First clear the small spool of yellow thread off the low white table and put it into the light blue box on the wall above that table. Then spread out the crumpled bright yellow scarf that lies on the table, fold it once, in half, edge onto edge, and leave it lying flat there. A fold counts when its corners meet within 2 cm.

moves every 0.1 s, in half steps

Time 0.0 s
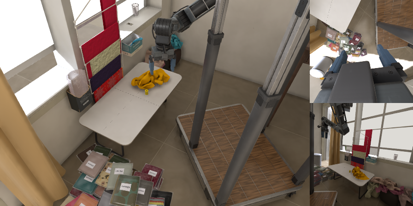C545 R505685491501600500597499526094e532657570

R502496498
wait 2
R502500500
R502508500e500510500
R502518498e500522500
R502526498e500530500
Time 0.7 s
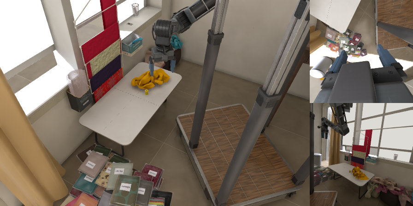C545 R505687491501600500596499526094e532659570

R502532500e500536500
R502542500e502542500
R502550498e504546500
R502546498e502544500
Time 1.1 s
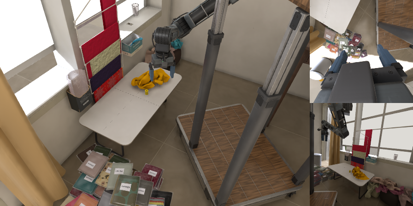C545 R505695491501600500596499526094e532668570

R502542500e500544500
R502538500e500544500
R502538498e500542500
R502536498e498540500
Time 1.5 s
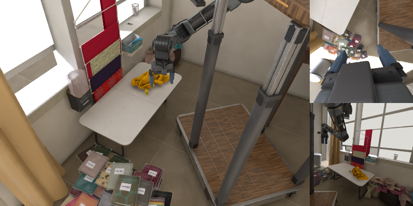C545 R505706491501600500597499526094e532677570

R502538500e498542500
R502540500e500544500
R502542498e502544500
R502540498e500542500
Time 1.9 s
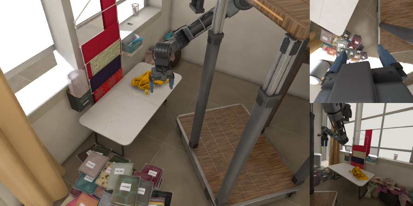C545 R505715491501600500597499526094e532686570

R502536500e498542500
R502538500e500544500
R502542498e502544500
R502540498e500542500
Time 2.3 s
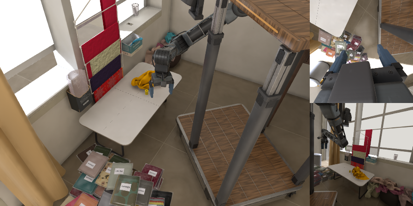C545 R505724491501600500597499526094e532696570

R502540500e500542500
R502536500e498540500
R502540498e500542500
R502538498e500542500
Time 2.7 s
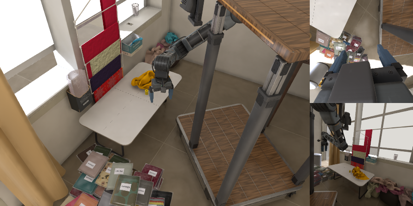C545 R505733491501600500596499526094e532704571

R502538500e500542500
R502536500e500542500
R502538500e500542500
R502540498e500542500
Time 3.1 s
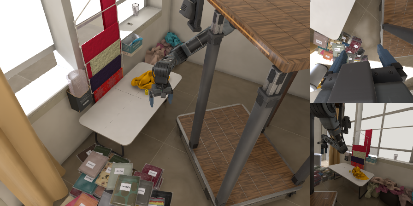C545 R505740491501600500596499526094e532713571

R500540498e500542500
R500534500e498540500
R502526500e496536500
R502516500e496526500
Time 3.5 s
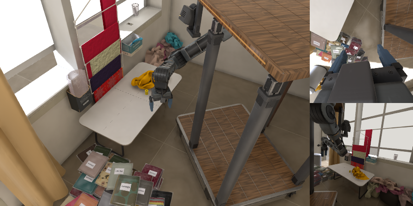C545 R505749491501600500596499526094e532722570

R502506498
hold
hold
hold
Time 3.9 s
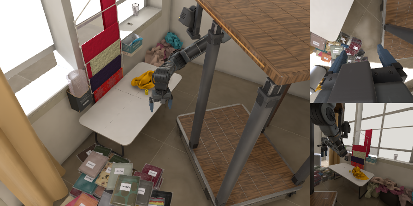C545 R505750491501600500596499526094e532723570

hold
R493506530500498500466e495492536
R487516561e489482575
R480522591500498500500e493480600
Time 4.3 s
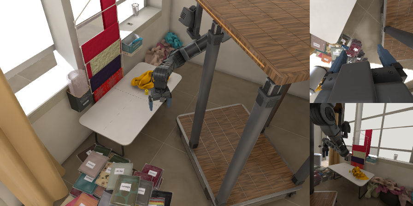C545 R504751495501600500596499527094e531721578

R479524601500496500500e500476608
R476524606500496500500e504468611
R476524606e513470606
R476526606502496500500e526486595
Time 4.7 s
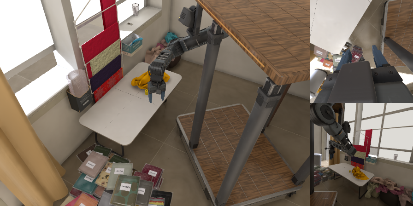C545 R499758519500600500596500529061e532716601

R479524605e537500582
R479524605500496500500e543504576
R476524606500496500500e546500572
R477526604500496500500e544498566
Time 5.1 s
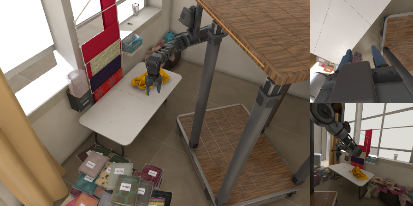C545 R494764542500600500595500532060e541716617

R477526604502496500500e543496562
R476526606502496500500e543494558
R476524606e541492554
R477522604500496502500e540492548
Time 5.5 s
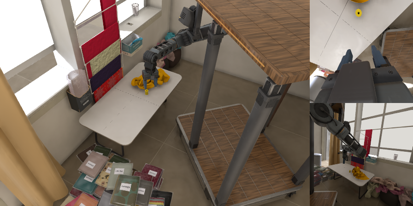C545 R489770564500600500594500535060e550715629

R477526604e538492544
R477538596500496500500e533498533
R481552583e533518513
R490564547
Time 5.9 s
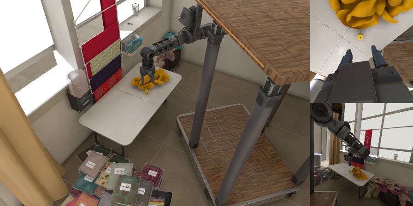C545 R485777582500600500593500537060e558715636

R498566518
R502544500
R500514498502500502500
hold
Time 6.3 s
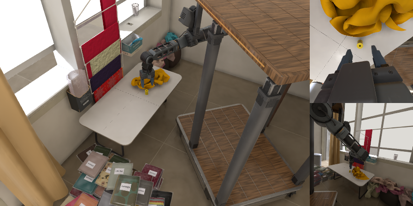C545 R484788586500600500593500537060e560719634

hold
hold
hold
R500494498
R500492498
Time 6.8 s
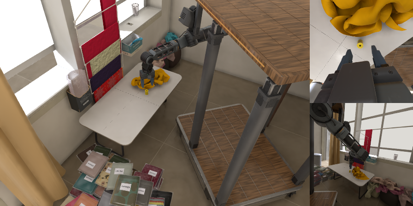C545 R484788586500600500593500537060e560719634

hold
hold
hold
R498518496
R495540493
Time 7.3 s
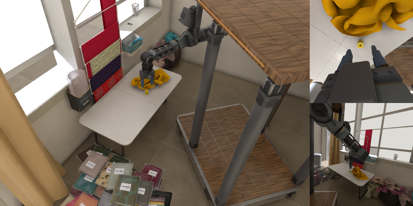C545 R484789586500600500593500537060e560720633

R494546495e495512484
R496540498e495508488
R498532498
R500526498
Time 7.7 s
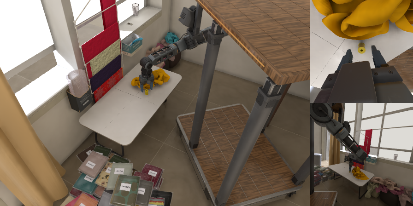C545 R483799585500600500593500537060e559722630

R500512500
hold
hold
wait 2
R502496502
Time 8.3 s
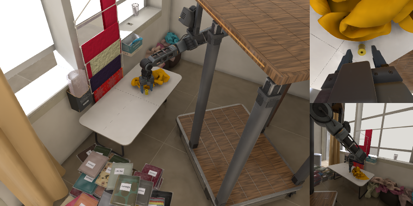C545 R483801585500600500593500537060e559723629

hold
hold
hold
R500496500500500500495
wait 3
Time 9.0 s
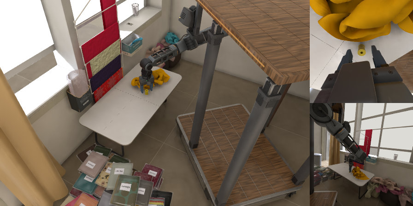C545 R483801585500600500593500537060e559723629

hold
R500496498500500500495
hold
R502496500500500500495
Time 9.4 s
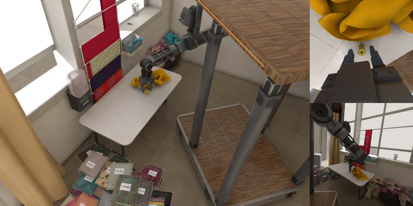C545 R483801585500600500593500537050e559723629

hold
R502498500500500500495
R500498498
R500496498500500500495
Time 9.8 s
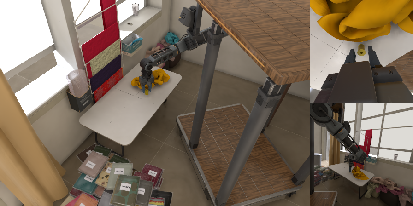C545 R483801585500600500593500537040e559723629

hold
R500496500500500500495
hold
R500496500500500502495
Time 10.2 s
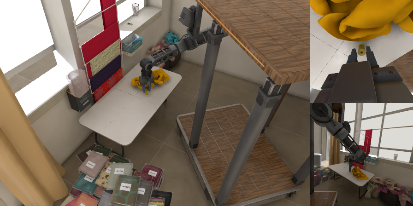C545 R483801585500600500593500537030e559723629

hold
R502498500500500500495
hold
R502498498502500500495
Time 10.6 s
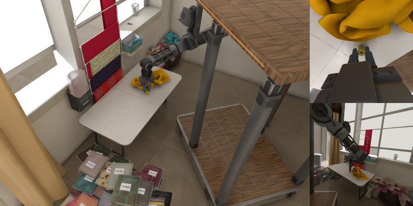C545 R483801585500600500593500537024e559723629

hold
hold
R500498500
hold
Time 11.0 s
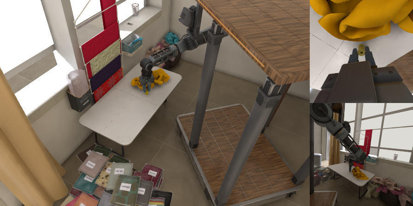C545 R483800585500600500593500537024e559723629

hold
R502466500500500500500
R502430500e496476522
R502402502e493464532
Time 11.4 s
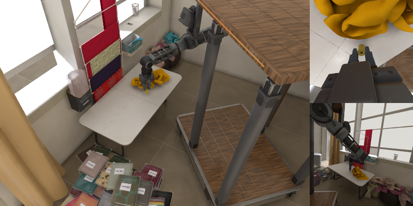C545 R483794585499600500593500537024e559721631

R505394507500498500500e495462532
R509404515500490500500e501462534
R514424521502480502500e507464535
R516442525504470502500e513466535
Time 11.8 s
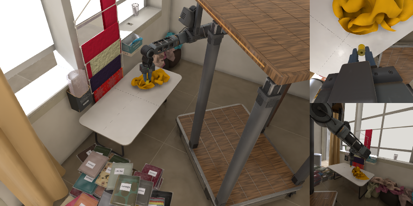C545 R484775588498600501590501544024e559713639

R517454530504464504500e517468536
R517460532504462504500e521468538
R521462534504462504500e525468538
R521462536504462504500e527466537
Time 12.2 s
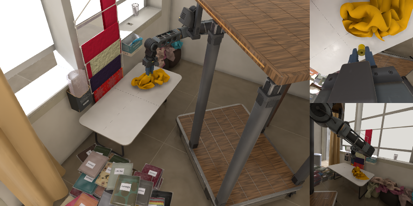C545 R488767595495600502575502566024e564707647

R519464538506462505500
R517466540506460505500
R517468540504462504500
R516470544504462502500
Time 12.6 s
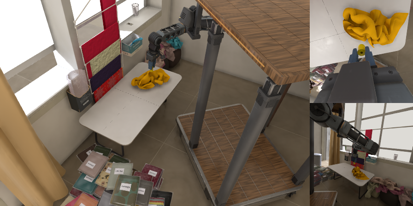C545 R492760603490599503553502585024e571700654

R514472543504462500500
R512474543504462498500e522460526
R512476545504462498500e522456526
R510478547504462498500e526462524
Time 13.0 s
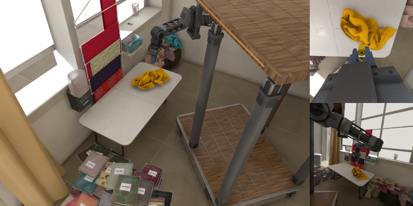C545 R494755613490599503527499596024e576692659

R510478549504462498500
R508478549504462498500
R508478547504462498500
R508478549504462498500
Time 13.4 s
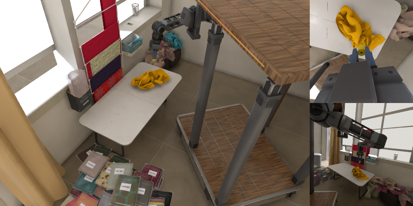C545 R496752622490599503503497600024e581685663

R508480549504462498500
R508480549504460498500e521466514
R510480549504460498500
R510478549504462498500
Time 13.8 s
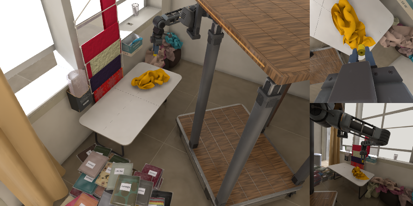C545 R498748632490599503474495596024e586678666

R508478549504462500500
R506478547504462500500
R504480547506462499500
R498478544506462499500e504474504
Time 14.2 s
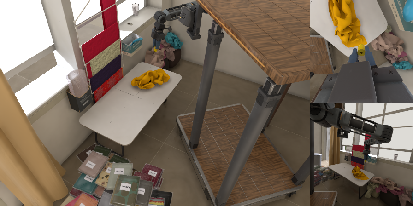C545 R499744644490599503446492584024e590674668

R492476543504460498500e502472504
R483474551502464496500e490474501
R471468558501468494500e478474498
R451462560501472492500e449474489
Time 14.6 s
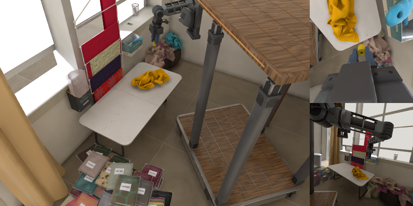C545 R497740653492600502427492568024e588668668

R430458562501474492500e425476481
R418458559499476492500e406478470
R415462557499478492500
R415472553501486494500
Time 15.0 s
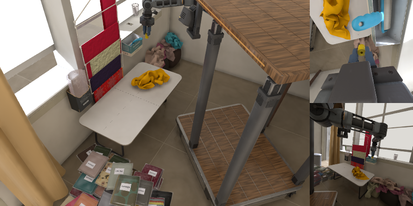C545 R480731668498600499415499552024e570663663

R420490547500494496500
R430496540502498500500
R443500531
R466500519
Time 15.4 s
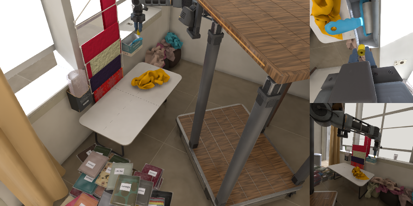C545 R465730677500600499413501549024e551664652

hold
R500498500
hold
hold
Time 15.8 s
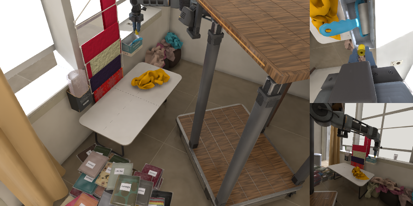C545 R463731678500600500413500549024e549664650

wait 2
R504496500
hold
R504496500
hold
R502496498
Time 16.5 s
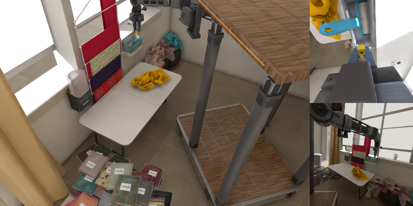C545 R463731678500600500413500549024e549665650

R502506498
R502524498
R502540498
R502548498
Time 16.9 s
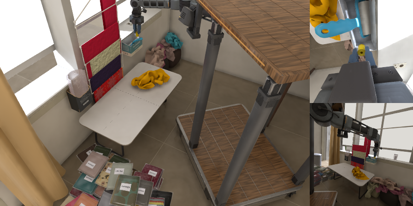C545 R464736678500600500413500549024e549668650

R502548500500500500500
R502548498e491522491
R500544498
R500538500
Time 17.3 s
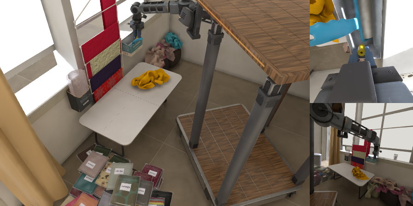C545 R464747678500600500413501549024e547673648

R500526498
hold
R502498500
hold
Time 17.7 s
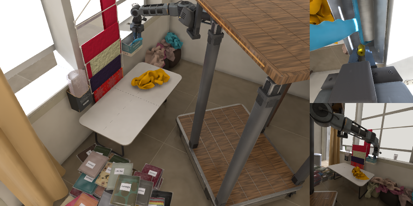C545 R464751678500600500413500549024e547675647

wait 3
R500494498
hold
R500494498
hold
hold
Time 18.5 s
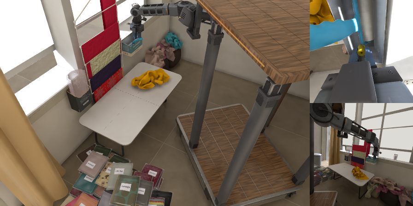C545 R463751677500600500413500549024e546675647

R500496498500500500510
R500496498500500500507
R502496498
hold
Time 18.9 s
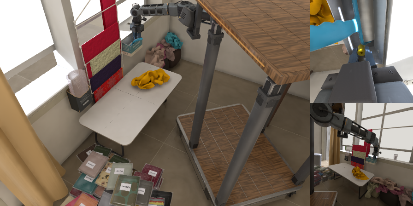C545 R463751677500600500413500549028e546675647

hold
hold
R502482500
R502460500
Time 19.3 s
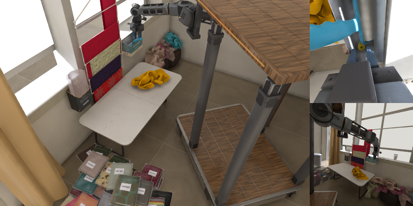C545 R463749677500600500413501549031e547675647

R502436498
R504422496
R523430486e537460533
R553456471e576470553
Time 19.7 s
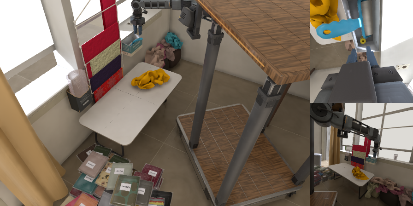C545 R465736676500600500413500549031e551667652

R578482457e597488561
R587506447500502500500e598500555
R592526440498506500500e592514544
R590540436498508500500e581522533
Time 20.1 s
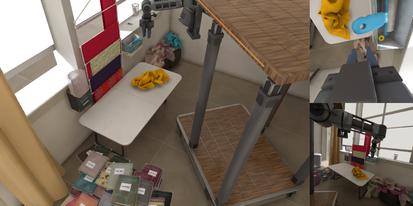C545 R484738664500600500414500552031e571666663

R582546433498510500500e568526524
R563554429498516498500e547534512
R543550427498522498500e524532504
R517546427500528500500e500532496
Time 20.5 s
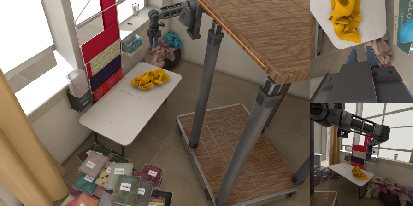C545 R495749650500600500422500562031e582672666

R500544434500534500500e485532491
R484540432498538500500
R478542432498540500500
R474542429500540500500
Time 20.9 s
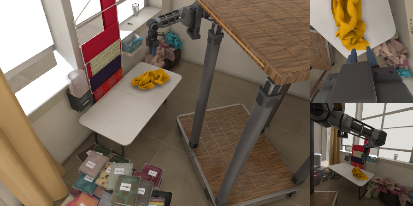C545 R493757637500600499439501579031e577680663

R474542431500540500500
R472540431500540500500
R470538435500540502500e455534468
R467534441500538502500e457530468
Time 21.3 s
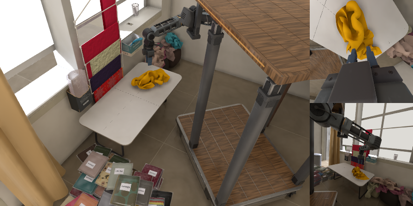C545 R485767622500600500468500595031e567688657

R465532447500538500500e457528466
R462530450500540500500
R462528454500540502500
R462530454500538502500
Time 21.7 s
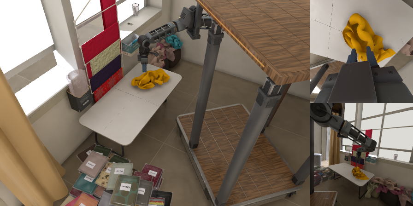C545 R477775612500600500496500600031e558694649

R460530454500538500500
R458528454500540500500
R460526456500538502500e460522454
R465524461500534502500e464516459
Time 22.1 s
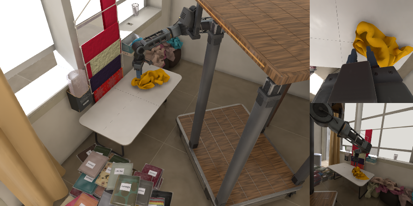C545 R469781602500600500524500597031e549700639

R473518469500526502500
R483508482500514500500
R495500493
hold
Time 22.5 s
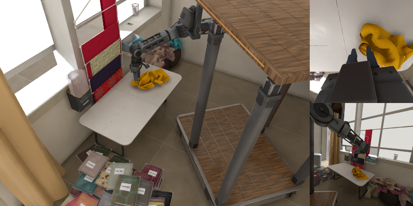C545 R466784599500600500533500594031e545702634

hold
R498516498500502502500
R496538496500504502500
R495556493500504500500
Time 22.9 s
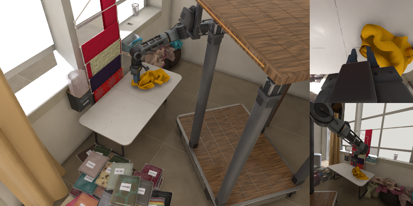C545 R465790599500600499535501594031e545704633

R494560495502504500500
R496550496e492520475
R498534498500502500500e493512483
R500520498e497508490
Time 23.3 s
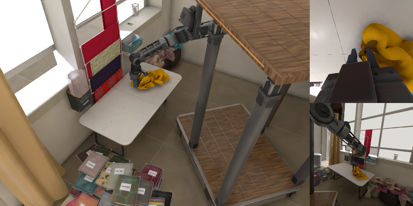C545 R464800598500600500537500593031e543709627

R500514498
R500506498
hold
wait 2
R502496500500500502469
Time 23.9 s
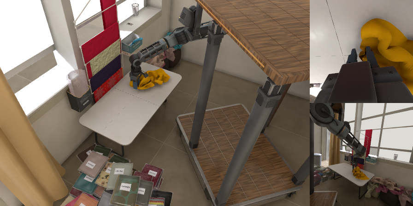C545 R464802598500600500536500593031e543710626

hold
R500496500500500500500
hold
hold
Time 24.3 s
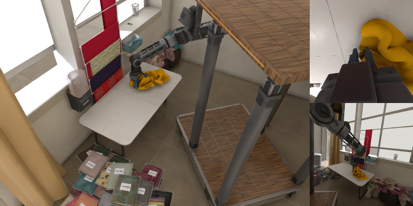C545 R464802598500600500536501593023e543710626

hold
hold
R502496500
hold
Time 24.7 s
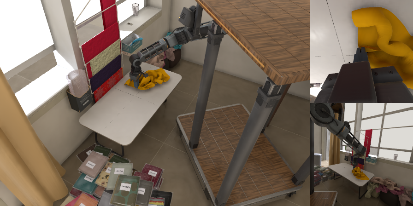C545 R464801598500600500536500593002e543710626

hold
hold
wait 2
Re504510496
Re513528489
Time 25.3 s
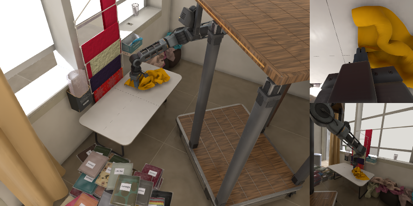C545 R464801598500600500536500593002e544711626

Re522544482
Re522550476
R500496500e521548472
Re519544470
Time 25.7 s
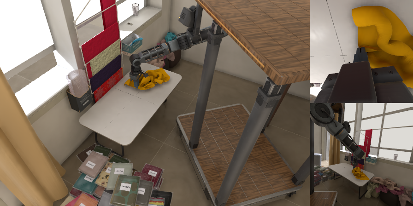C545 R464801598500600499536501593002e548720622

Re517542467
Re515540465
Re513536463
Re513534463
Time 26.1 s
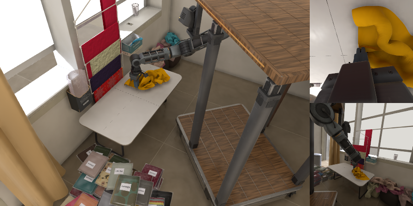C545 R464801598500600499536501593002e551728614

Re512532461
Re510528461
R500496500e508524461
Re506522460
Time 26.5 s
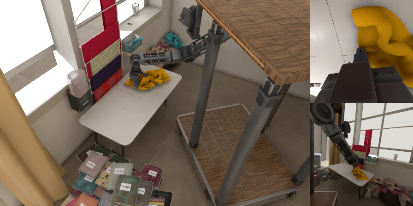C545 R464801598500600499536501593002e553734606

Re504522460
Re504518460
Re501516462
Re501514462
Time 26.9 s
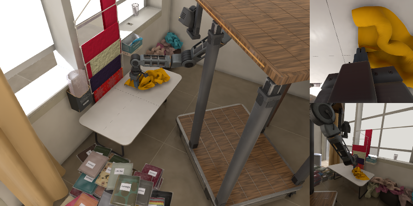C545 R464801598500600499536501593002e554738598

Re499512462
Re499508462
Re499508464
Re497508464
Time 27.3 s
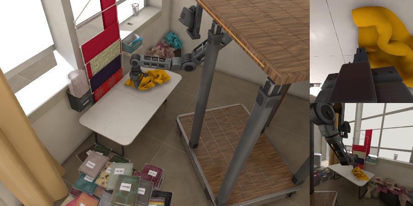C545 R464801598500600499536501593002e553740590

Re497506466
Re495502465
Re495502463
Re495500463
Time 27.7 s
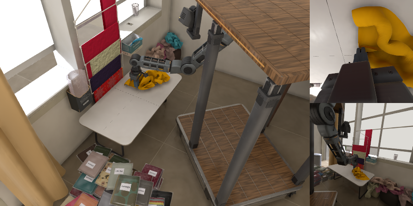C545 R464801598500600499536501593002e552741583

Re495500465
Re493498465
Re493498465
Re491496465
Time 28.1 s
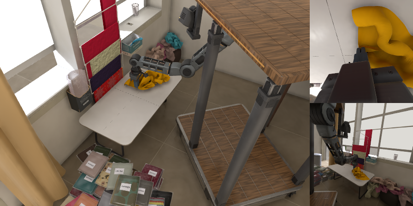C545 R464801598500600499536501593002e551741576

Re491494465
R500494498e491492465
R503472490e497496472
R504444480
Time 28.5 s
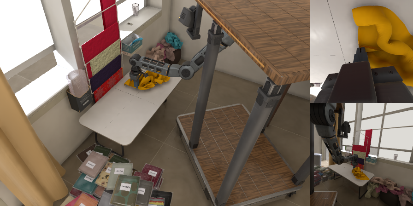C545 R464800597500600499536501593002e549740569

R507420470
R508410461
R510408453
R513414443
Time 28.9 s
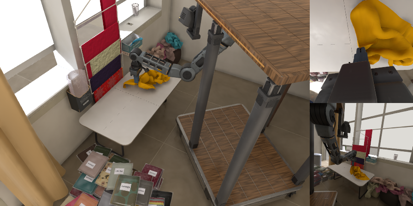C545 R465783590500600500536500593002e550741565

R515430447
R514448455e502498474
R512456461e498492458
R510450455e491476417
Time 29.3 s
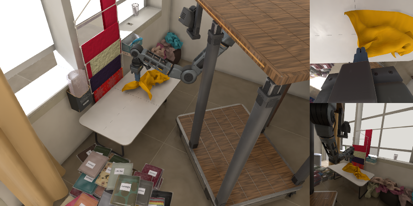C545 R468771580500600500536500593002e550740558

R513440441e487458378
R509438424e487448376
R491448419e484448406
R471460415e478446428
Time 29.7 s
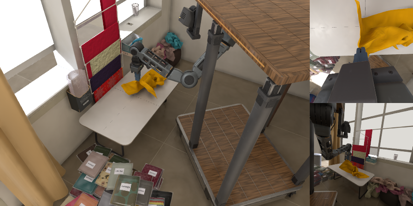C545 R469761568499600499536501593002e547731536

R455474414e477448448
R450486411e477454462
R452496409e481456466
R460502412e485460467
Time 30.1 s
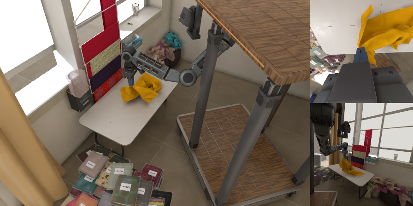C545 R458757548500600500536500593002e542720526

R467504419e488466473
R477504440
R489500469
hold
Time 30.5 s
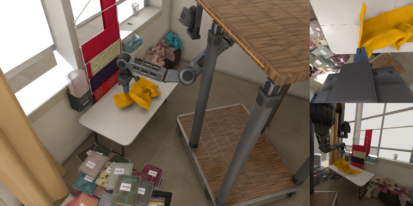C545 R453758535500600500536500593002e541715522

hold
hold
R502496498
hold
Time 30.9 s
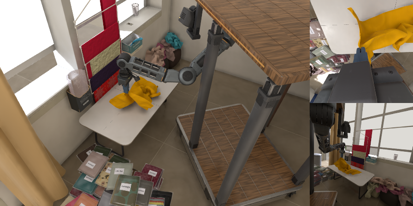C545 R453758535500600500536500593002e541715522

hold
hold
hold
hold
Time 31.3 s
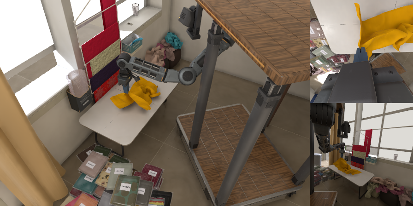C545 R453758535500600500536500593002e541715522

hold
hold
hold
hold
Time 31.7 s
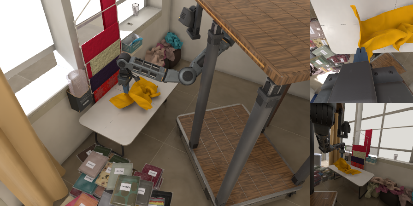C545 R453758535500600500536500593002e541715522

hold
hold
hold
hold
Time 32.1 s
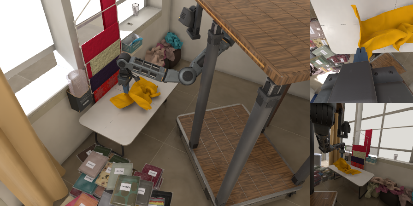C545 R453758535500600500536500593002e541715522

hold
hold
hold
hold
R516510483
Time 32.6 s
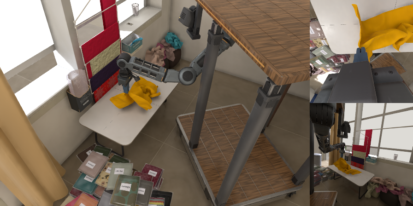C545 R453758535500600500536500593002e541715522

R533526467500498500500
R544540454500494500500e546548498
R547548448500492500500e549558510
R545556448500494500500e545552512
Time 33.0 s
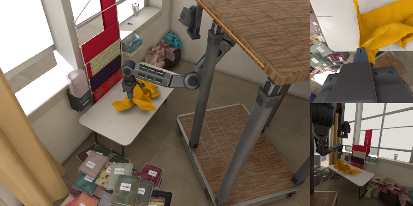C545 R460765528500600500534500594002e549724522

R537562445500494500500e539540510
R527568448e530528507
R519570449498496500500
R506564454
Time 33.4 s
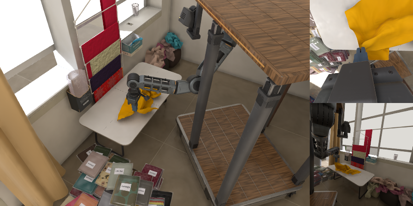C545 R467781515500600500530500595002e556730523

R495558461
R485546469
R478536476
R474532480500502502500
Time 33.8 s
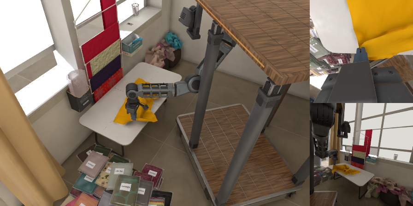C545 R464792508500600500530500596002e552728523

R474532482
R476526482500502502500
R479520486500502500500
R489510493500502500500
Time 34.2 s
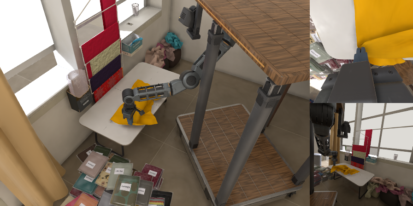C545 R459798505500600500531500595002e545722525

hold
hold
R500496498
hold
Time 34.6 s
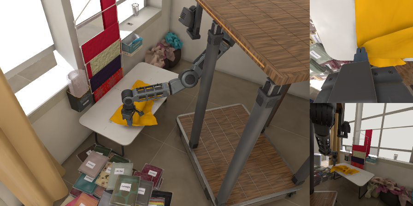C545 R458799505500600500532500595002e544721525

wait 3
R502498500
R500498502
R500498500
hold
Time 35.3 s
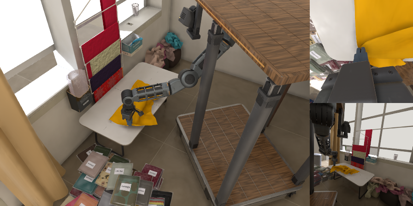C545 R458800505500600500532500595002e543721525

hold
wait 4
R502498500500500500533
hold
R500496500
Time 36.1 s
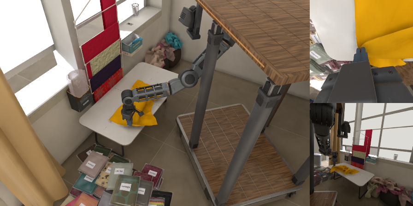C545 R458800505500600500532500595007e544721525

hold
hold
hold
hold
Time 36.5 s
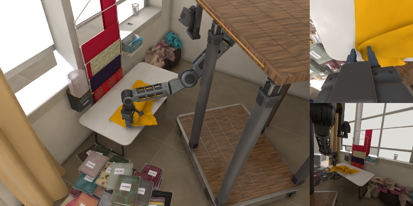C545 R458800505500600500532500595035e543721525

hold
R502480500
R502452500
R505426512500502500515
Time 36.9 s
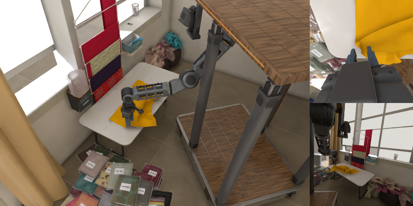C545 R458793505500600500532500595035e545721524

R509414535500506500500
R515418558500508500500
R517432576500512500500
R518446590500512500500
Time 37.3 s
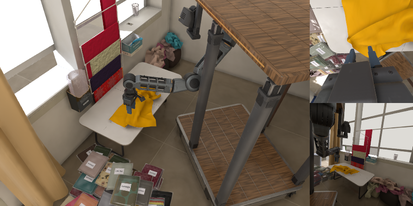C545 R461778518499600499538501592045e550727524

R517462602502510500500
R515478606502506498500
R511490607500506498500e499518532
R510494609500506500500e497516534
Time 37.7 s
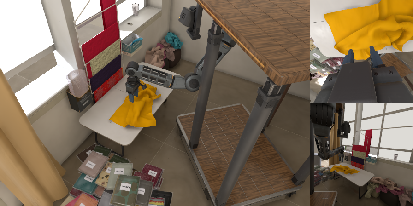C545 R464774540500600499543501590050e552732530

R511494607502504500500e497516536
R510496609502504500500
R509496605500506500500
R509500605500506500500
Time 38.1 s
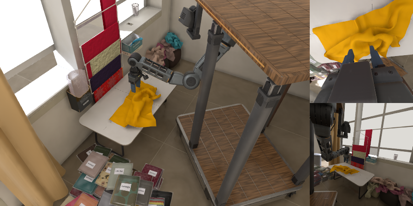C545 R466774563499600499546501589050e551735539

R509504605502506500500
R509510605502506500500e488504541
R507514605500506500500e486500541
R507520603500506500500e484500543
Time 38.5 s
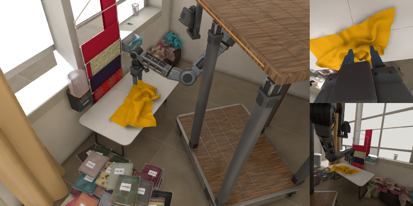C545 R468777585500600499550501587050e548736548

R507524603502506500500
R507528603502506500500
R505528601500506500500
R506526595500506502500
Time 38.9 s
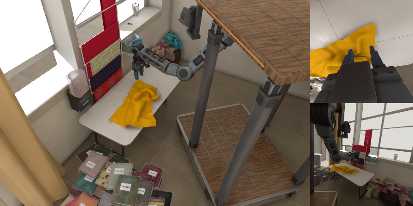C545 R469783604500600499553500585050e545736559

R505522583502504502500
R503516556502504500500
R502506526
hold
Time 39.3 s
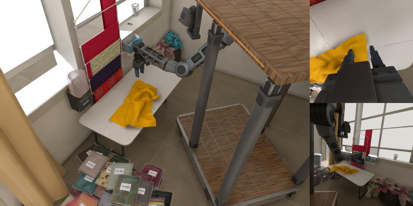C545 R469787616500600500555500583050e543735566

hold
hold
hold
R502518500e500500498
R500542500500498500500
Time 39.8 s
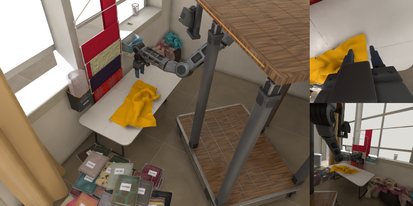C545 R470790617500600500555500583050e543735565

R500562500
R500566502500498502500
R502558500500498502500
R500540500
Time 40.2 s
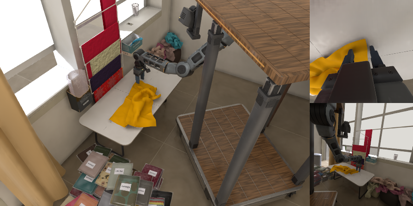C545 R470804617500600500554500584050e545736568

R500526500
R500516500
hold
hold
hold
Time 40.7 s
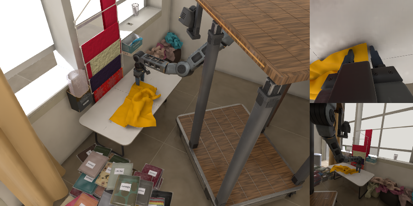C545 R470807617500600499554501584050e545736569

hold
R502498500502500500460
R502498500502500500460
R502498500500500500460
hold
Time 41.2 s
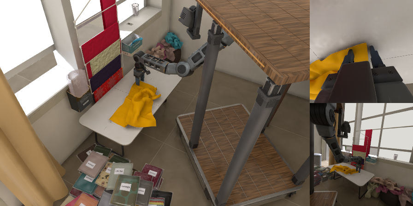C545 R470807617499600499554501584046e545736569

hold
R502498500502500500490
R502498500502500500490
R502498500502500498490
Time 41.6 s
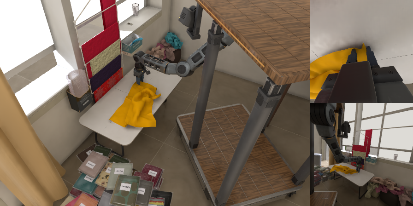C545 R470807617499600500554501584032e545737569

R502500500500500498490
R502500500500500500500
R502500500500500500490
R502500500502500500490
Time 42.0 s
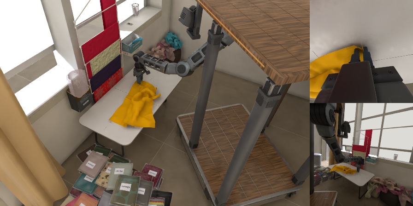C545 R469807617500600499554501584014e545736569

R502500500502500500492
R502500500500500500493
R504502500500500500495
hold
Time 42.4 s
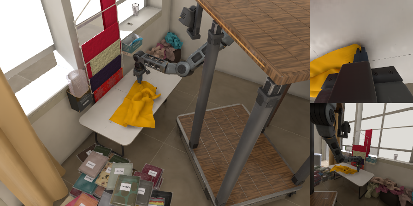C545 R470807617499600499554501584002e545736569

hold
hold
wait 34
R501470508503500506500
R503440516505500512500e514512481
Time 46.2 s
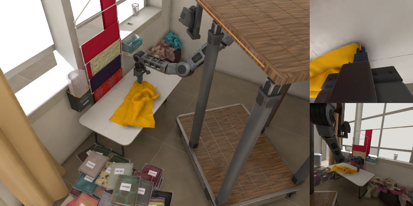C545 R470805617498600500554501584002e546737568

R504416524506500519500e518514478
R503406532508500523500
R504410545512500527500
R503422553513500533500
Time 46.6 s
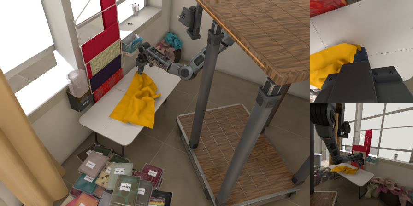C545 R470787624482598506553504585002e550741565

R502438562513500537500
R502454568513498537500
R505482581511498531500
R506510589508500523500e509506529
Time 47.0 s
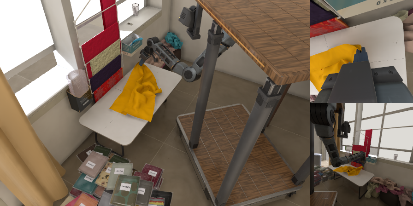C545 R470778636460591514551509586002e557745568

R506536589506500519500e503502530
R503550583507500517500
R505566575505500510500
R504572567
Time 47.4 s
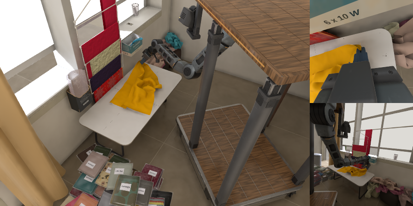C545 R472789656449584518549512586002e557745575

R503568554
R502558540
R500534520
hold
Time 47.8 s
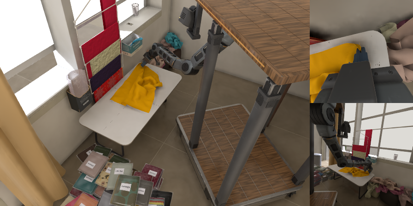C545 R472802665449584518549512586002e555743583

hold
hold
R502496500
R502496500500500500533
hold
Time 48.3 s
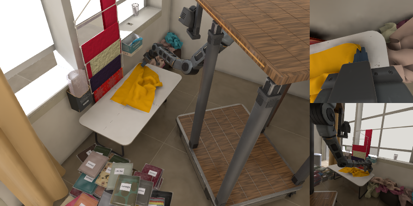C545 R472802665449584518549512586002e555743583

hold
hold
hold
hold
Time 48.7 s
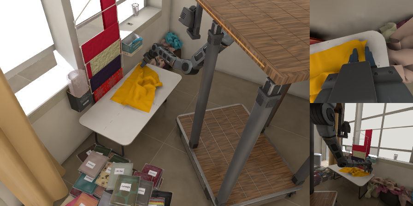C545 R472802665449584518549512586024e555743583

hold
hold
R502492498
R517472493
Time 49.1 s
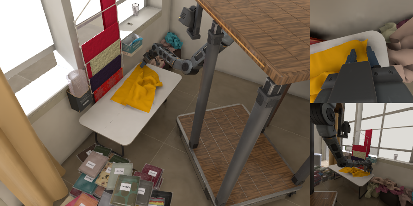C545 R472802665449584518549512586035e556743582

R531448487500498500500e518514478
R538440479502492496500e520514478
R537444473503484492500e520512484
R531456471503476486500
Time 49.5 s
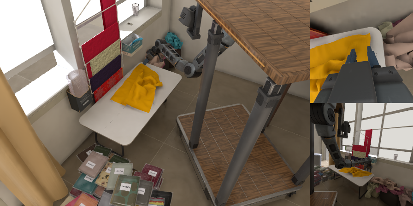C545 R479791661450585516545509589035e560746578

R527468468503470484500
R525472466504468482500
R525472466504468482500
R523474466504468482500
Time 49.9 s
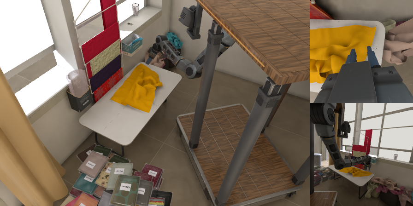C545 R484785654458590508525503597035e562747578

R525476466504468482500
R523480464504468482500
R524484460504468482500
R529486446504468482500
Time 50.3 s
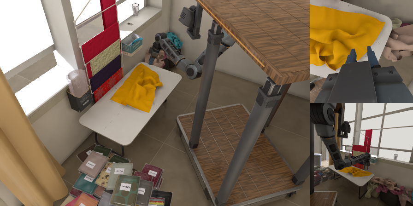C545 R489782648467595503504498600035e563748578

R534490431504468482500e526516480
R537498421503468484500e534520475
R537504417503468484500
R537506419504468482500
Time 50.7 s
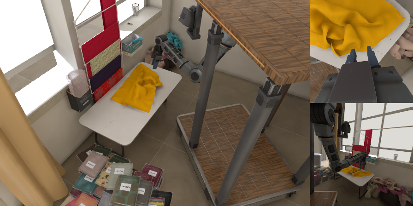C545 R497781631481598499478496597035e570752574

R536506417504468482500
R536508417504468482500
R535508421504470482500
R525504442501478488500e522506482
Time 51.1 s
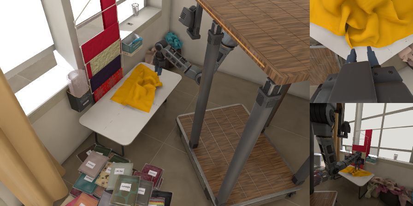C545 R504783614494600499456498590035e580756571

R513500467501488494500e502500472
R508498479500492496500e486494455
R510500477501492494500e483492446
R512502475501492494500e488492451
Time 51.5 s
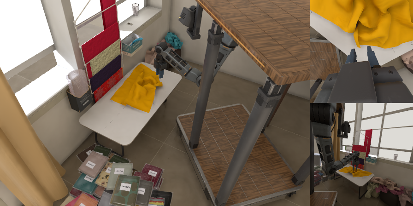C545 R506784608498600499449499586035e579755563

R510502483500494496500e495494467
R505498492
R502496498
hold
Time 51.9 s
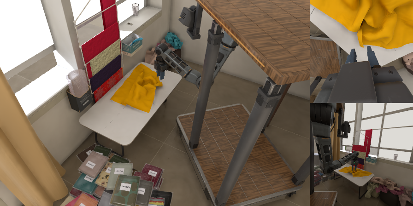C545 R507784606500600499446500584035e578754559

hold
R502520498
R502544498500498500500
R504564498
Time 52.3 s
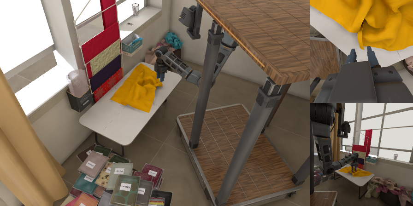C545 R508789606500600499446500584035e581755560

R504568498500498500500
R504560500
R502546498e514504503
R500530498
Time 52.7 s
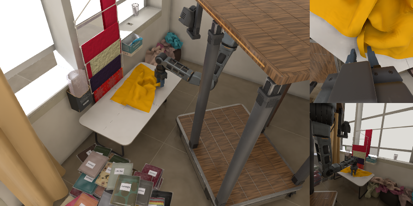C545 R508803605500600499445501584035e585757562

R500516498
R500506500
hold
hold
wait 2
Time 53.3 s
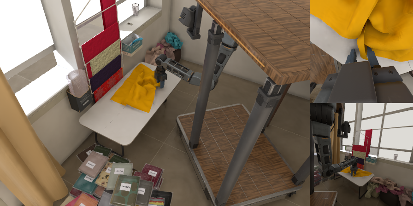C545 R508805606500600499445501584035e586757562

R502496500500498500465
hold
hold
hold
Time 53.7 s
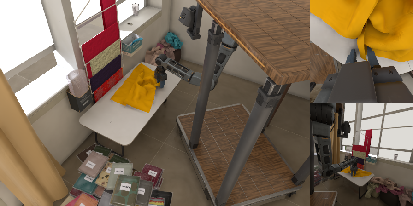C545 R508805606500600499444501583032e586757562

hold
hold
hold
hold
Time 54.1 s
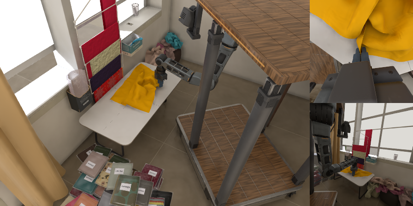C545 R508805606500600499444501583006e586757562

hold
hold
hold
hold
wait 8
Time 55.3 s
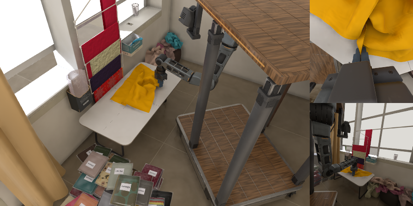C545 R508805606500600499444501583006e586757562

R500496498
hold
hold
hold
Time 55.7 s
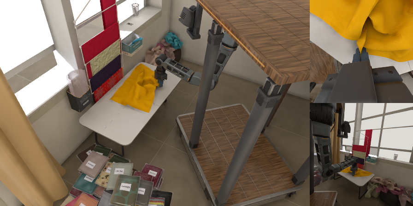C545 R508805605500600499444501583006e586757562

hold
hold
hold
hold
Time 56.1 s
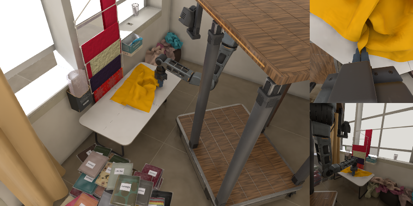C545 R508805605500600499444501583006e586757562

R507470507502498504500
R517442514503494510500
R526422518503492514500
R532416525503488516500
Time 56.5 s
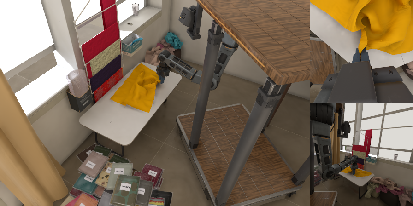C545 R511795608494600501442496581006e592758566

R541416534506484521500
R549424540508480525500
R554442543509478529500e625498609
R556462545509476529500e644482615
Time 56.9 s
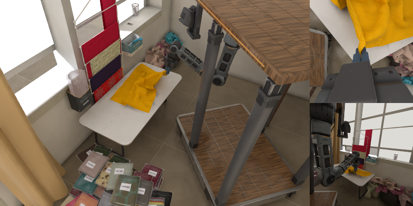C545 R521781616477597505433481572006e610760582

R560496548512476527500
R560530548512476525500
R558554543510478523500
R551562539508482519500
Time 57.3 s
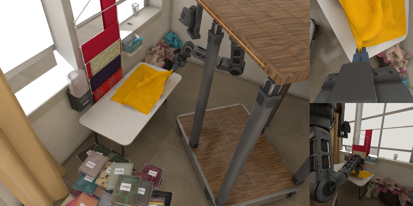C545 R533785625459591507427463557006e641751598

R536560527507488515500
R522552518505492508500
R513542511504496504500
R509534507504498504500
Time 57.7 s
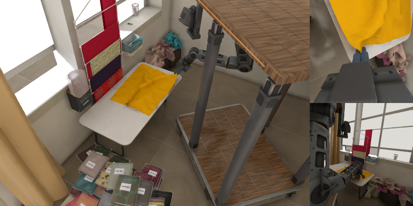C545 R538796629452588507426456551006e652746599

R506518503
hold
R502498502
hold
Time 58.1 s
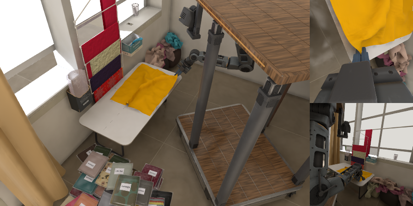C545 R539799630451587508427454550006e654746598

R500498500
hold
hold
hold
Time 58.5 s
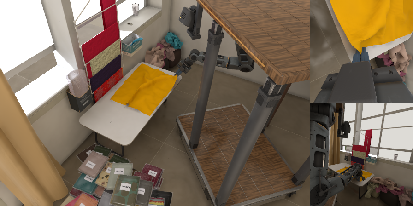C545 R539799630451587508427454550006e653746598

hold
hold
hold
hold
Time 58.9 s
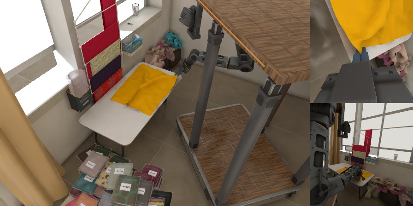C545 R539799630451587508427454550006e653746598

hold
hold
hold
hold
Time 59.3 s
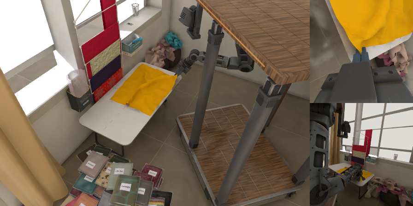C545 R539799630451587508427454550006e653746598

hold
hold
hold
hold
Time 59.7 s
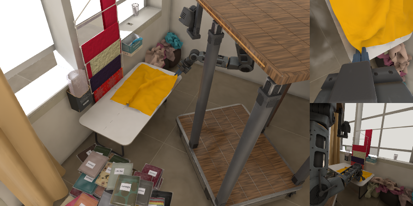C545 R539799630451587508427454550006e653746598

hold
hold
hold
hold
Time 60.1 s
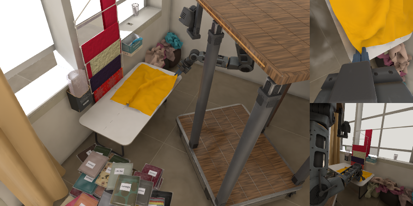C545 R539799630451587508427454550006e653746598

hold
hold
hold
hold
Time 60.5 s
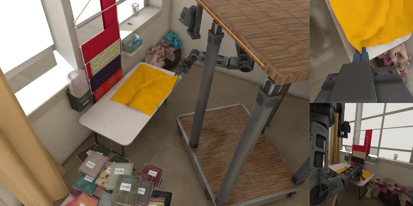C545 R539799630451587508427454550006e653746598

hold
hold
hold
hold
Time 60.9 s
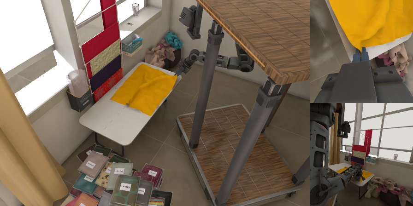C545 R539799630451587508427454550006e653746598

hold
hold
hold
hold
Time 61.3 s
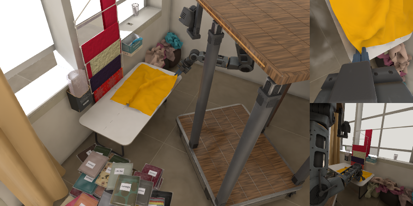C545 R539799630451587508427454550006e653746598

hold
hold
hold
hold
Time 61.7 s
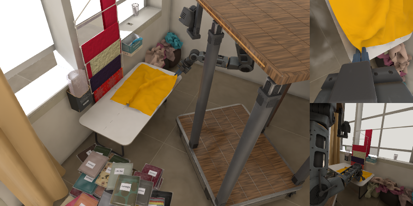C545 R539799630451587508427454550006e653746598

hold
hold
hold
hold
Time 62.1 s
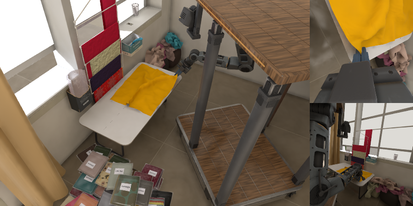C545 R539799630451587508427454550006e653746598

hold
hold
hold
hold
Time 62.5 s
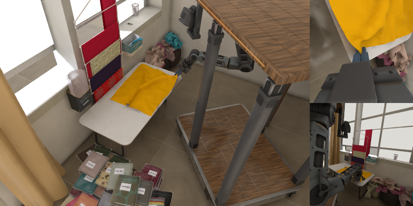C545 R539799630451587508427454550006e653746598

hold
hold
hold
hold
hold
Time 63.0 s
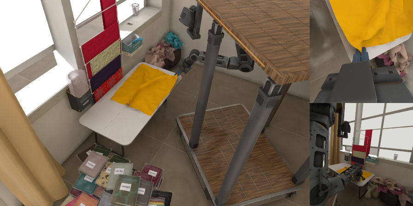C545 R539799630451587508427454550006e653746598

hold
hold
hold
hold
hold
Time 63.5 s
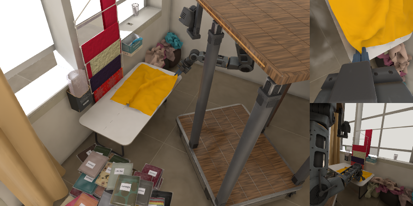C545 R539799630451587508427454550006e653746598

hold
hold
hold
hold
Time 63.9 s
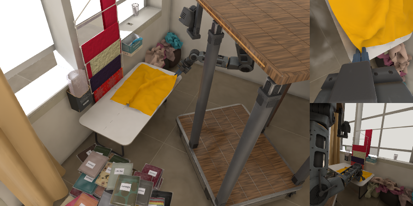C545 R539799630451587508427454550006e653746598

hold
hold
hold
hold
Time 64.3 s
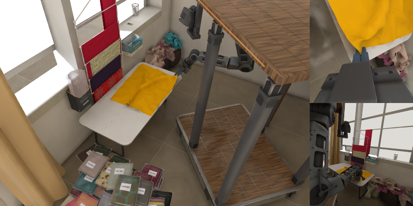C545 R539799630451587508427454550006e653746598

hold
hold
hold
hold
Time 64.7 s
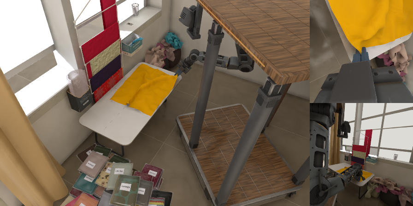C545 R539799630451587508427454550006e653746598

hold
hold
hold
hold
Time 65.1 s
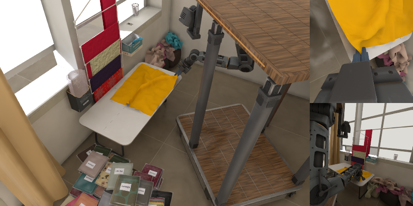C545 R539799630451587508427454550006e653746598

hold
hold
hold
hold
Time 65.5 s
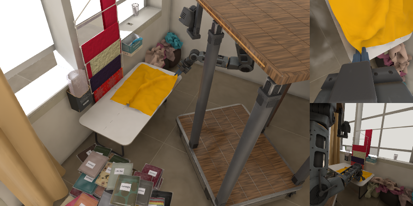C545 R539799630451587508427454550006e653746598

hold
hold
hold
hold
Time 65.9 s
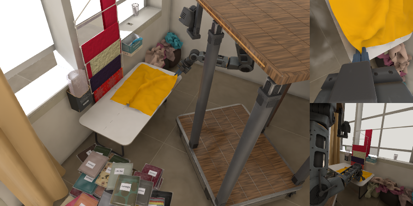C545 R539799630451587508427454550006e653746598

hold
hold
hold
R500496500500500500529
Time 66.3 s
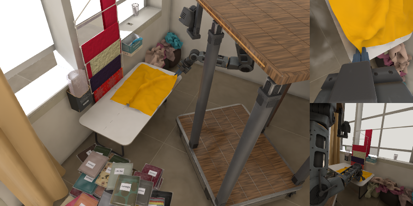C545 R539799630451587508427454550006e653746598

hold
hold
R500498498
hold
hold
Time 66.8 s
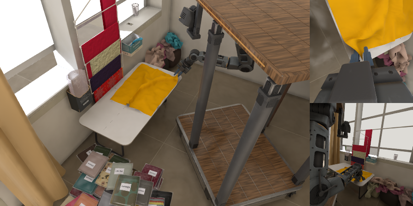C545 R539799630451587508427454550022e653746598

hold
hold
R502496500
R512474497e515490509
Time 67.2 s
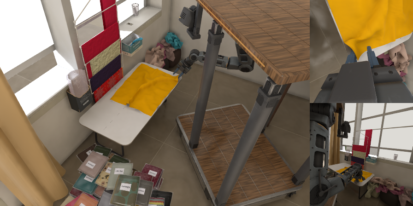C545 R539799630451587508427454550035e654746598

R527448494500500500525
R519436486496508500500
R502442478490518499500
R479456470484526499500
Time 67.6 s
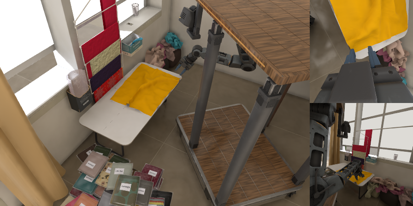C545 R543790628451587508429455554040e656745598

R465468469482532496500
R455474468480534496500
R455476468480534496500
R455478468480534498500
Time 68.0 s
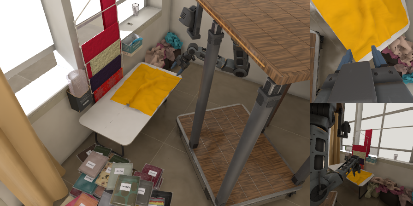C545 R534783621455589507445467577060e643753591

R453482466482532498500
R437490458484528497500e418526473
R416498448488522497500
R405504443490516499500
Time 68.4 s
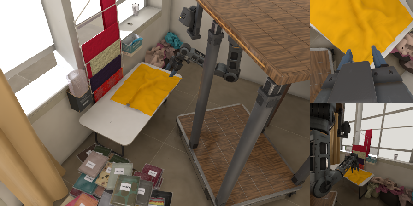C545 R523781614458591506461476589060e626758584

R402508445492516499500
R402512445492516499500
R400514445490516499500
R402514447490516499500
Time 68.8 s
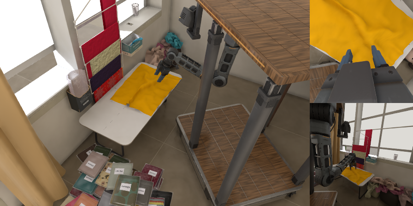C545 R499784601459591504473484595060e604760574

R404512447492516499500
R404510445492516499500
R404510445492516499500e410478448
R402512445492516499500
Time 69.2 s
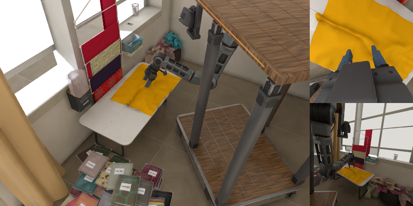C545 R478788590461592503484490598060e585757564

R405514443490516499500
R404512447490518499500
R404510447492516499500
R412510450492514499500e423456465
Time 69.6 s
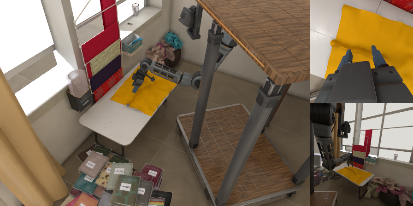C545 R460791580462593501495496600060e566749556

R425508457494512501500e434458470
R456504474496508502500
R485498491
hold
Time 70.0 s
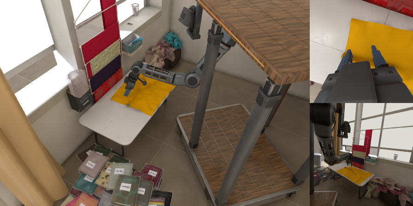C545 R447793573463593500502500600060e556743552

hold
R490522501
R480546500
R478556500
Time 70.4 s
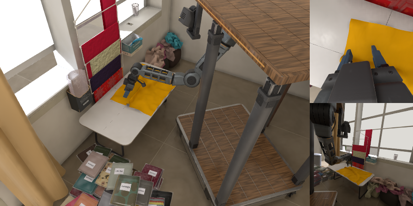C545 R446797573462593500502500600060e555742553

R482548500
R486534501
R490520501
R490508503500502500500
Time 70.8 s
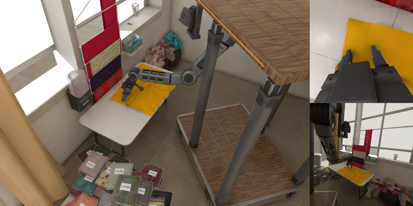C545 R441806573462593501502500600060e551739555

R485508507500504500500
R479508510500504500500
R475508514498506500500
R473508514498506500500
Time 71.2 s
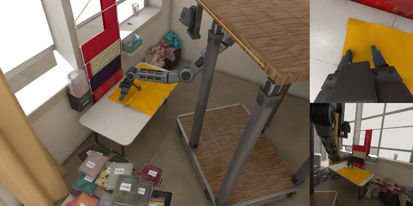C545 R437806575462593502506500600060e546736556

R475508514500506500500
R477508512500504500500
R481508510498504500500
hold
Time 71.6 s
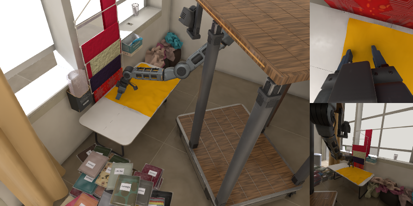C545 R431806578462593503509500600060e539730559

R500508502
hold
hold
R506480501
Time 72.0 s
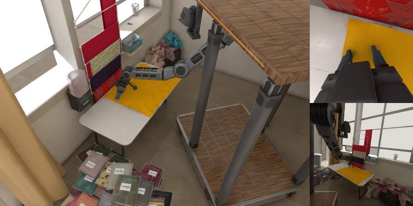C545 R431806578462593504510500600060e539730559

R510450497
R525426488498504496500e525518466
R544428476497508492500e532522459
R568446462495514488500e544528458
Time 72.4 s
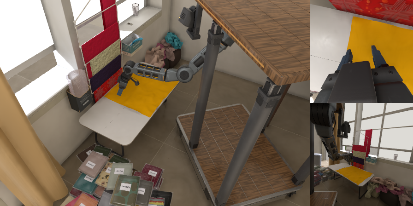C545 R437793575466594503514502599060e544734553

R583464451495518484500
R589474446496518482500
R591478448494518481500
R593484448494520481500
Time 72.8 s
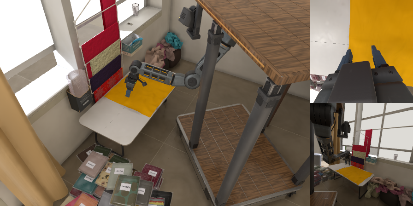C545 R455788564478597503527503596060e555740546

R593488444494520481500
R593494444496520482500
R593500446495520484500e556524483
R593506444495520484500e558524485
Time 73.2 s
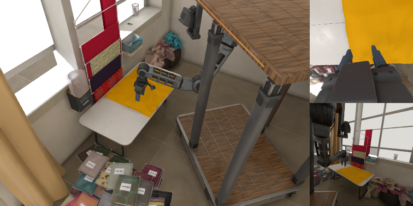C545 R474787552490599502541503591060e566746542

R591508444495518484500e557524493
R583508451495516486500e548520498
R568506462497514488500
R540502477499508492500
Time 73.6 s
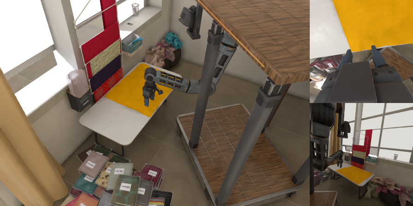C545 R489789543499600500550501586060e577750541

R517500489
hold
hold
R500516498
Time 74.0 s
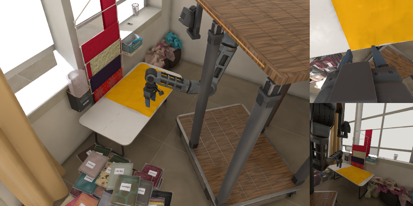C545 R490790543499600500551500586060e578751541

R500540498
R500558498
R500562496
R500550496
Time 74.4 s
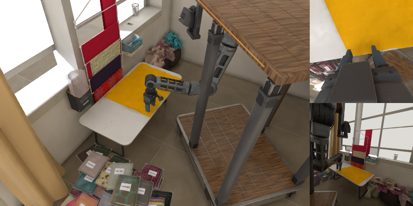C545 R490802542500600500551500586060e579752544

R500534498
R500522498
R500514498
hold
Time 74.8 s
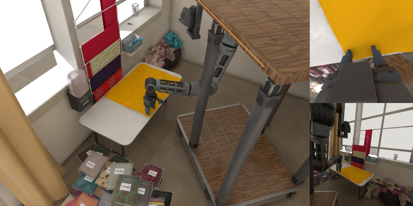C545 R490807542500600500551500586060e580752544

R500500500
hold
R500500500500500500490
R500500500500500500490
R500500500498500502490
hold
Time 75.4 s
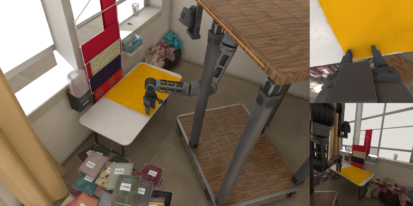C545 R490807542500600500551500586060e580752544

R502500498500500500490
R502500498500500500490
R500500498500500502490
R500500500498500502490
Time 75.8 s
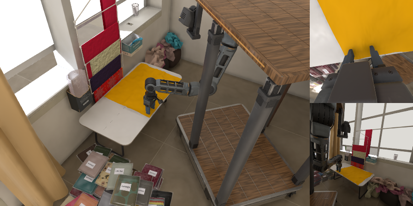C545 R490807542500600500551500586047e580752545

R500500500498500500490
R502500500500500500490
R500500498500500500490
R500500498500500500490
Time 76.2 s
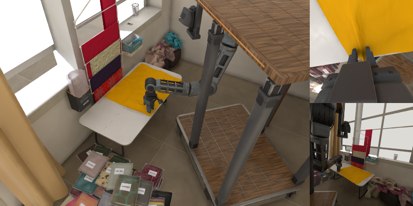C545 R490807542500600500551500586028e580752544

R500500500500500502490
R502500500500500502490
R502500500498500500491
R502500498498500500494
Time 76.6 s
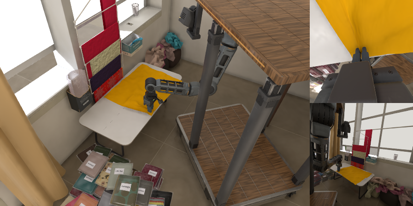C545 R490807542500600500551500586008e580752545

hold
R500500500
hold
hold
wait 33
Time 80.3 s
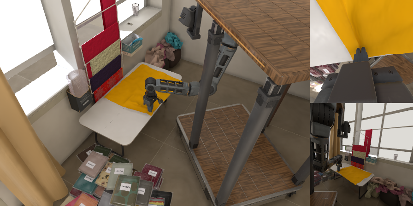C545 R490807542500600499551501586003e580752545

Re499504516
Re497508530
Re497508536
Re497506534
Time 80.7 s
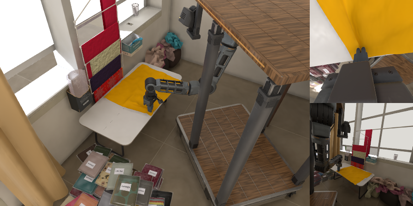C545 R490807542500600500551500586003e579753549

Re497504530
Re495504530
Re496504528
R500500502e496504526
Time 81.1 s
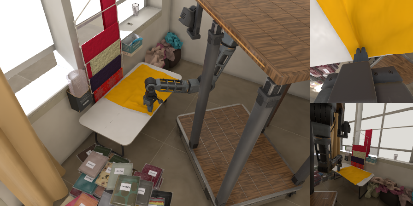C545 R490807542500600500551501586003e579754555

Re496502526
Re496502526
Re496502526
Re496500524
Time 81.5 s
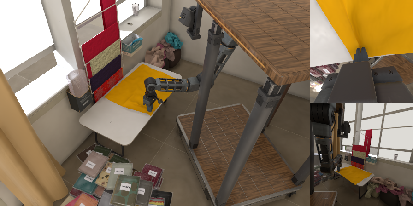C545 R490807542500600499551501586003e578755560

Re496500524
Re496500524
Re494500524
Re494500524
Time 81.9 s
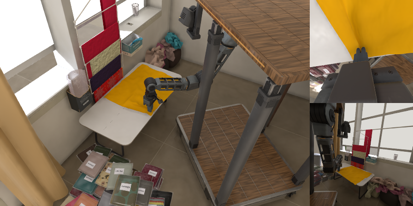C545 R490807542500600499551501586003e576754565

R502500502502500500500e494500526
Re494498526
Re494496526
Re492496525
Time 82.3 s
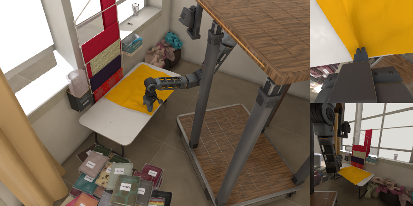C545 R490807542500600500551500586003e575754570

Re492496527
Re489496529
Re489494531
Re487494533
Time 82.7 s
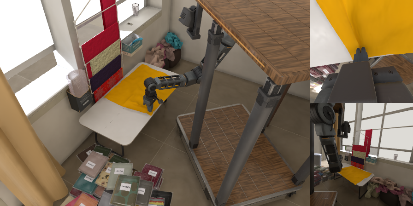C545 R490807542500600500551500586003e573753576

Re487492535
Re485490537
Re483486539
Re480484540
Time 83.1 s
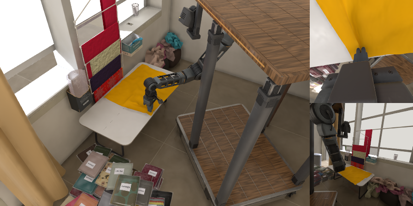C545 R490807542500600500551500586003e569751584

Re478482542
Re474480544
Re472476546
R502496502e470472546
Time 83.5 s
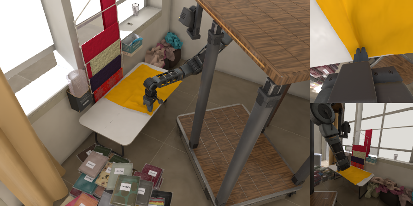C545 R490807542499600500551500586003e564747592

R505474507e483478539
R509446513e496488528
R512422519e504494526
R516410527e507494529
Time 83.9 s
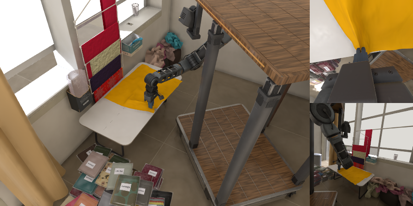C545 R492798544499600500551500586003e563743599

R523410536496498502500e523500534
R528414547490498505500e541506538
R533422553487500507500
R535426559487500507500e562518522
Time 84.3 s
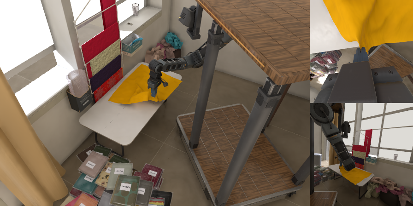C545 R496782552496600495551506586003e570745607

R539434564487500507500e566518520
R540442568487500507500e562502548
R544452574485500509500e561480582
R547462578485500509500e569462605
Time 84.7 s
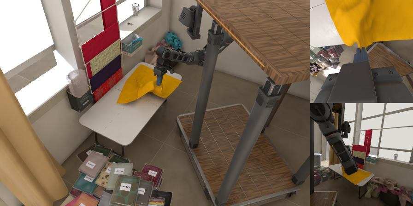C545 R505768567489598484550520585003e584745616

R549476581485500507500e581452610
R551492583485500507500e592454593
R549512583485500507500e607472556
R547528578485500507500e610490522
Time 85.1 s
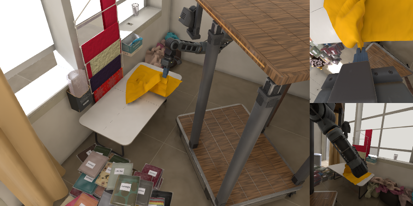C545 R514766582484595475549530582003e604737634

R544542572488498505500
R542552570490500505500
R537562561489500507500
R535568555487500507500
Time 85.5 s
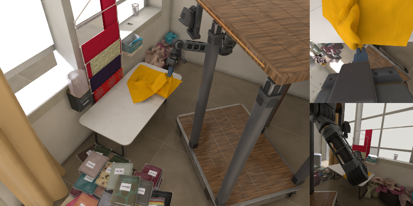C545 R524777599479591465546541579003e624737633

R530564549490500505500
R523552540492500503500
R514532523
hold
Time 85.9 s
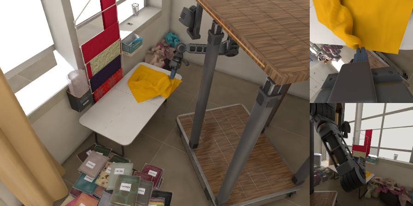C545 R529789607476588459545547576003e633737631

hold
hold
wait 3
R498496498
hold
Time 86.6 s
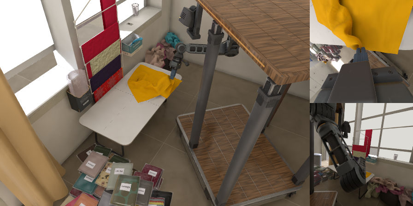C545 R529789607476588459545547576003e633737631

R500498498500500502500
hold
hold
R513514509498502500500
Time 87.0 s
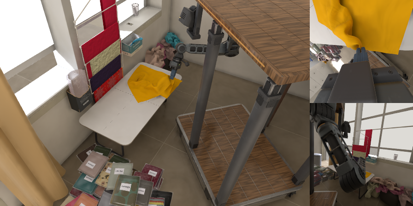C545 R528789607476588459545547576003e633737630

R526534518498504502500
R534550525496506502500
R532552525496504502500
R522546520498502502500
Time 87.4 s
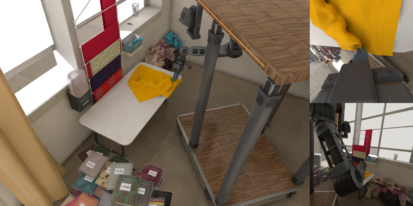C545 R534797611474587458546550573003e639737627

R513532511
R504516504
hold
R500498500
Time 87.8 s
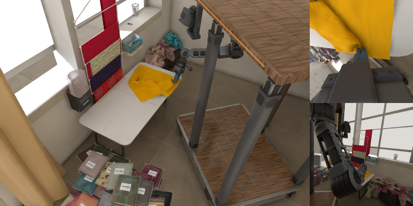C545 R536804613473586457546550573003e640738626

hold
R500496498500500500538
hold
hold
R500498500
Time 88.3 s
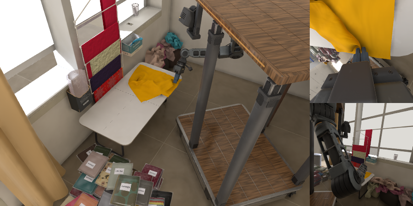C545 R536804613473586457546550573010e640738626

hold
hold
hold
hold
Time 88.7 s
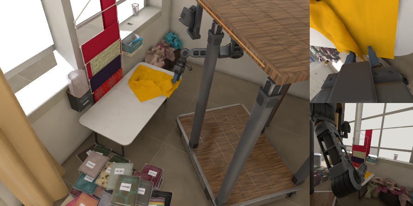C545 R536803613473586457546551573039e640738626

R504500504
R511476513
R514448521502498500510
R497434508506490501500
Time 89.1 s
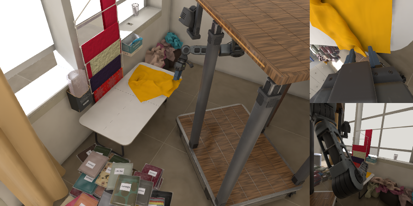C545 R538796616473587458546550574041e642736628

R475438484512480501500e466478543
R455450460516470499500e436484546
R444458449516466499500
R437464442516464499500
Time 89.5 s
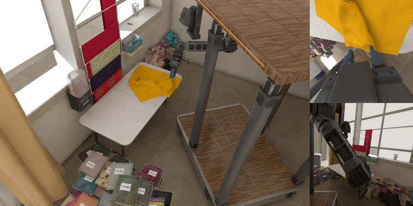C545 R528786608482591463528541587050e630733637

R439466444518466500500
R437470444518466502500
R437474444518466502500
R435482444518464502500
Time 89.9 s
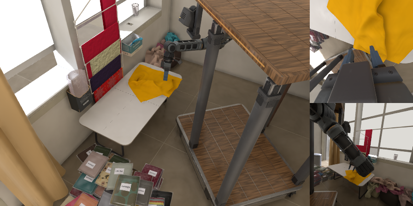C545 R516782598490595470508530595050e608730642

R431488446518464502500e379474505
R429494445518466502500e376472497
R427498443518466500500e375472485
R425506443518466500500e378474473
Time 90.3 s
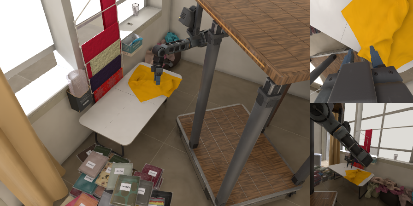C545 R499781585498599483480516597050e581725641

R423510445518466502500e383470463
R423512445516464501500e387470456
R424512449516466501500e396470449
R432512454516470501500e410472448
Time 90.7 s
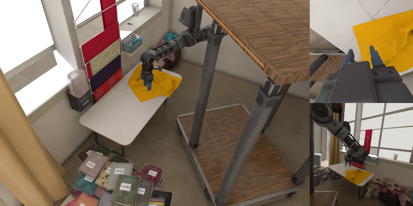C545 R483784574501600495456505590050e557718632

R445508461514476503500e430476454
R468504479508484503500
R489500493
hold
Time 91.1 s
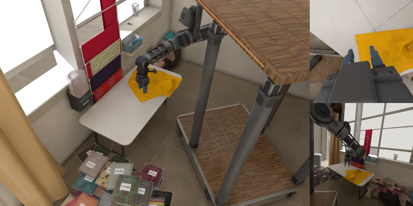C545 R477785570500600500447500585050e547715626

hold
hold
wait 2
R504496502
hold
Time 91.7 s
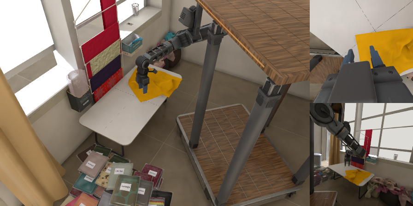C545 R477786570500600500448500585050e547715626

hold
hold
R500520500500502500500
R498546498
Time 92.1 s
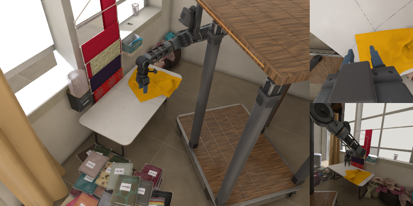C545 R477787570500600500448500585050e547716626

R498566496500504500500
R498570496500504500500
R498562498500504500500e502520478
R500548498e500514482
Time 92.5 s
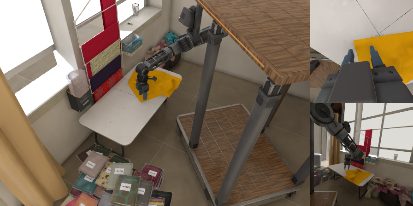C545 R477802570501600499450501587050e548721620

R500530498e501510488
R500518500e503508492
R500508500e500502496
R500500500
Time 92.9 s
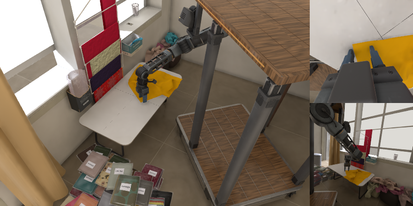C545 R477807570500600499451501587050e548723618

hold
R502498500500500500460
R502498500500500500460
R500498500500500500460
hold
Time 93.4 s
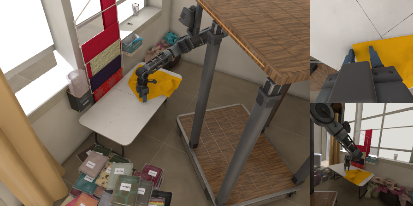C545 R476807570500600500451500587041e548722618

R502498498500500500460
R502498498500500500490
R502498498498500500490
R502498498498500500491
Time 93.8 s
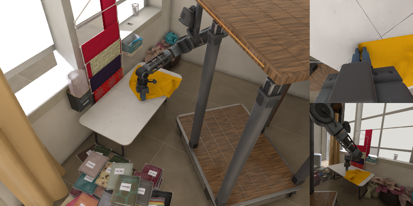C545 R477807570500600500451500587006e548723618

R502498498500500500495
hold
hold
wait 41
R499470508500504504500
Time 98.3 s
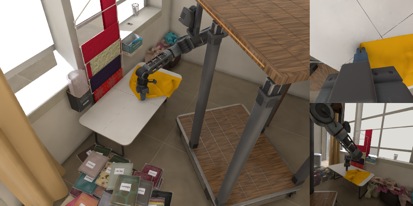C545 R477807570500600500451500587003e548723618

R500442518501510510500
R499418530501514512500
R499410534501516514500e525478552
R498406544501520516500
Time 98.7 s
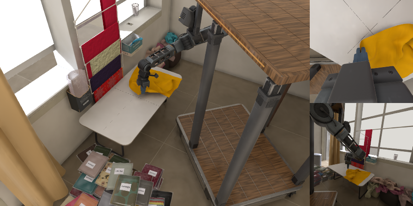C545 R476795574493600501457497590003e553720627

R499410554500522520500
R499414560500526522500
R498418564500526522500e546488546
R498426568498526522500e550488545
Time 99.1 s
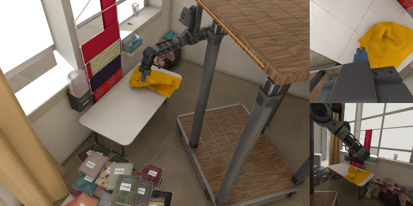C545 R476776585479598503474491596003e562717638

R500436572498526524500e557496539
R500448572496526526500e565506534
R500458572494526528500
R499468576494526528500
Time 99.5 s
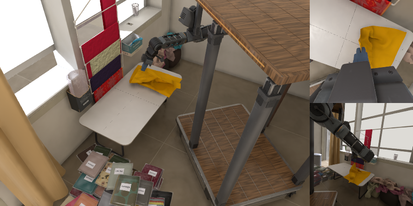C545 R476764603460592506497492600003e576718645

R499476580494526528500
R499492582494524526500e570526504
R497506584492524523500e566526498
R496526586490522519500e559530489
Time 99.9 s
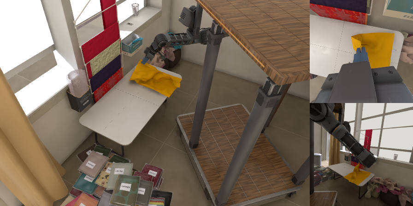C545 R475761618447584510514497599003e591723646

R494540586488520517500e552532483
R493550584488520517500e542532480
R491554580489520515500e532528479
R491560576487514509500
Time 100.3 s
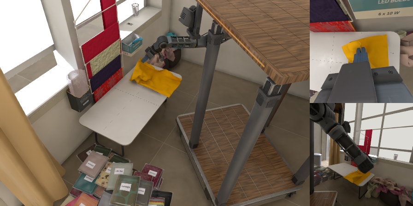C545 R474772638438577512530510595003e599729642

R489564573484510505500
R488566569482508502500
R488566563484508501500
R489558555486506501500
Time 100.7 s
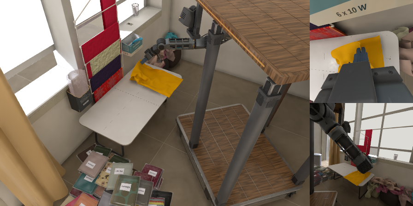C545 R471787653437577507536522591003e597730641

R490548545488504501500e473488506
R496526528e483490507
R499506510498502500500
hold
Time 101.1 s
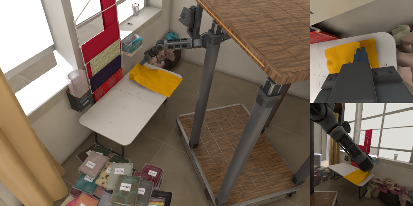C545 R470794659437577504538527589003e593728642

hold
hold
hold
R500496496
R498496496
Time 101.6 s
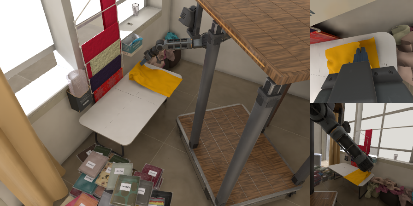C545 R470794659437577504538527588003e593728642

hold
hold
hold
R502516518502498500500
R501536534504494500500
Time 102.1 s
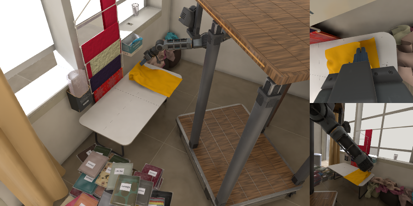C545 R470794659437577504538527588003e593728642

R499540532
R498532520502498500500
R499518510
hold
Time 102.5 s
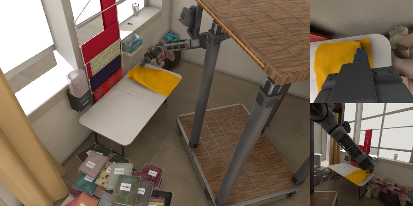C545 R470803665437578503536525590003e589728641

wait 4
R500496498500500500528
hold
hold
hold
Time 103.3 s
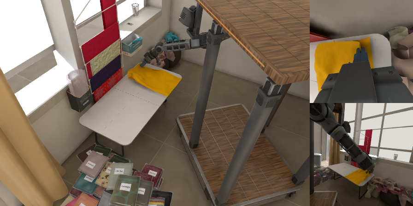C545 R470803665437578503536525590003e589728641

hold
hold
hold
hold
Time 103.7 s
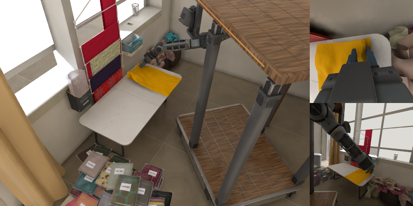C545 R470803665437578503536525590031e589728641

R510486501
R524468498
R534454497e551498515
R538452497e553496515
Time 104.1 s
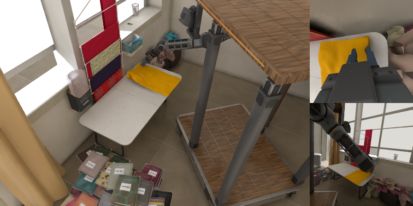C545 R474798665437577503536525590031e595728643

R530460499e539496512
R514480497
R502492498
hold
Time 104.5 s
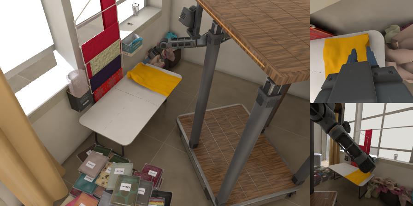C545 R477794664437577503536525590031e600727644

hold
hold
R490500501510506501470
R478502504518510502500
R468506503524514502500
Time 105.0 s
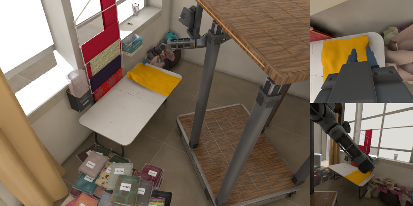C545 R476794665437577508538521590031e598729642

R465508507524516502500
R465512509518512502500
R469514511
R477516514
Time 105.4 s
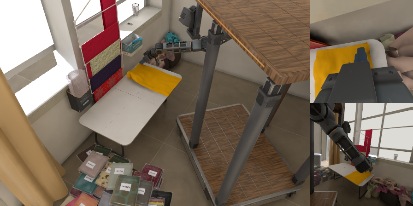C545 R468797667438575524546509588000e591732638

R485516515
R495516516
R501514514
R505512514
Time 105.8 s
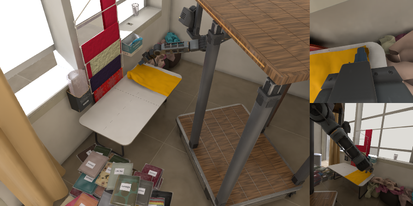C545 R466801670438574524546509588000e587731637

R505512512
R505510508
R505508507
hold
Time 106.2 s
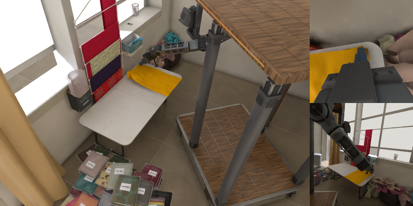C545 R467804672438574524546509589000e586731637

hold
R502498500
R502496500
R510482495e518498506
R521468486e536504507
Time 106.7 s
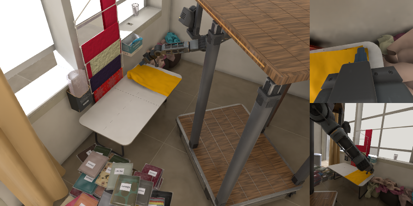C545 R468804672438574524546509588000e588731638

R533452473e554512503
R538446457e561520495
R536446451e557520489
R532456451e547520486
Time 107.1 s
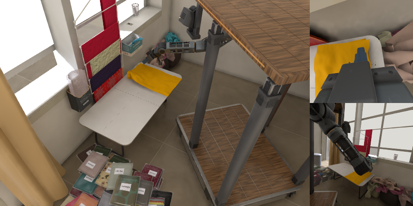C545 R475794665438574524546509588000e599734637

R521472468e529512491
R507488487
hold
hold
hold
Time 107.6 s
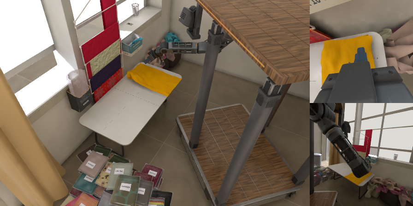C545 R478791661438574524546509588000e603736636

hold
R492492481496510496500
R483486460493518489500
R475484442489526485500
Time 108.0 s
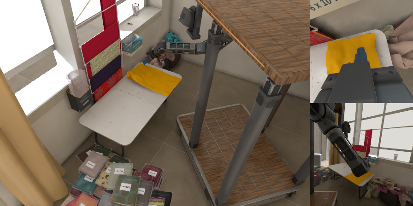C545 R475789655444578527553510584000e599737634

R473484437489530483500
R466486433487532483500e419492483
R458486432485532485500e409482484
R448490433485532485500e397476479
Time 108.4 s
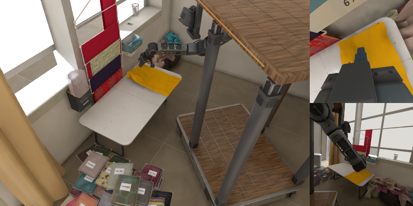C545 R467787642460587530573510568000e583736630

R442496431485532485500e392472472
R445498437487528487500e402470471
R456496448489522489500
R475496470494512495500
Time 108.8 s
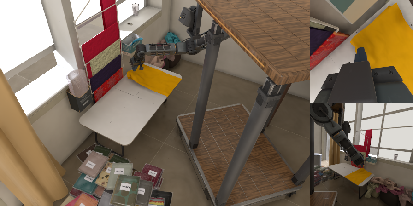C545 R457787630474593528585508552000e562730624

R491496489498504500500
hold
hold
R502496500500500500500
hold
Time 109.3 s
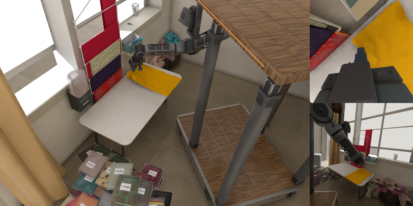C545 R456787629474593528585508552000e560729623

R503502508
R504514520
R505526531
R507532533
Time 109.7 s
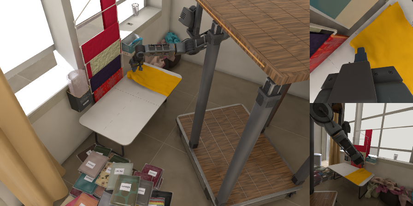C545 R457791633474593528585508552000e561729624

R506534527
R503532512
R498528498
R497524494
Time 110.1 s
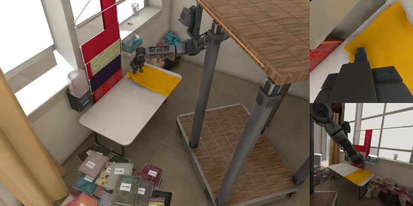C545 R457798636475593528585508552000e561730622

R497522492
R497518490
R495516490
R495512492
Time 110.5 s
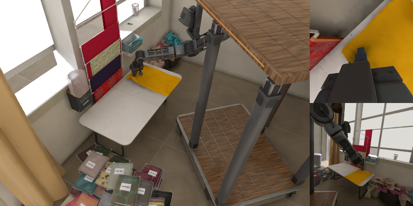C545 R456803635475593528585508552000e559731620

R497508494
hold
hold
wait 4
R502494500
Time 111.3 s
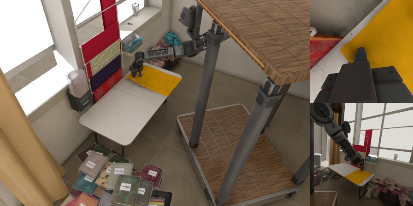C545 R456805634474593528585508552000e559731619

hold
hold
R500496500
R500494500
R502480498e503494510
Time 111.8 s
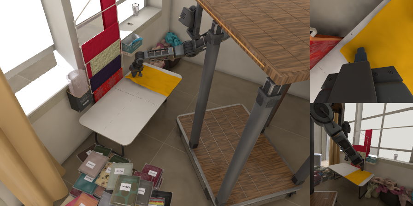C545 R456804634475593528585508552000e559731619

R505462492
R504448480
R503448466
R500454456
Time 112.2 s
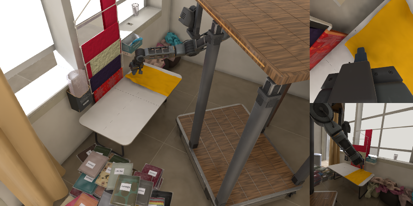C545 R456795629474593528585508552000e561731621

R498466454
R499480470
hold
hold
hold
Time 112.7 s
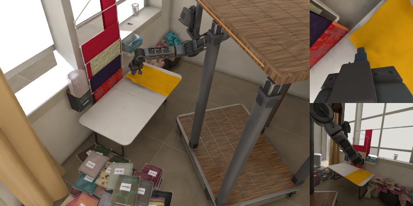C545 R456792624474593528585508552000e560731620

R514502497
R530510497
R542516498e540524506
R545520496
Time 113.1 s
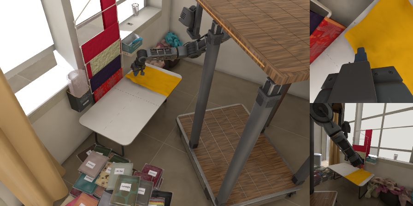C545 R460794624474593528585508552000e565734620

R533524495
R519526494
R506526497
R501526494
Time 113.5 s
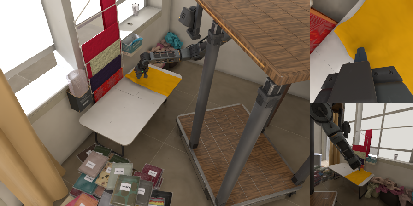C545 R466799623474593528585508552000e570738619

R497522494
R498516496
R500508498
R500496500
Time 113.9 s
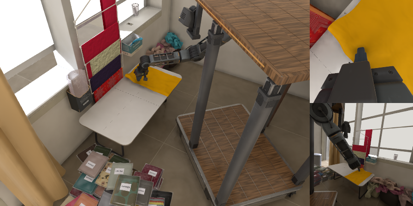C545 R465805622474593528585508552000e569739617

R500476500
R494460501
R475454510
R452458518e452460516
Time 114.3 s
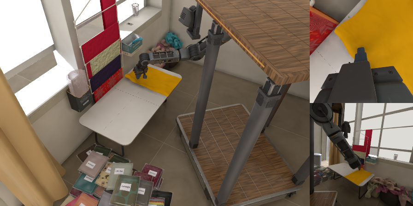C545 R463798623474593528585508552000e567737619

R434472524e433448510
R427486528
R442504519
R463518509
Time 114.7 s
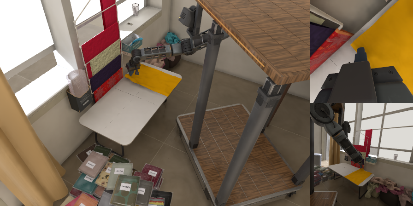C545 R450796628475593528585508552000e553727619

R482528500
R490530497
R496528496
R498522496
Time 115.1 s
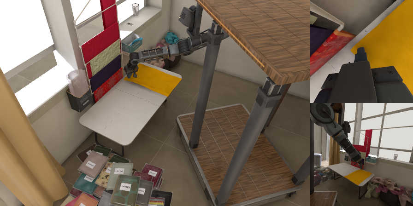C545 R447802628475593528585508552000e549726615

R500510498
hold
hold
R502494498
R502482498
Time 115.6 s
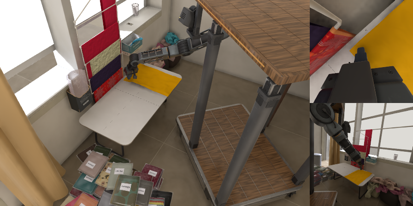C545 R447805628474593528585508552000e548726614

R504466496
R509452489
R514448481
R519450468e519506516
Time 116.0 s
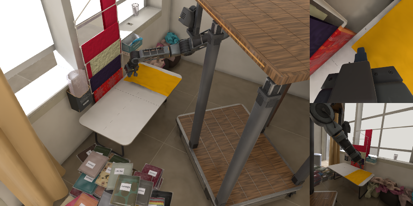C545 R448796625474593528585508552000e552727617

R522454456
R522460454
R519468462
R512480479
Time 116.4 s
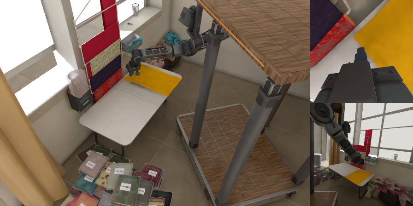C545 R452789617474593528585508552000e555729618

hold
hold
hold
R523486508500490502540
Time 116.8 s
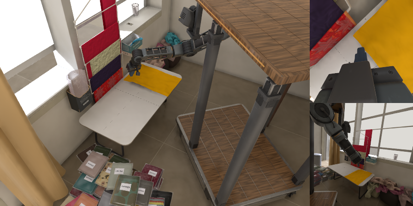C545 R453788616474593528585508552000e556729618

R551474517498478504540
R572466524498470504540e592530544
R580464527498466504540e601526543
R581464533497466506540e605524537
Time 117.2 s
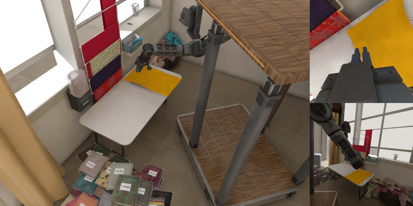C545 R468781621466592519571512569017e573735626

R579468537495466506540
R573474543495464506539
R562482548493464505500
R552488551492466505500
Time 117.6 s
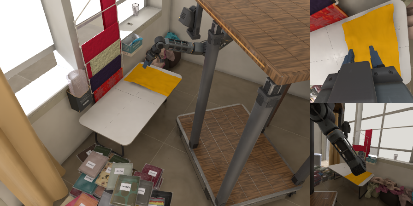C545 R482777630458591506550518584053e593738631

R544494552491466507500e562486530
R539498554489466509500
R537500558489466509500
R535500561489466507500
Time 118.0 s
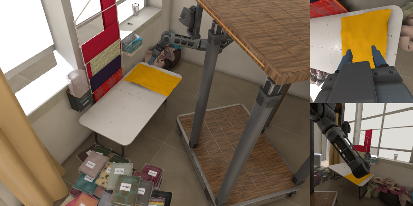C545 R490777642453587488527527592060e605735636

R535500563491466507500
R535502561491466507500
R535504559491466509500
R537502559489466509500
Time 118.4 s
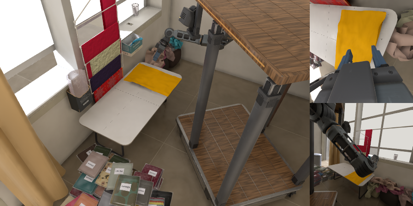C545 R498778655453583470502535594060e610730642

R537502561489468507500
R531500555491470507500
R524500542493474505500
R516498524498484504500
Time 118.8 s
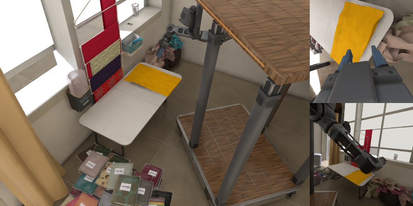C545 R504779665457579456482540590060e608725647

hold
hold
hold
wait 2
R500498498
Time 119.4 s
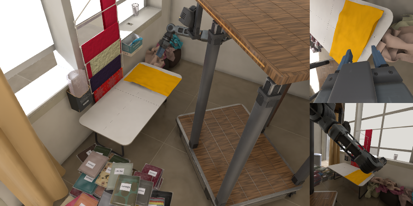C545 R504779666457579456481540590060e607724647

hold
hold
hold
R500496500500500500534
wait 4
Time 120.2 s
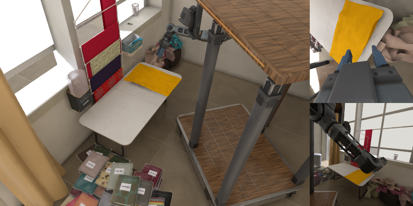C545 R504779666457579456481540590067e607724647

hold
hold
hold
hold
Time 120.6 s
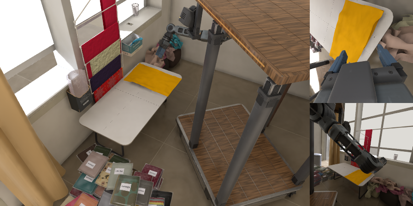C545 R504779666457579456481540590094e607724647

hold
hold
hold
hold
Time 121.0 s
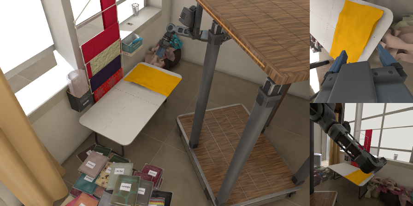C545 R504779666457579456481540590094e607724647

hold
hold
hold
hold
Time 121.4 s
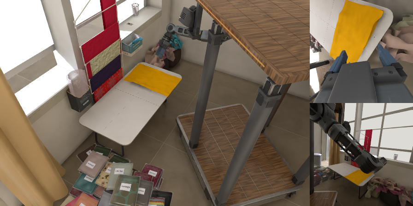C545 R504779666457579456481540590094e607724647

done
